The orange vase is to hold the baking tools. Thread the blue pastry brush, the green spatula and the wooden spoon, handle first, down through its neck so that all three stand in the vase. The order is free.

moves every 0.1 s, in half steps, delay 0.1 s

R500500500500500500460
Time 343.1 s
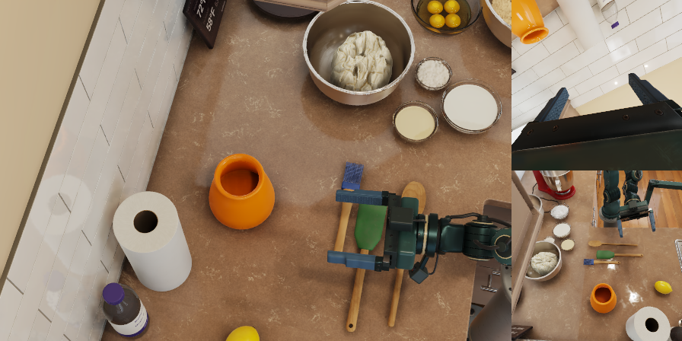C565 R517818370401507514484474405110

R500500500477502503460
R500500500438504509460
R500500500406506512500
R500500500395508513460
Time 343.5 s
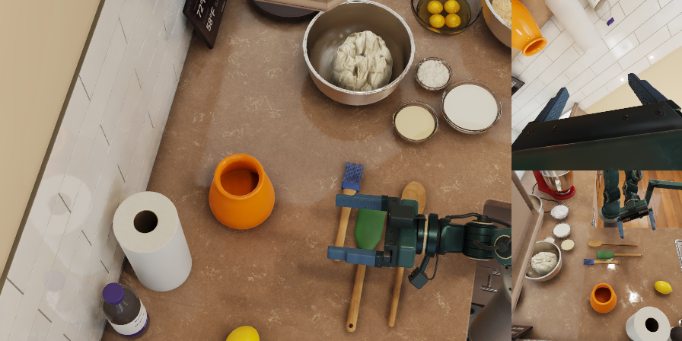C565 R517818370401507514484443419087

R500500500393508515460
R500500500393508515476
R501500502393508515500
R500500500396508515500
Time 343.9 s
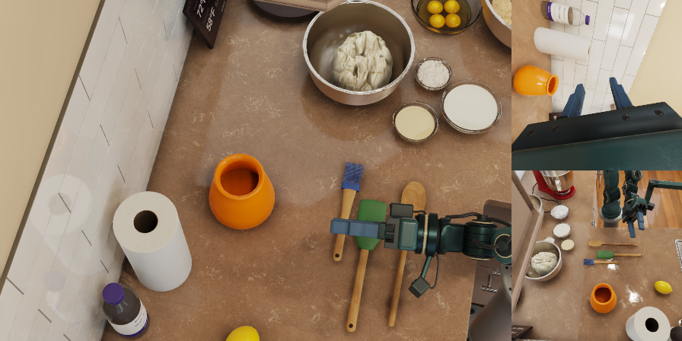C565 R517817370401507514489403477046

R500500500396508515500
R500500500393508515500
R500500500393508515500
R500500500393508515500
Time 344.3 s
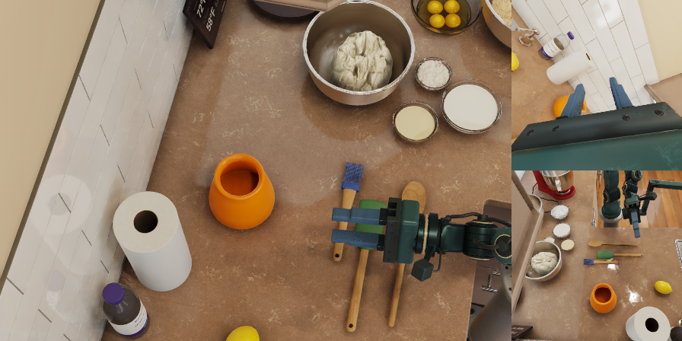C565 R517817370401507514500411545046

R500500500393508515500
R500500500393508515500
R500500500393508515500
R500500500395508513500
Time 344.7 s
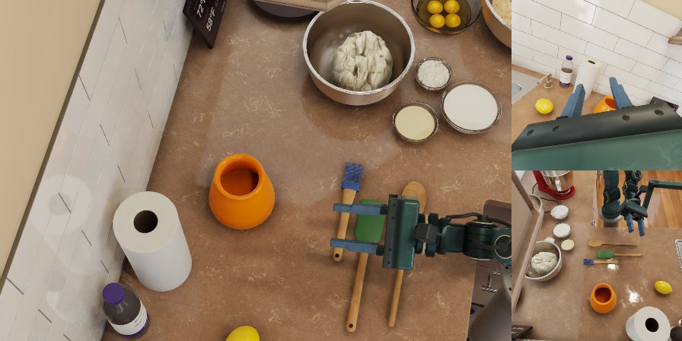C565 R517818370401507515511462592046

R500508503407508509500
R499520508432508499500
R500530513450508489500
R501532514459508484500
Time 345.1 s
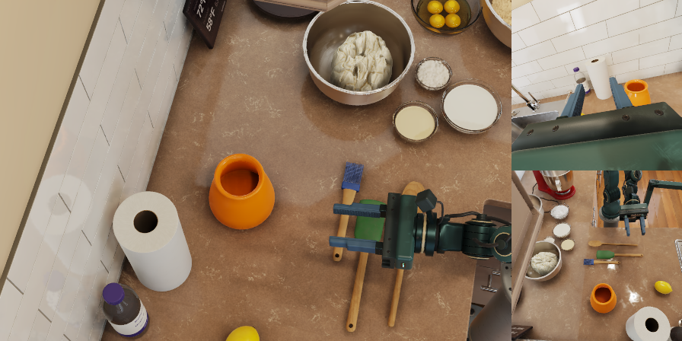C565 R517821372402514515517511598046

R503532516460508483500
R504534517462508482500
R504534517462508482500
R505534516462508482500
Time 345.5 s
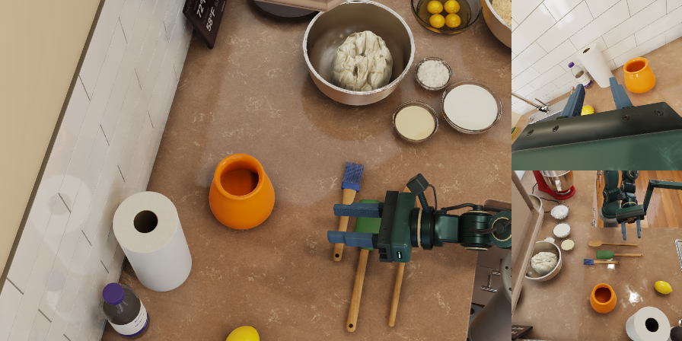C565 R517827375405529515525534591046

R506532513459508482500
R506532513461508480500
R507532512461508480500
R508532509464508481500
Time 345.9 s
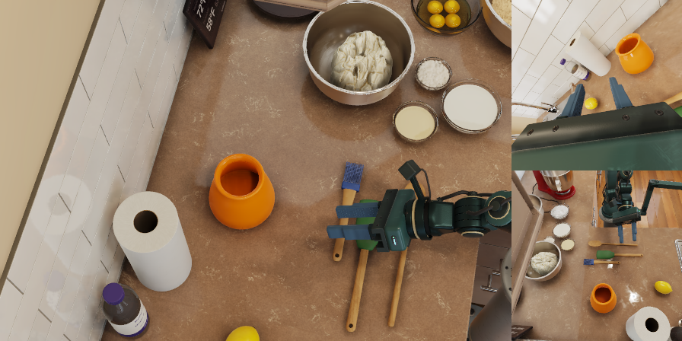C565 R518833378411543511535553578046

R508530509462508479500
R506528508462506479500
R508528506462506479500
R508528504462506479500
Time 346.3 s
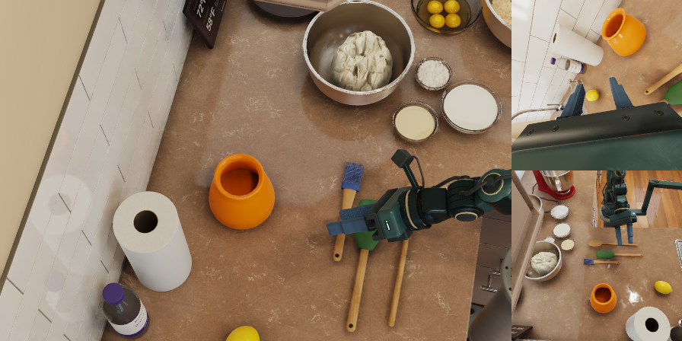C565 R520839379418557502546565561046

R508528504462508479500
R509528505464508478500
R510528502464506478500
R510530502464506475500
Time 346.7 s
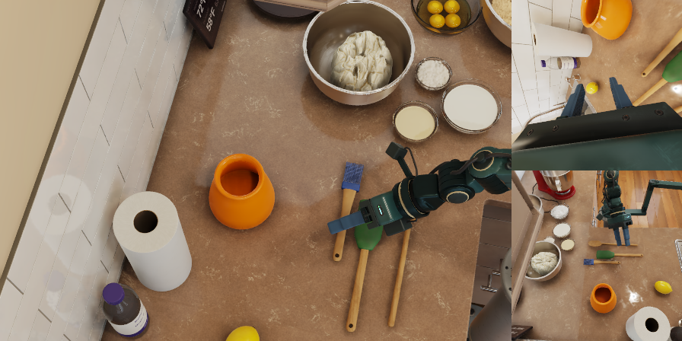C565 R522844380426567490558570541046

R510530502464508475500
R511530504464508475500
R511530504466508474500
R513530503466508474500
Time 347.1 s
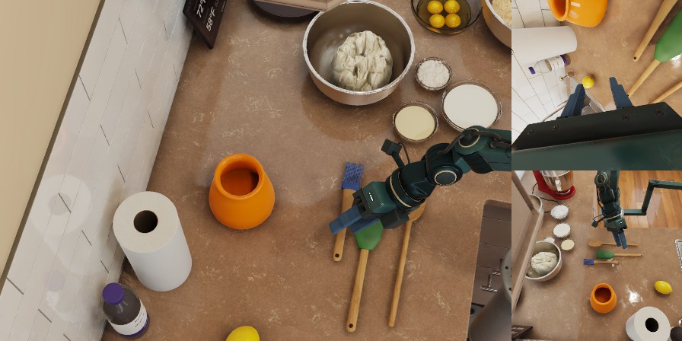C565 R524850380437574477572567521046

R513530503467508472500
R514530504467508472500
R515532506469508471500
R518532506469508471500
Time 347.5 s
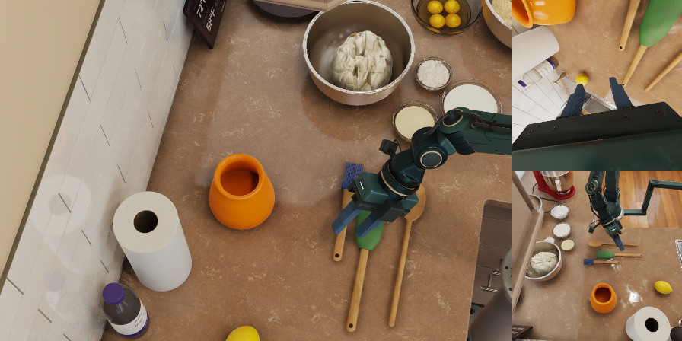C565 R526856381450578463583555503046

R518532506470508470500
R519532508469508468500
R522532508469506468500
R523534509471506467500
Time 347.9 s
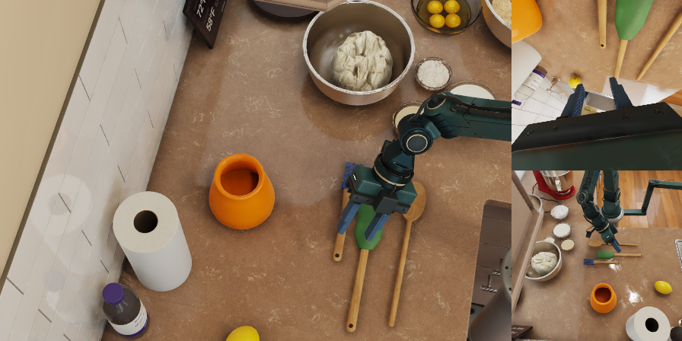C565 R530862382464578449593536489046

R522536508473506467500
R523538507473508467500
R525544505473508467500
R524552501476506468500
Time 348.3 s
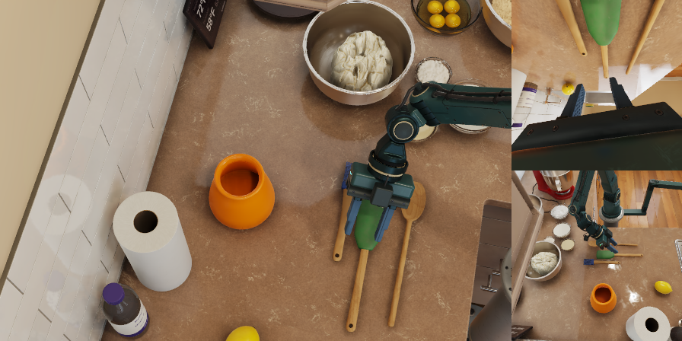C565 R535869384477574437597512480046

R519546498483504475500
R510526497
hold
R500500500500500500500
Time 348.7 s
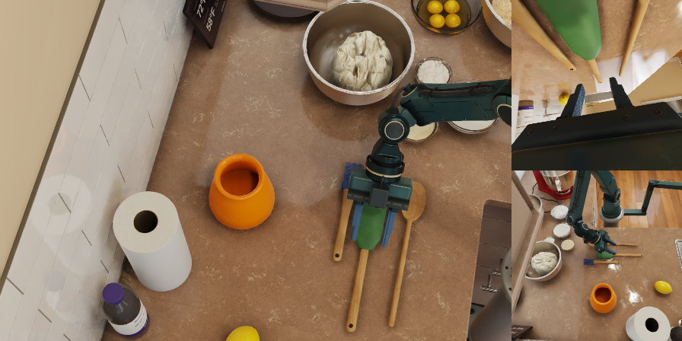C565 R537875383484571431597500478046

hold
R499506498
R494532489500498500500
R489558478
R490566475
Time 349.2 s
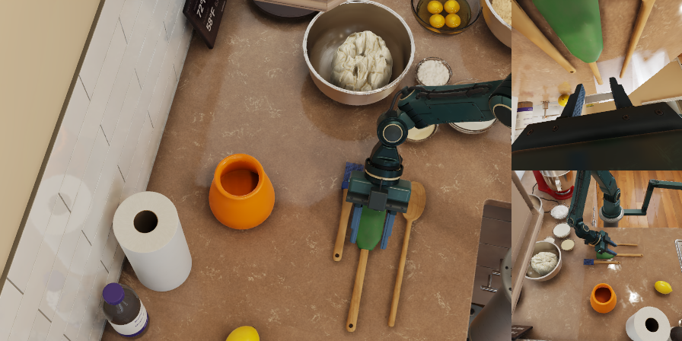C565 R536881382485571431598500479046

R494552479
R497528490
R499512496
hold
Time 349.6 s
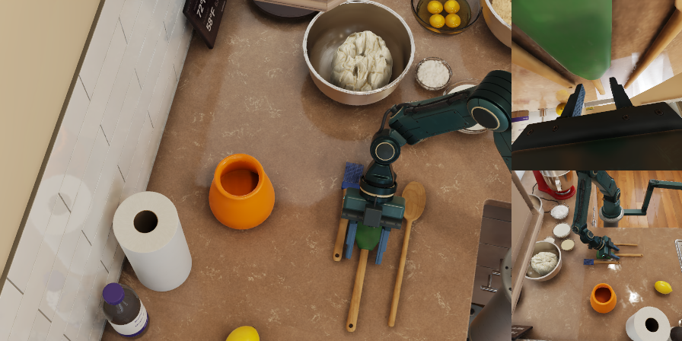C565 R535888379485571431598500478046

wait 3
R500504500
R500506500
R500508500
R500508500
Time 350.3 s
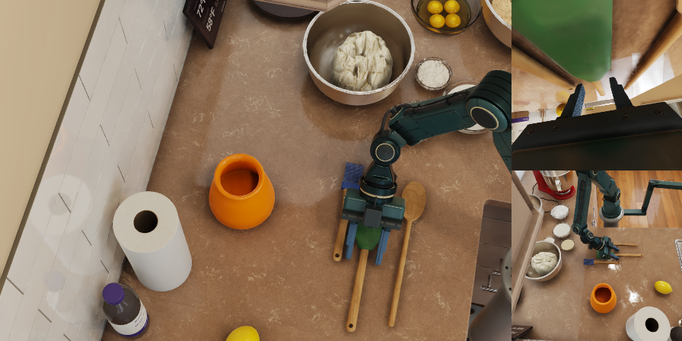C565 R536889379485571431598500478046

R500508500
R500508500
R500500500
hold
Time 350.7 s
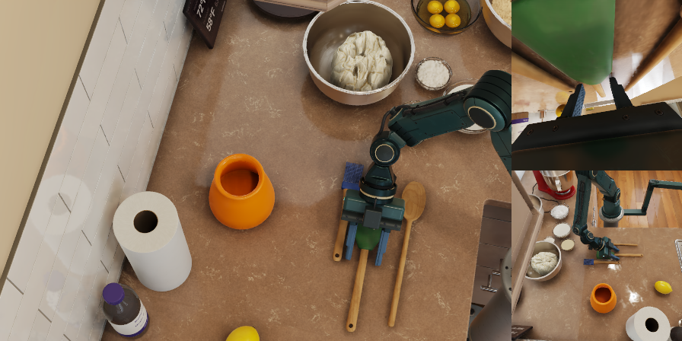C565 R536889379485571431598500478046

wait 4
R500500500500500500460
R500500500500500500460
R500500500500500500460
R500500500500500500460
R500500500500500500477
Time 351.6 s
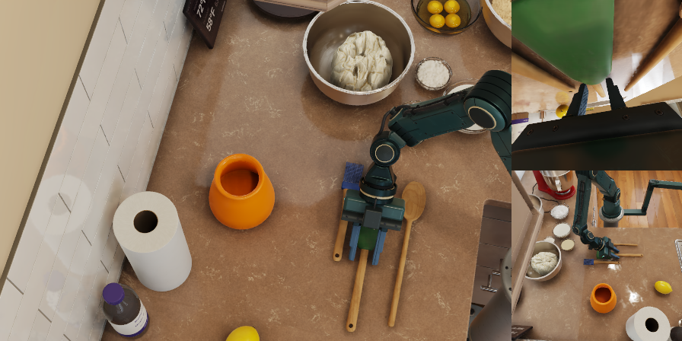C565 R536889379485571431598500478015

hold
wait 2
R491468505504496505500
R482438510512492511500
R472422513521488519500
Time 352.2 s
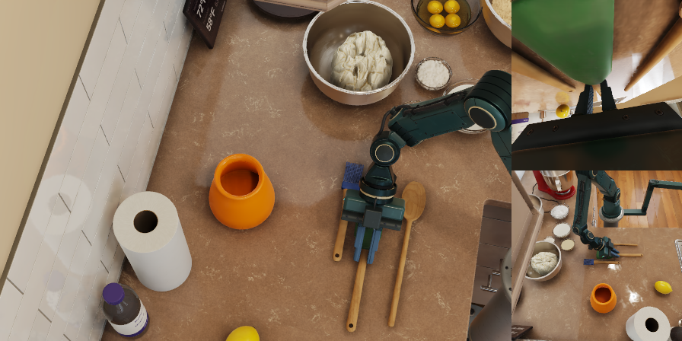C565 R535886379484571432598502480015

R466432515526486523500
R461442516527484524500
R461448516527482524500
R461450516530482524500
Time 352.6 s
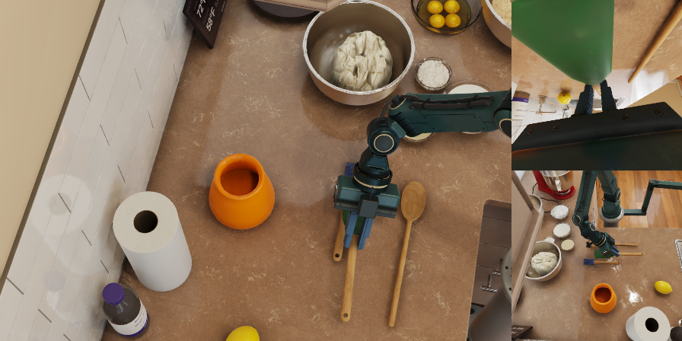C565 R528873382479580443598519491015

R460450517530484524500
R460450517530484524500
R460450517530484522500
R460450517532482520500
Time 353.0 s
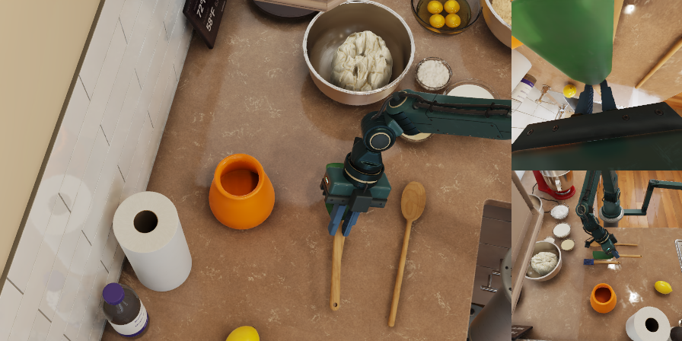C565 R521864386472586457594534508015

R457448517532482520500
R458448518532482520500
R457448520534484519500
R457446520535484518500
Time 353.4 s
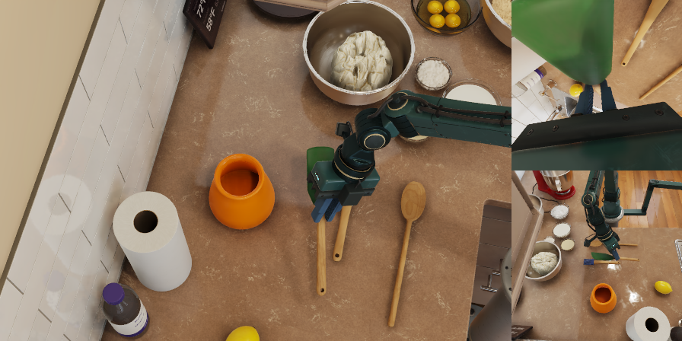C565 R513854389465589472586542527015

R454444519534484516500
R454442519535482515500
R455444521535482515500
R454446519535482515500
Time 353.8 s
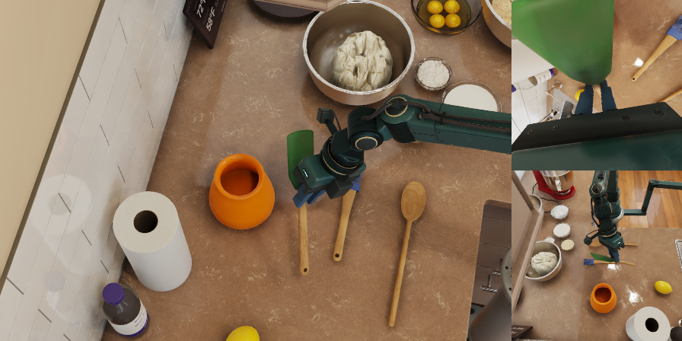C565 R504843393458590489578542546015

R452448521537484514500
R452450521536484512500
R452452521537482511500
R454456522536482509500
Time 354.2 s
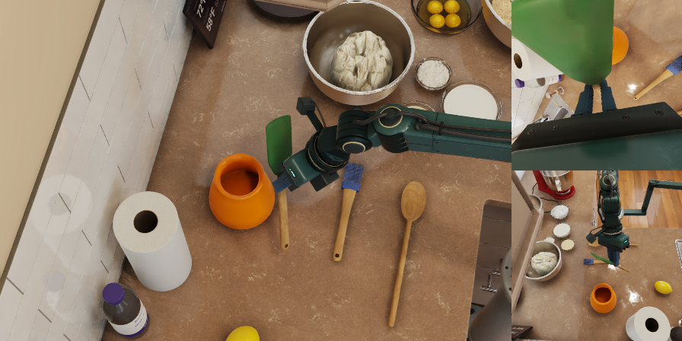C565 R495833397451587505568535564015

R455460521536482509500
R454462522538482508500
R454464522538482508500
R454468522538484505500
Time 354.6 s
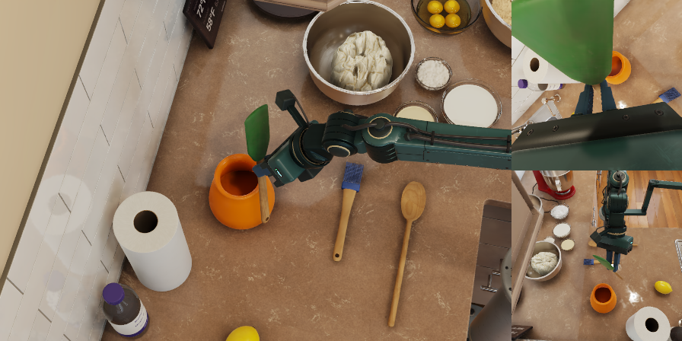C565 R486825401445581519557521579015

R453472525539484504500
R447484530537486501500
R447494530531488500500
R461502522518492500500
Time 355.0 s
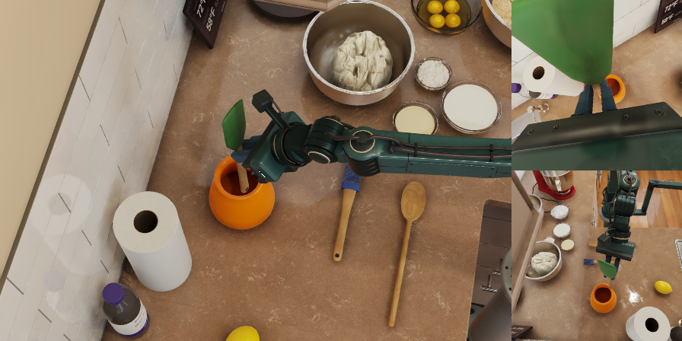C565 R476821406441574532548501587015

hold
R497500503501500502500
hold
hold
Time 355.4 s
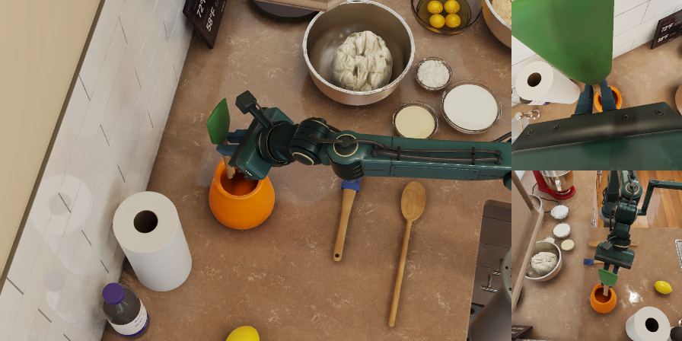C565 R473821408440572535546496588015

R503524497502500499500
R503548497
R503574497502500499500
R502580499502500499500
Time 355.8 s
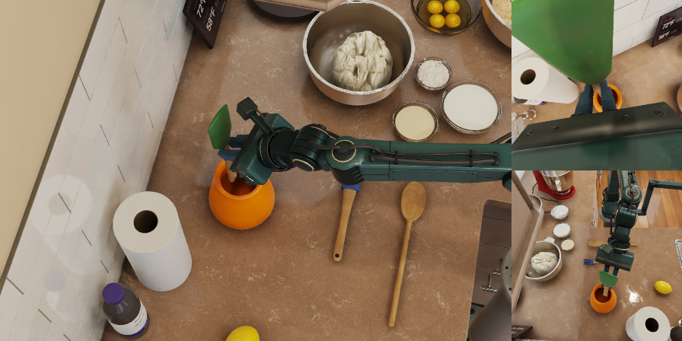C565 R473829408440572535547495588015

R500586497503500497500
R499586496503500497500
R496584495503500497500
R496578495503500497500
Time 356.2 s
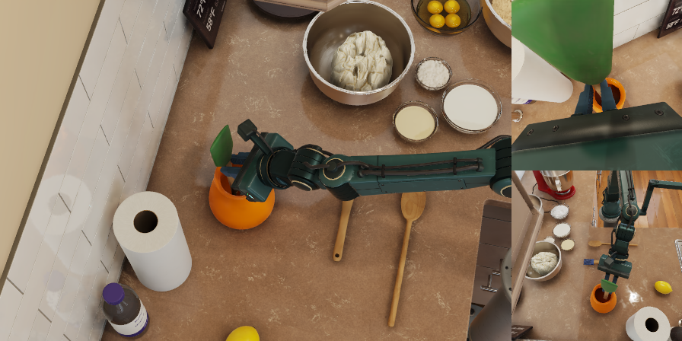C565 R473845408441572537546493588015

R496564495
R497546497
R499524498
hold
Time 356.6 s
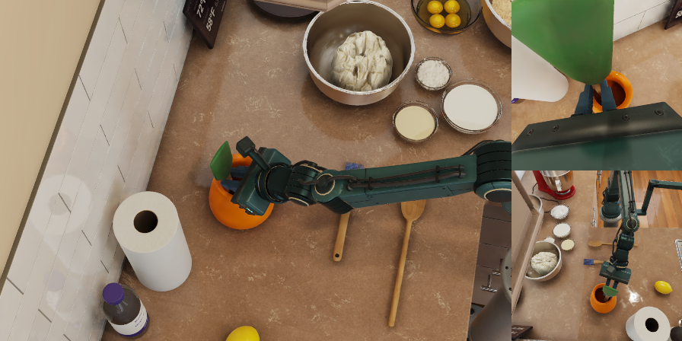C565 R472855407442572538546492588015

R500502500
hold
hold
R500500500500500500531
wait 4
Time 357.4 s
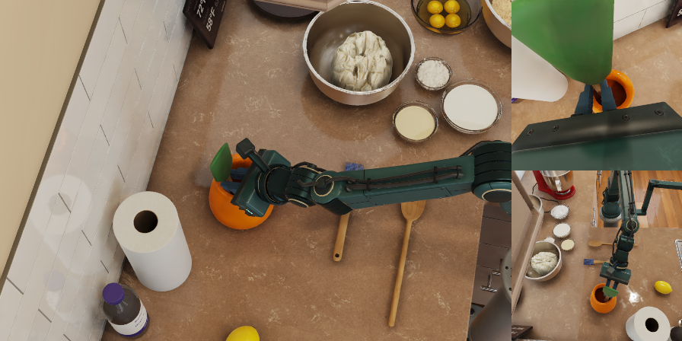C565 R472856407442572537546492588027

hold
hold
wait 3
R525488490492504499500
R550480482483506498500
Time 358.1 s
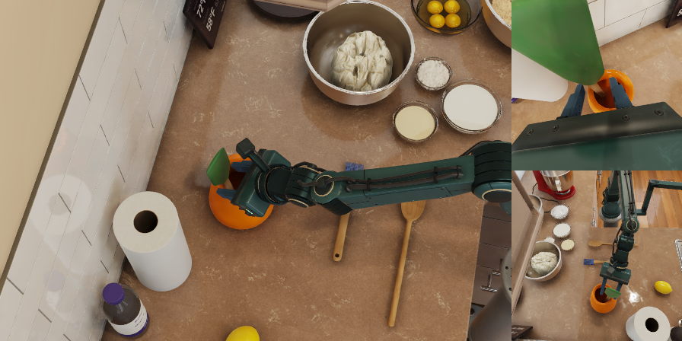C565 R474855406442573537547493588046

R561482484473512499500
R552496494466514497500
R542508501463516496500
R538512508462518495500
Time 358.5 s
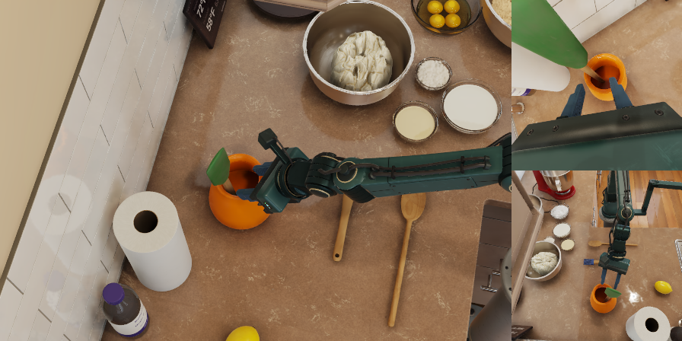C565 R484853405446580526554510583046

R535514508462518495500
R534514511462518495500
R534514511462518492500
R533514512464518491500
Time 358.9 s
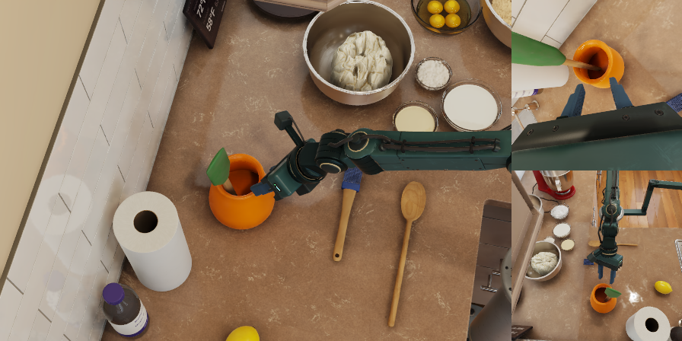C565 R491856406451587512565527571046

R534514513464518491500
R539516512466518489500
R540516511464518488500
R540514511466518487500
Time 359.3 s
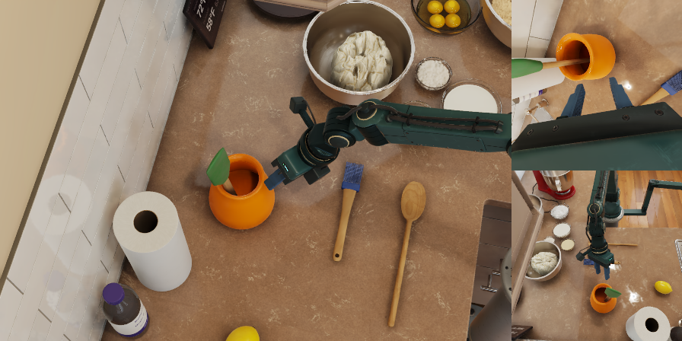C565 R498859408458591496575537555046

R541514513466518487500
R541516513467518485500
R541516513466518484500
R541516513465520482500
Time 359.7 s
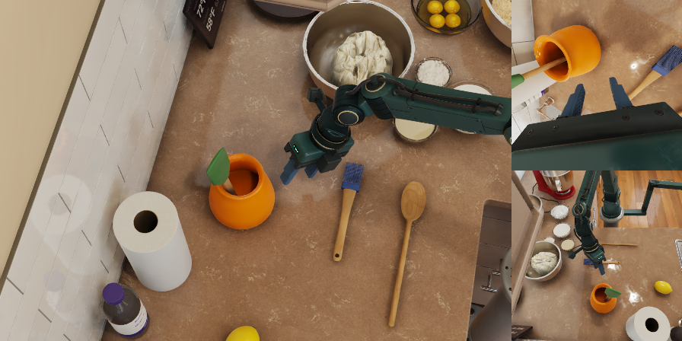C565 R506862411465592480584540537046

R542516510466520481500
R540516511469520481500
R539514510469518481500
R539514510469518481500
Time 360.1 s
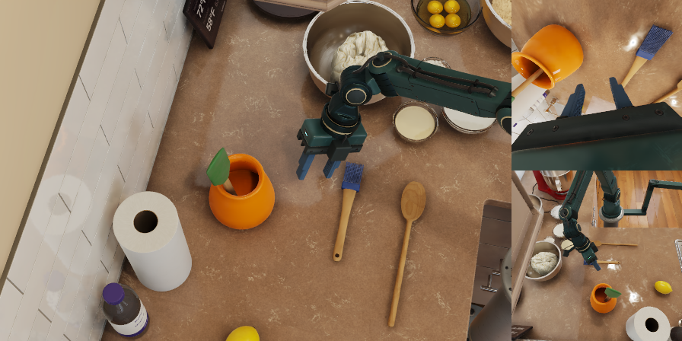C565 R514864413472589465592535516046

R539516510471520480500
R539516510470520478500
R539516510470520478500
R539516510471520477500
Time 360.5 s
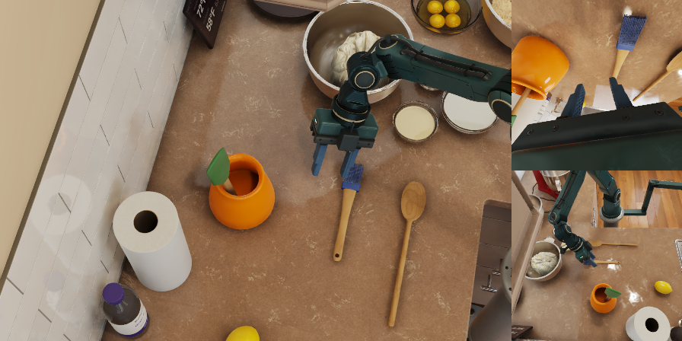C565 R521867415479584450597523498046

R539520510473520476500
R539524510473518476500
R535536502474516477500
R530544496479514481500
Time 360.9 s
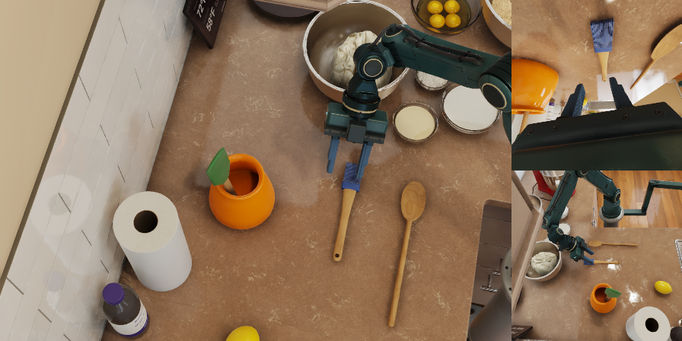C565 R529872416484577438598507483046

R519534495487508487500
hold
hold
R500500500
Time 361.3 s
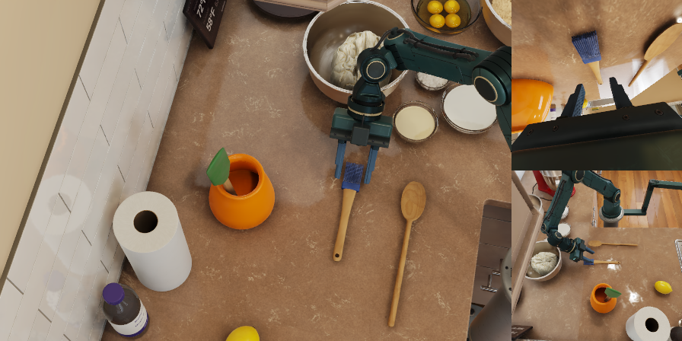C565 R531876416486574434598500479046

hold
R499518493
R495550481
R494570474500502500500
R495566475
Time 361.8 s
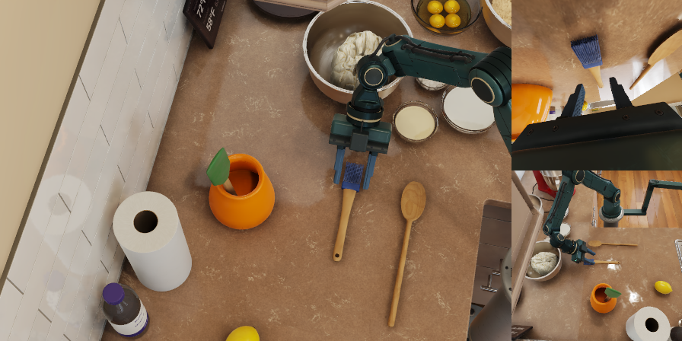C565 R530884413486574434598500479046

R497542484
R499520493502500499500
hold
hold
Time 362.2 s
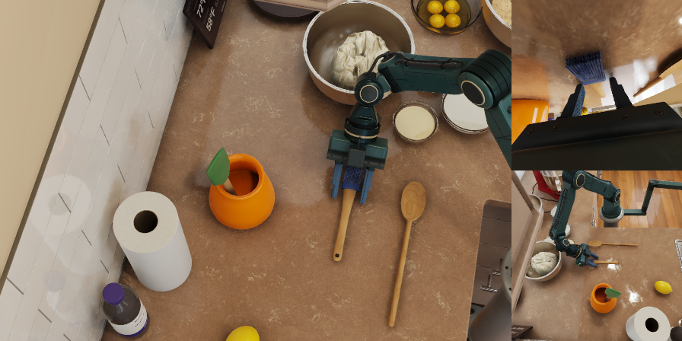C565 R530890411486575435598500478046

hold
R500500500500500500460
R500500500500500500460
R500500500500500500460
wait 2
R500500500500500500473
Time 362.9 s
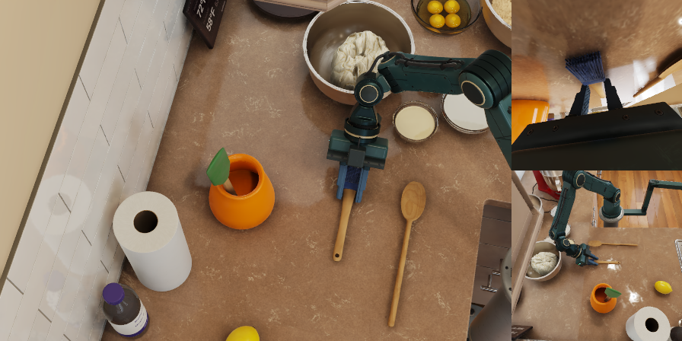C565 R530889411486575435598500478024

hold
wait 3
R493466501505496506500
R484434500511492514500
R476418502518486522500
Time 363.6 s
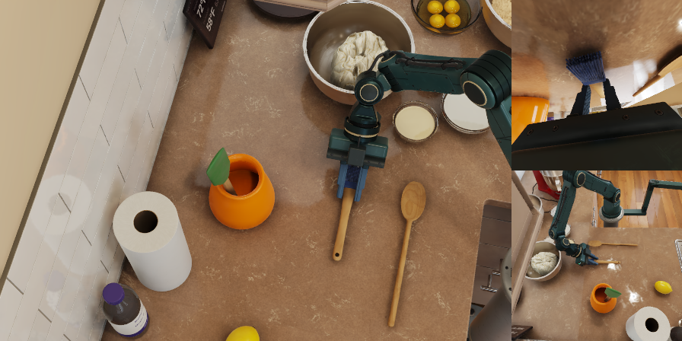C565 R529884411484576437598504481025

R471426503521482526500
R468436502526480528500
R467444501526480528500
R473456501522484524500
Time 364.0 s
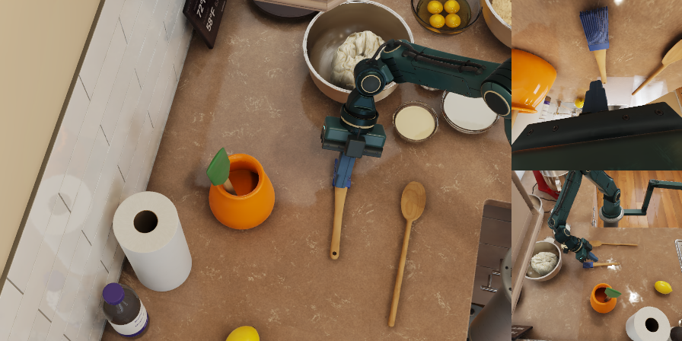C565 R523871411478582447597523495000

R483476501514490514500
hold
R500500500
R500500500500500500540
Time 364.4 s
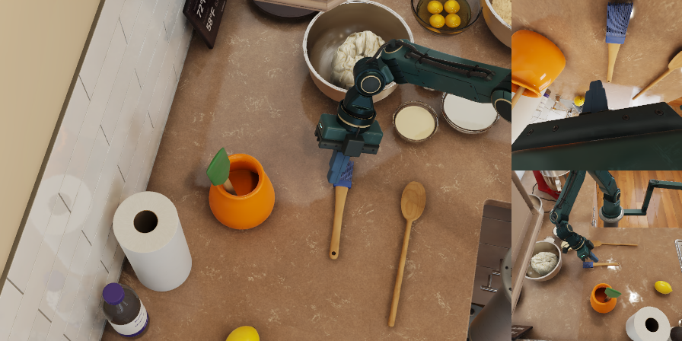C565 R521868411475584452596529501000

R505508503495502494540
R512520511486508483540
R521528519477512475540
R522530521474512472538
R521530519474512472500
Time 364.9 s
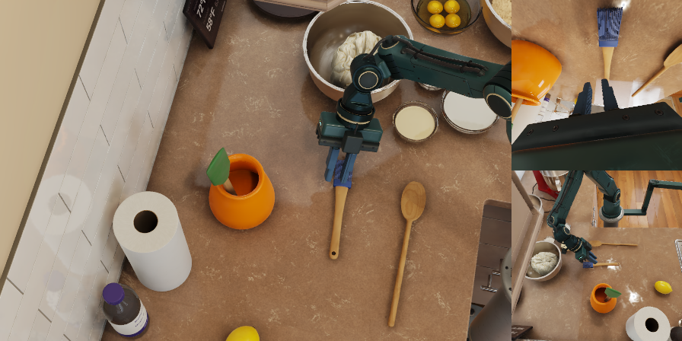C565 R523871414481581444598518494040

R520530518474512472500
R515524516482510478500
R509512508490504488500
hold
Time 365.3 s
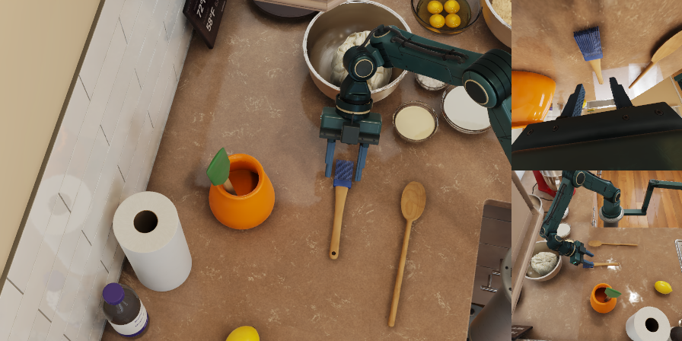C565 R527876417490575434599501485046

R500500500
hold
R499508498
R497536487501500502500
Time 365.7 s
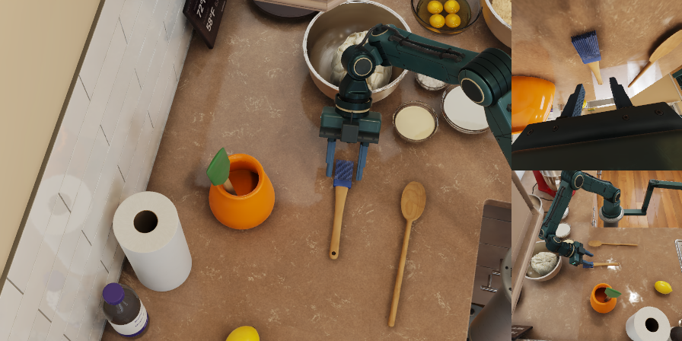C565 R527877417490574434599500485046

R497564477
R497568474
R498552481
R498528488
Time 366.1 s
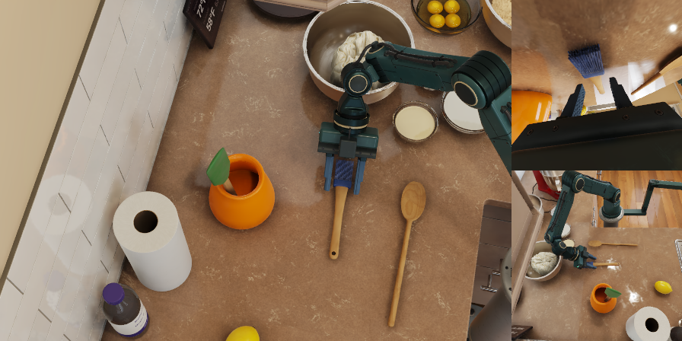C565 R526888413490574434599500486046

hold
hold
R500500500500500500460
R500500500500500500460
R500500500500500500460
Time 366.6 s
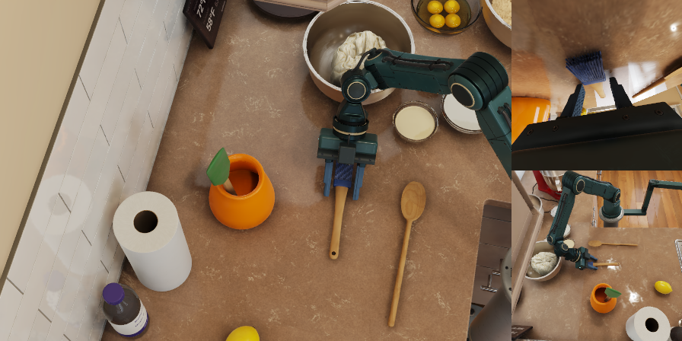C565 R526890412490574434599500485046

R500500500500500500462
hold
hold
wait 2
R493466501505498506500
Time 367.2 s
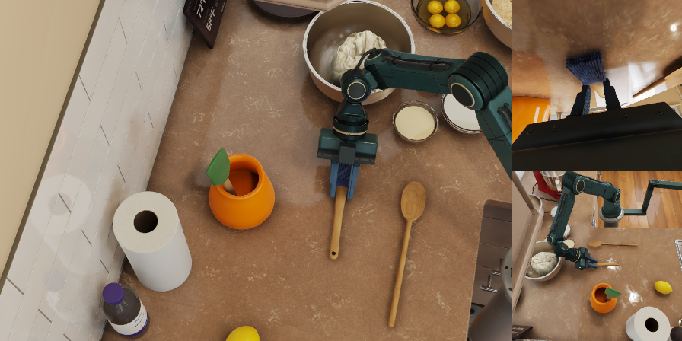C565 R526890412490574434599500485024

R486434501509494514500
R477416501516488523500
R473426499521484526500
R470436498524482529500
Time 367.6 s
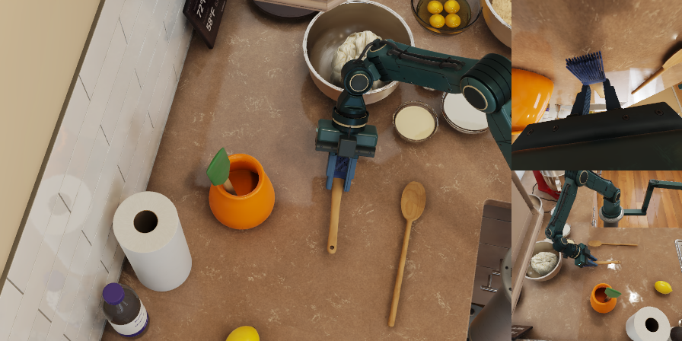C565 R522876412485579440599514493024

R470442501524482529500
R470448501526480528500
R470450501526480528500
R470450501527482527500
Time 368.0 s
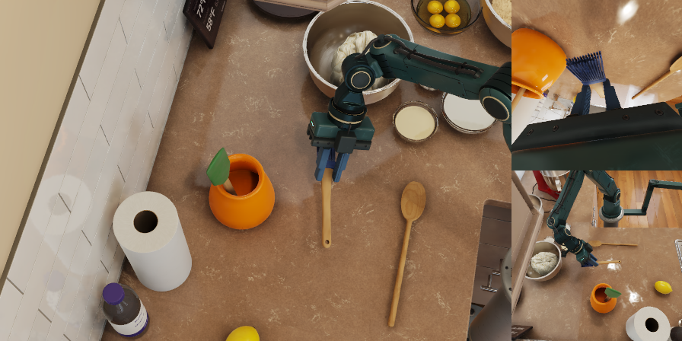C565 R517866412476584452594532510024

R471450503527482527500
R470448504529482526500
R470448504529482523500
R468446502529482523500
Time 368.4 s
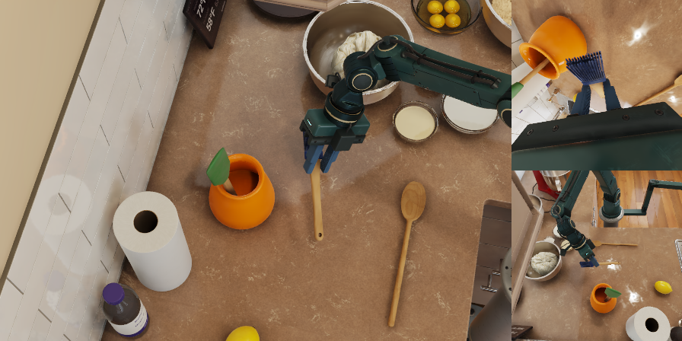C565 R511856413467587465586544528024

R468446502530482524500
R468446502530482524500
R468446502530482522500
R466446502532482520500
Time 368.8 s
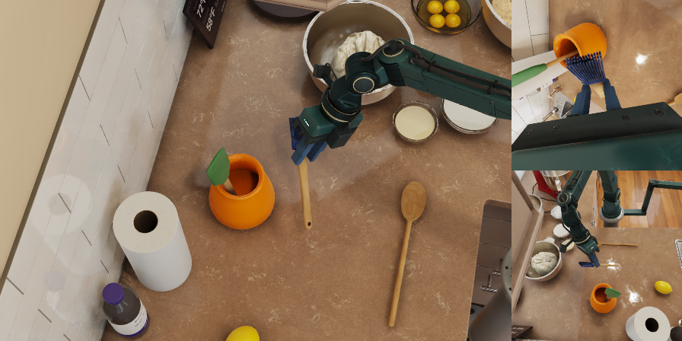C565 R505846414457587478574548547024

R466446502532482520500
R466448502532480520500
R466452502532480520500
R464456501534480519500
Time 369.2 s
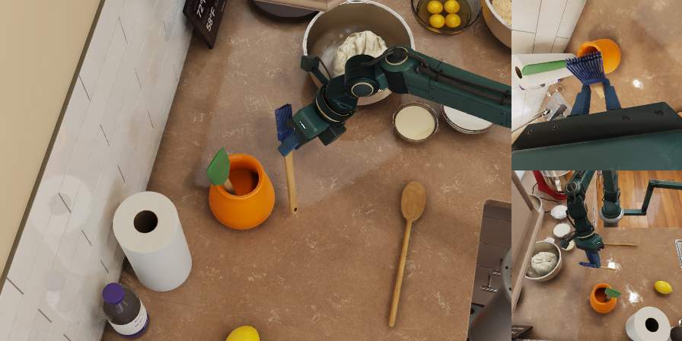C565 R498836414448585490560545566024

R466458499534482519500
R467462501534482519500
R467466501534482516500
R467470504535482515500
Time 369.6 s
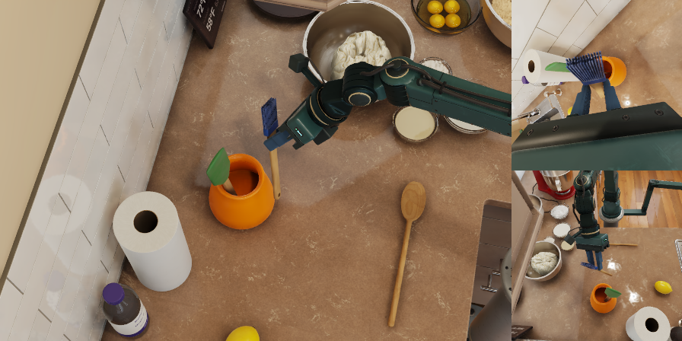C565 R492828414438579501546535582024

R466472502535482515500
R465476505536482512500
R464480506536484512500
R455490508533486509500
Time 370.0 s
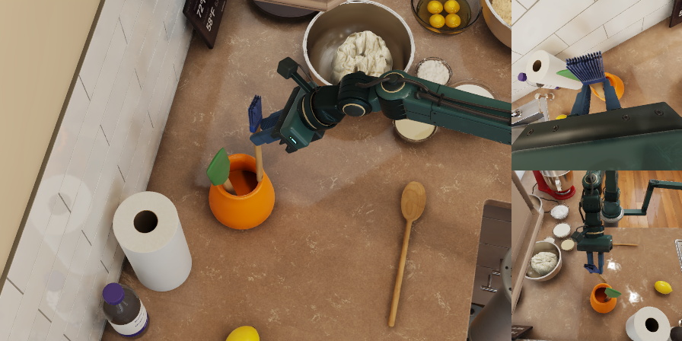C565 R485823415431572512533517593024

R451498509530488509500
R462502508519492505500
hold
hold
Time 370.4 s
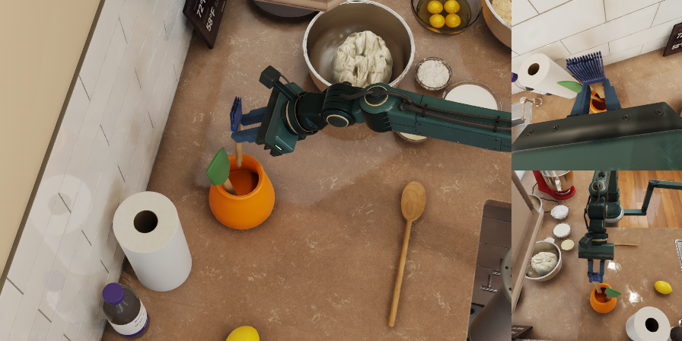C565 R478823417428567518527504596024

R502500499500500500500
hold
R500514500
R499538498502498499500
R499562498500496497500
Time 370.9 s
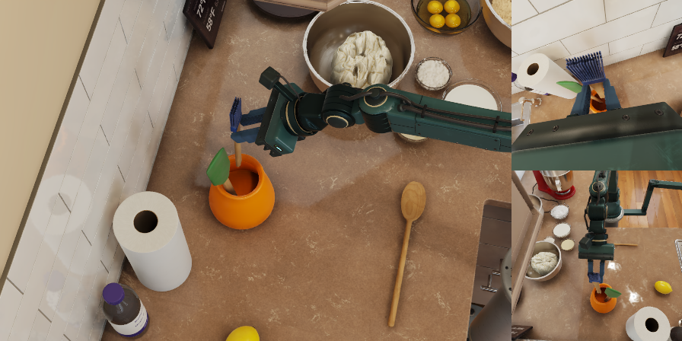C565 R478826416428567518527504596024

R499578498499496498500
R501584502497498500500
R503588503496500501500
R501586504
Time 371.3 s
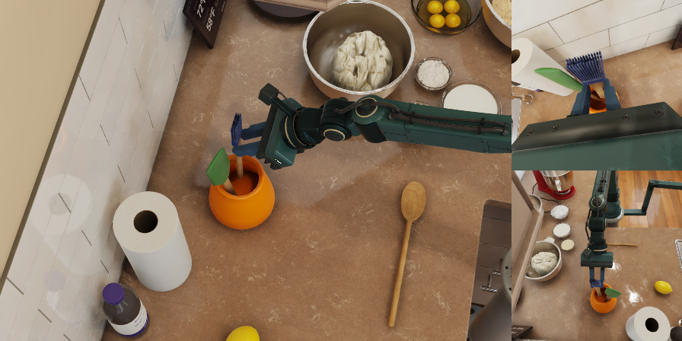C565 R478842416428568515525505597024

R499582506496500501500
R501572507497500500500
R502556506
R501536504
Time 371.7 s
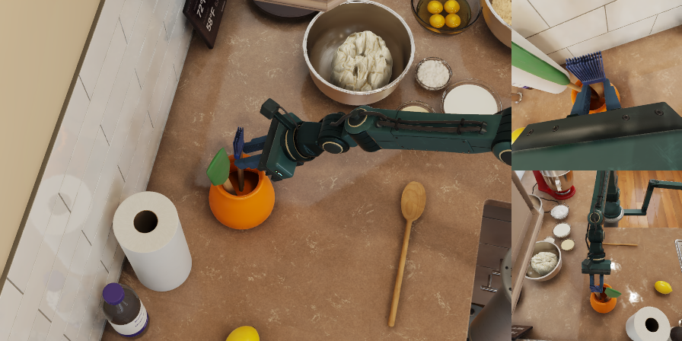C565 R478856418428568514526507596024

hold
R500504500
hold
hold
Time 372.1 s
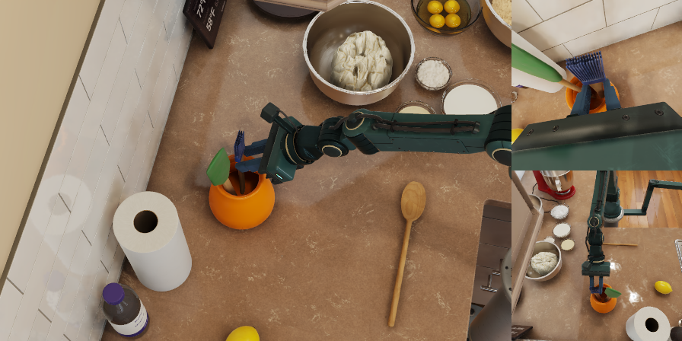C565 R478858418428568514526507596024

R500500500500500500530
hold
hold
hold
hold
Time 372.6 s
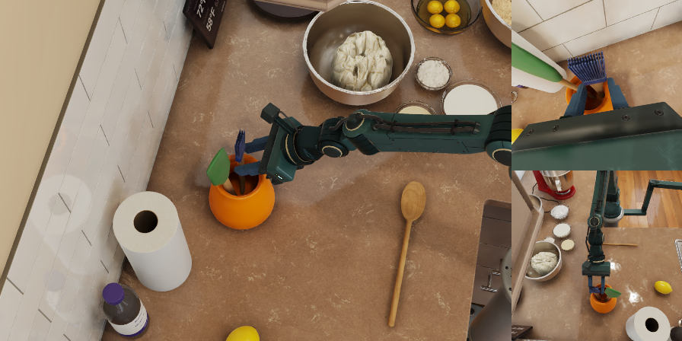C565 R478858418428568514526507596054

hold
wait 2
R533488493492504499500
R566478490483508495500
R582478487472512491500
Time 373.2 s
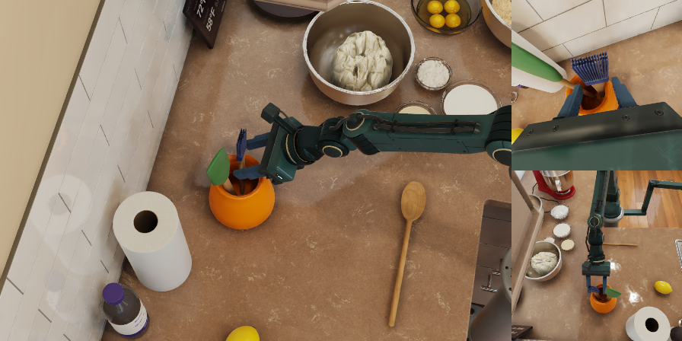C565 R482857417428569513527510596054

R575492488466516489500
R567502487461518488500
R562508488463518486500
R556510490462518485500
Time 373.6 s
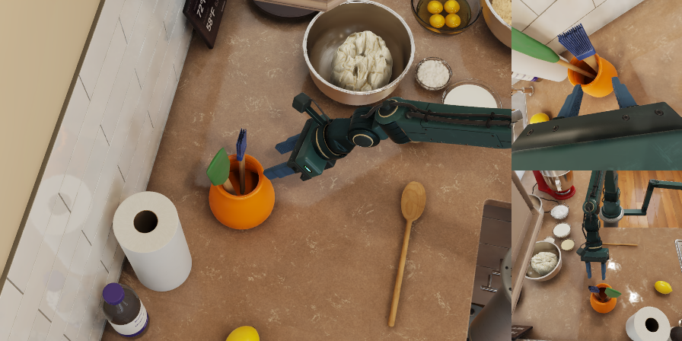C565 R496855415434575504538528588054

R555512489462518485500
R552512488463518483500
R554514487465518482500
R554514487465518482500
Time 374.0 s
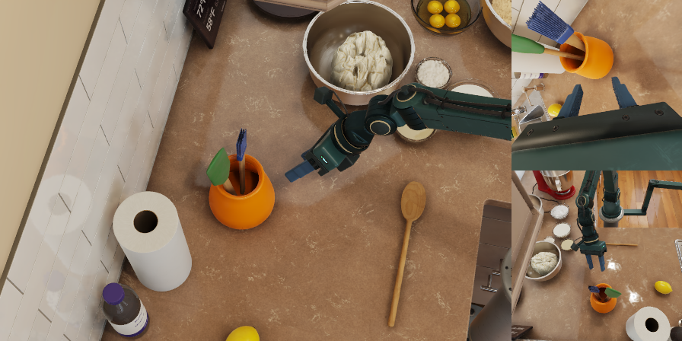C565 R507857412442581493552544574054

R555514486465520482500
R557516485466520481500
R557516485465518479500
R557516485465518479500
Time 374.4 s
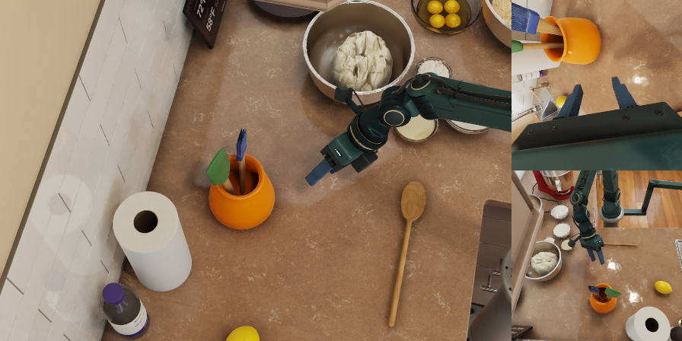C565 R517860409450585481566551555054

R557516485467518478500
R559518483468518477500
R557518485468518477500
R555518486468520477500
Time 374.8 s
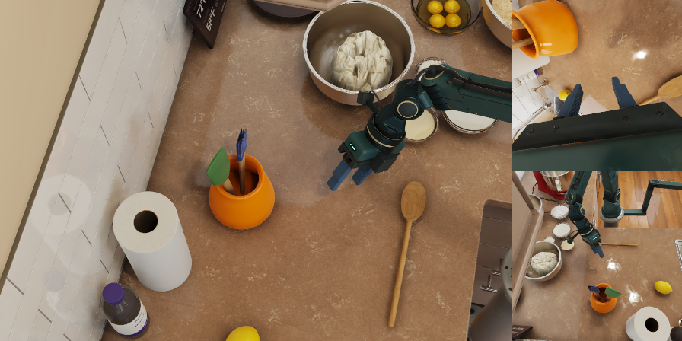C565 R528863406459585467579551534054

R554516484467520475500
R553516485469520474500
R553516485470518473500
R551514487471518474500
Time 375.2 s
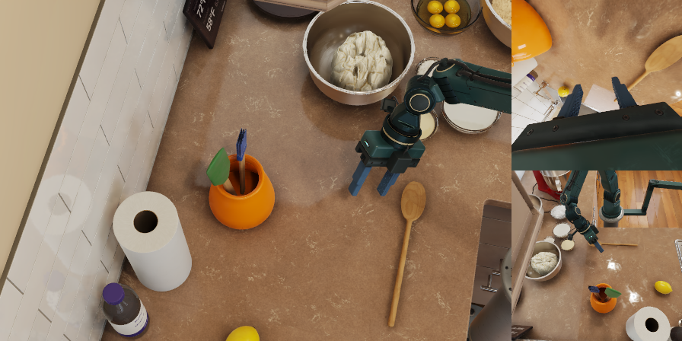C565 R539866403467583454590542512054

R548514486473518473500
R548514486472520472500
R548514486472520472500
R545516486473518470500
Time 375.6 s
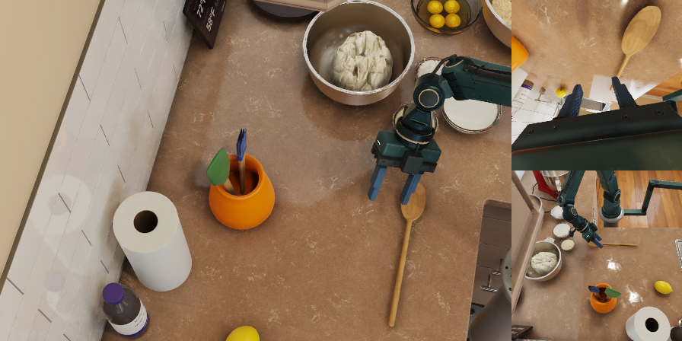C565 R548869401475578442596526494054

R545520482473518470500
R539530478476516473500
R535536477480514475500
R520528484487508484500
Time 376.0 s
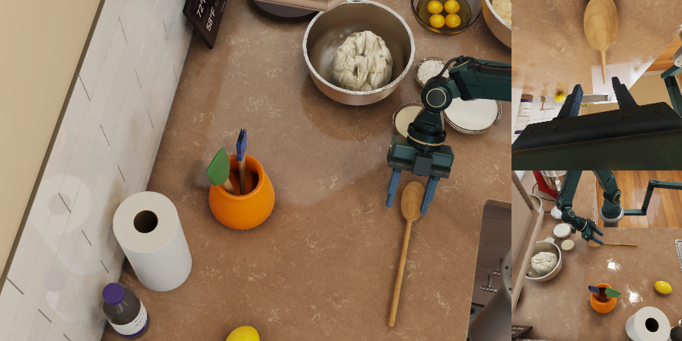C565 R557874397482571432598506480054

R509514492
hold
R500500500
hold
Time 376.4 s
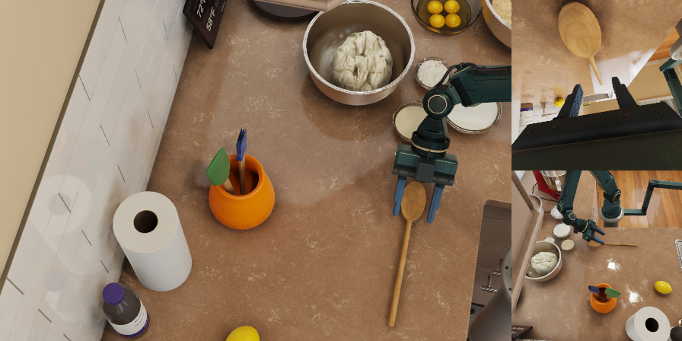C565 R559876396483569430597500477054

R498516494
R495548481502500499500
R494568474
R494564474
R497542484
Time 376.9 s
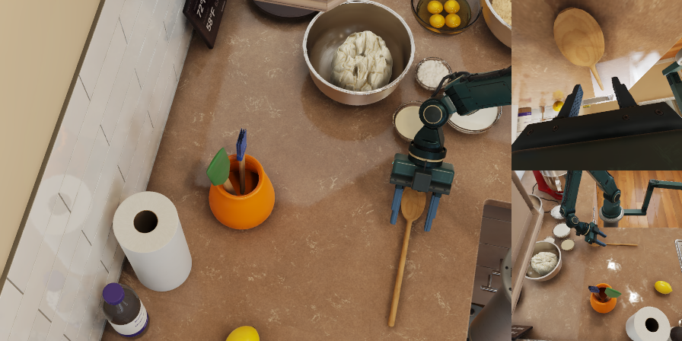C565 R558885392484569430597500477054

R499520493
R499506498
hold
hold
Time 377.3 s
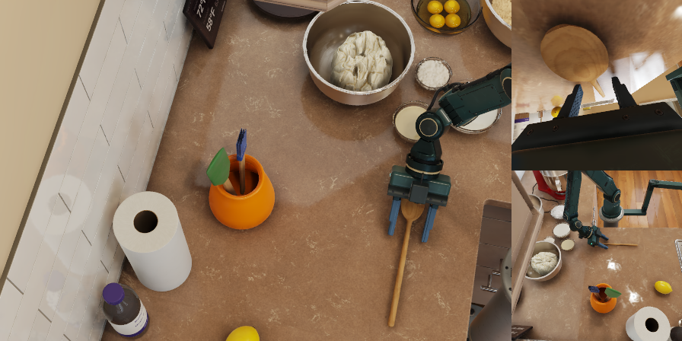C565 R557889391484570430597500477054

R500500500500500500460
R500500500500500500460
R500500500500500500460
hold
R500500500500500500460
R500500500500500500474
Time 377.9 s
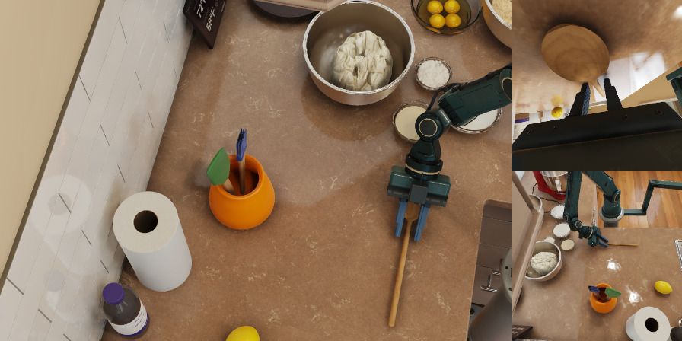C565 R557889391484570430597500477010

hold
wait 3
R491468505505496506500
R479438509512492511500
R468424511518488519500
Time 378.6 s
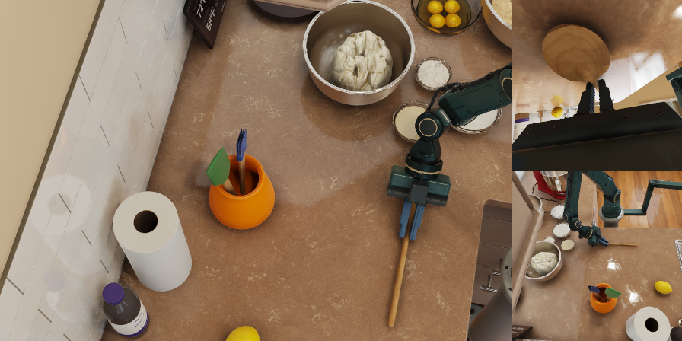C565 R556886391483571431598503478009

R462432513522486524500
R459442513524482527500
R458448511527482527500
R458450511527482527500
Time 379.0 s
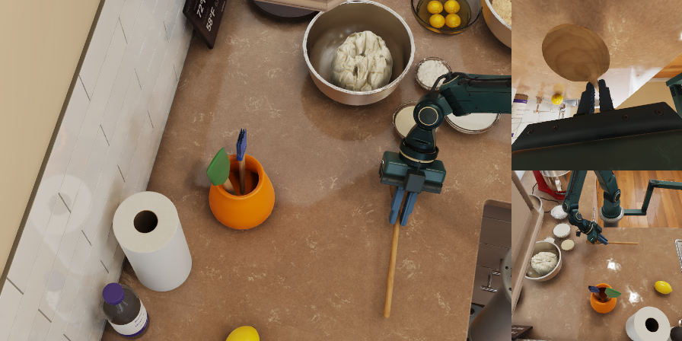C565 R549873394479578441598520490009

R458450511526482525500
R456450510527480524500
R456452510527480524500
R455452511527480524500
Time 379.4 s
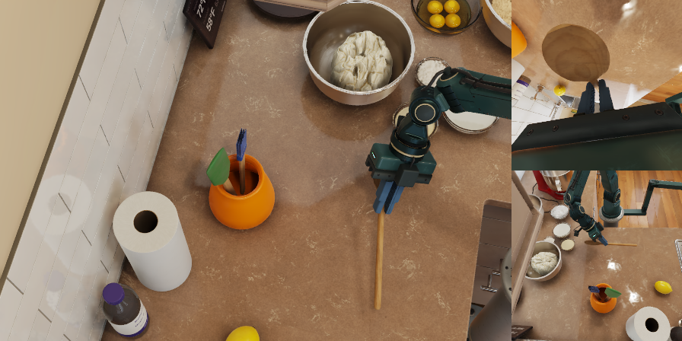C565 R541864395472583452593536508009

R455450511529482523500
R453448512530482522500
R452446511530482522500
R452444514530480522500
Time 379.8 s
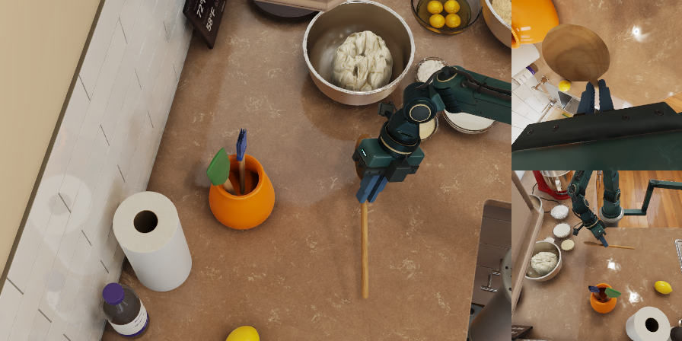C565 R532854398465587465585545527009

R452442514530482522500
R452442514531482519500
R449444513531482519500
R449442513532482518500
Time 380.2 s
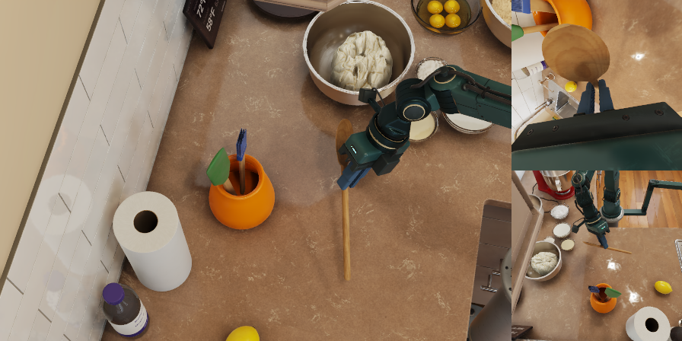C565 R523843400457588478574548547009

R449442513534482519500
R449442513534482519500
R447444515532480518500
R449446513533480515500
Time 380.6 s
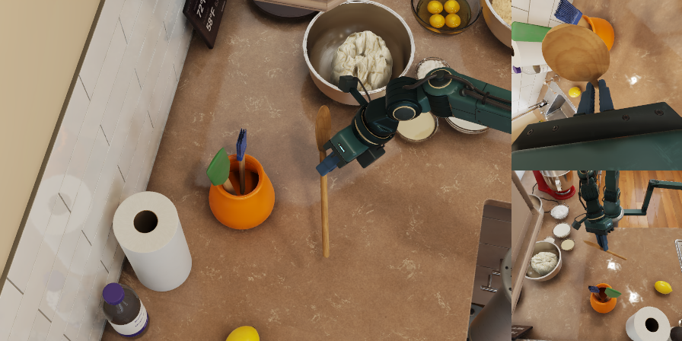C565 R513832403448585492561544566009

R449448513534480513500
R449450510534482513500
R450450512533482515500
R452452511534482513500
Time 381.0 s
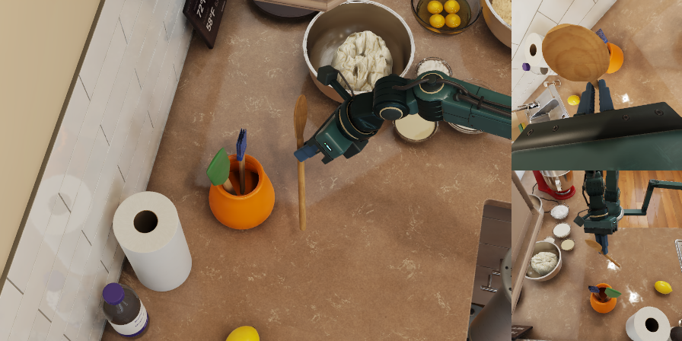C565 R503822405441581503548532582009

R452454511536480512500
R448458509536480512500
R445462511534482511500
R439474514533484509500
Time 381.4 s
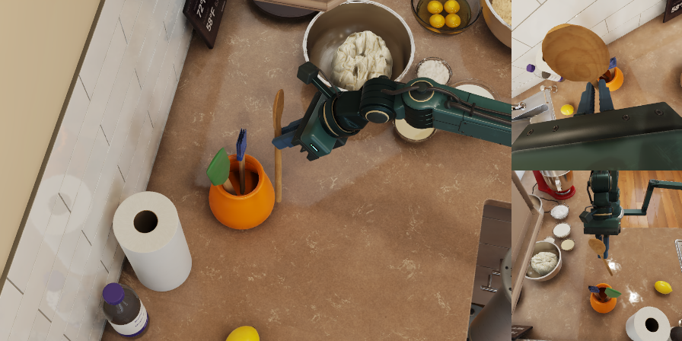C565 R493813408434574513534515593009

R439484514529486507500
R458494511518492503500
hold
hold
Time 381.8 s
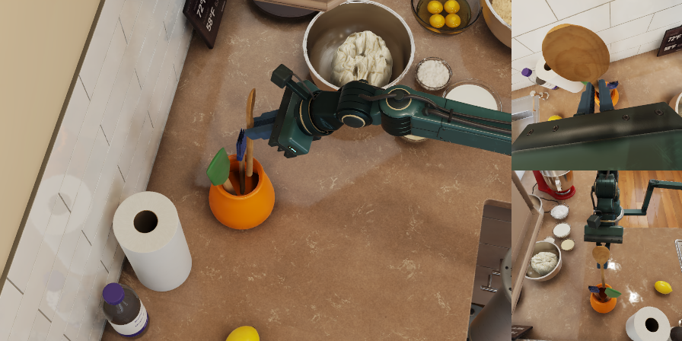C565 R483810410430569519527500596009

R500502500
hold
R500514500
R502536499501498502500
R502562499
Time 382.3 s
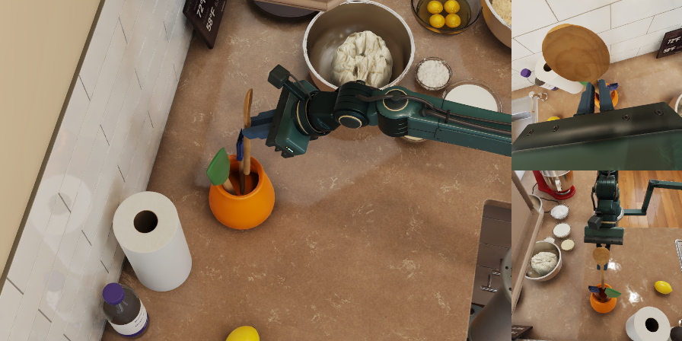C565 R483812410430569519527500596009

R503578500503498503500
R503586500503500503500
R504588499503500503500
R506586498
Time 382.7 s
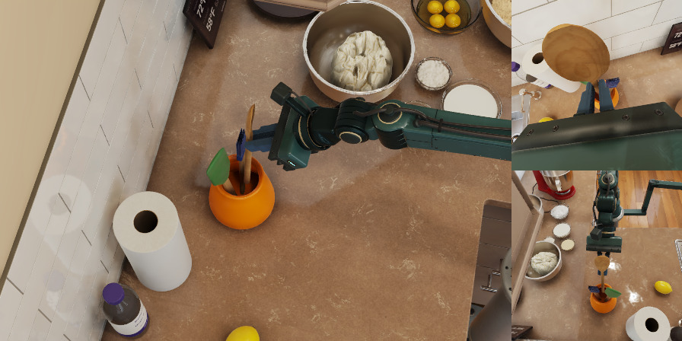C565 R484827410429567520526499597009

R509582498500500503500
R509572498500500503500
R506558498
R504536499
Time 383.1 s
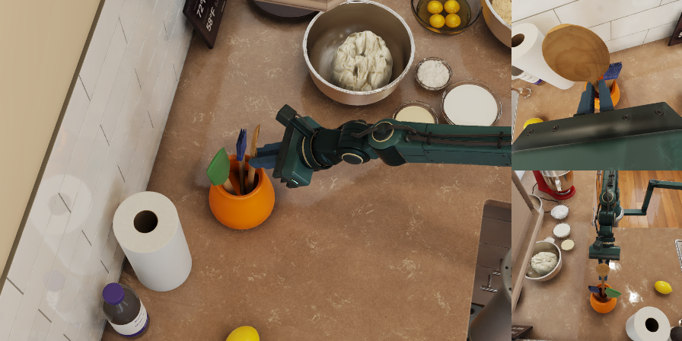C565 R485842409428566520526499597009

R502518499
hold
hold
R500502500500500500537
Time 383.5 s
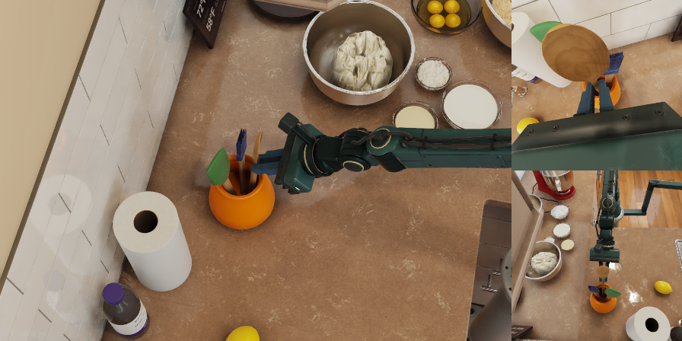C565 R485845409427566520526499597009

hold
hold
hold
hold
hold
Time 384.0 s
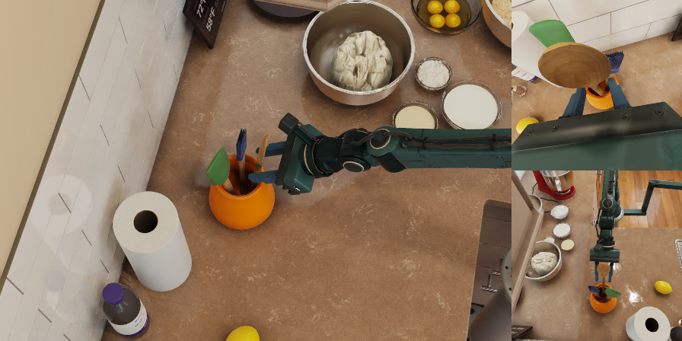C565 R485845409427566520526499597046

R500500500
hold
hold
R528484493
R555466486
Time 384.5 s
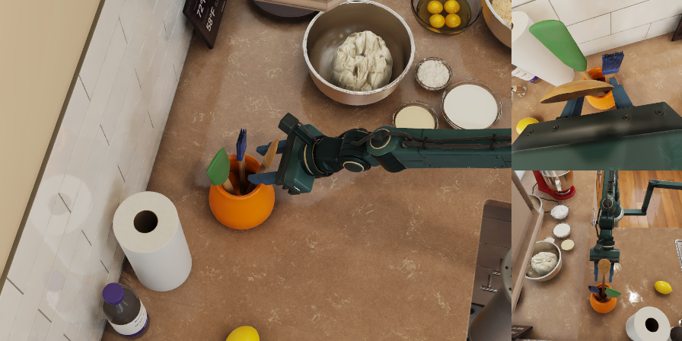C565 R487845409427566520526499597046

R578446478
R580442478
R578440478
R567444481
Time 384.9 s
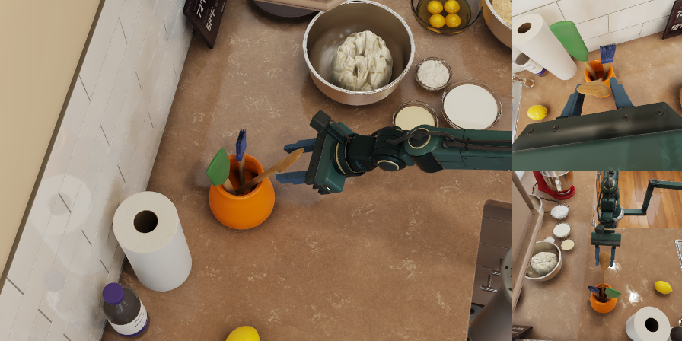C565 R502834405427565520526499597046

R542464489
R517484496
hold
hold
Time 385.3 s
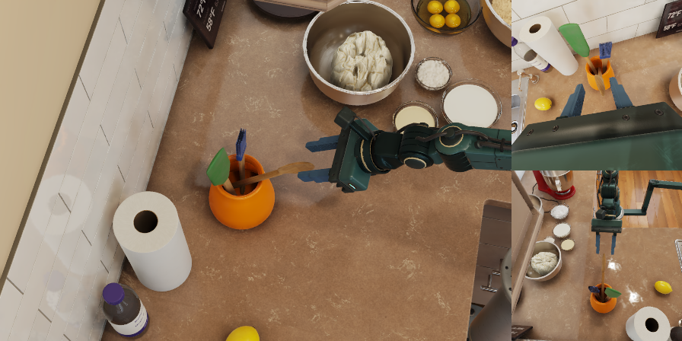C565 R507829403427566520526499597046

hold
R529472492
R559446483
R580426478
R576432479
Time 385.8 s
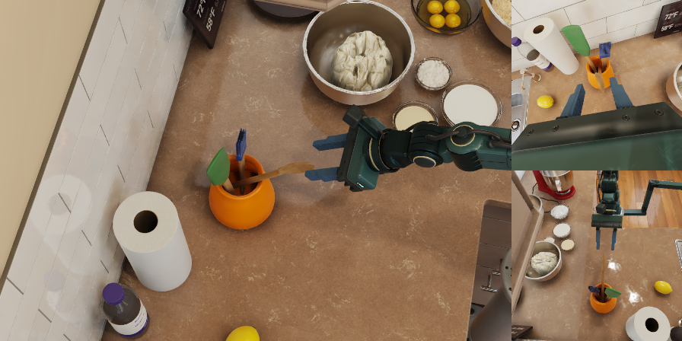C565 R514823401427566520526499597046

R551454487
hold
hold
R500500500
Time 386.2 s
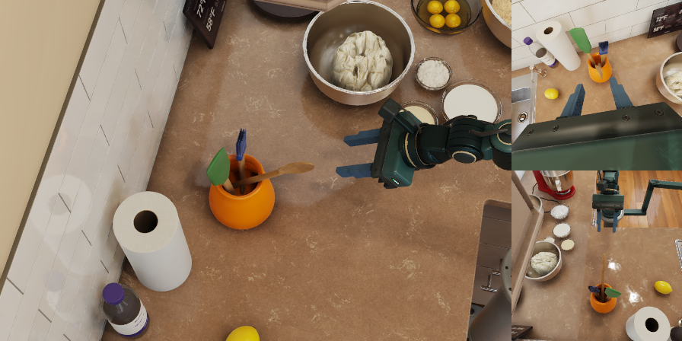C565 R522815399427566520526499597046

hold
hold
hold
hold
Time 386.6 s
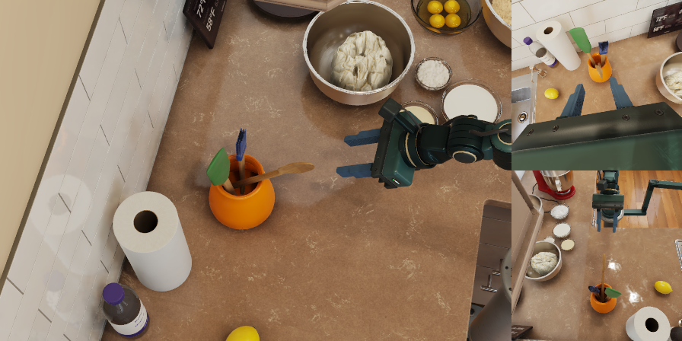C565 R522815399427566520526499597046

hold
hold
hold
hold
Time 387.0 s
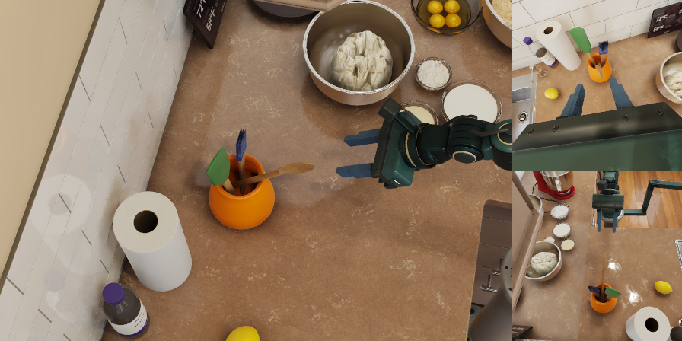C565 R522815399427566520526499597046

done
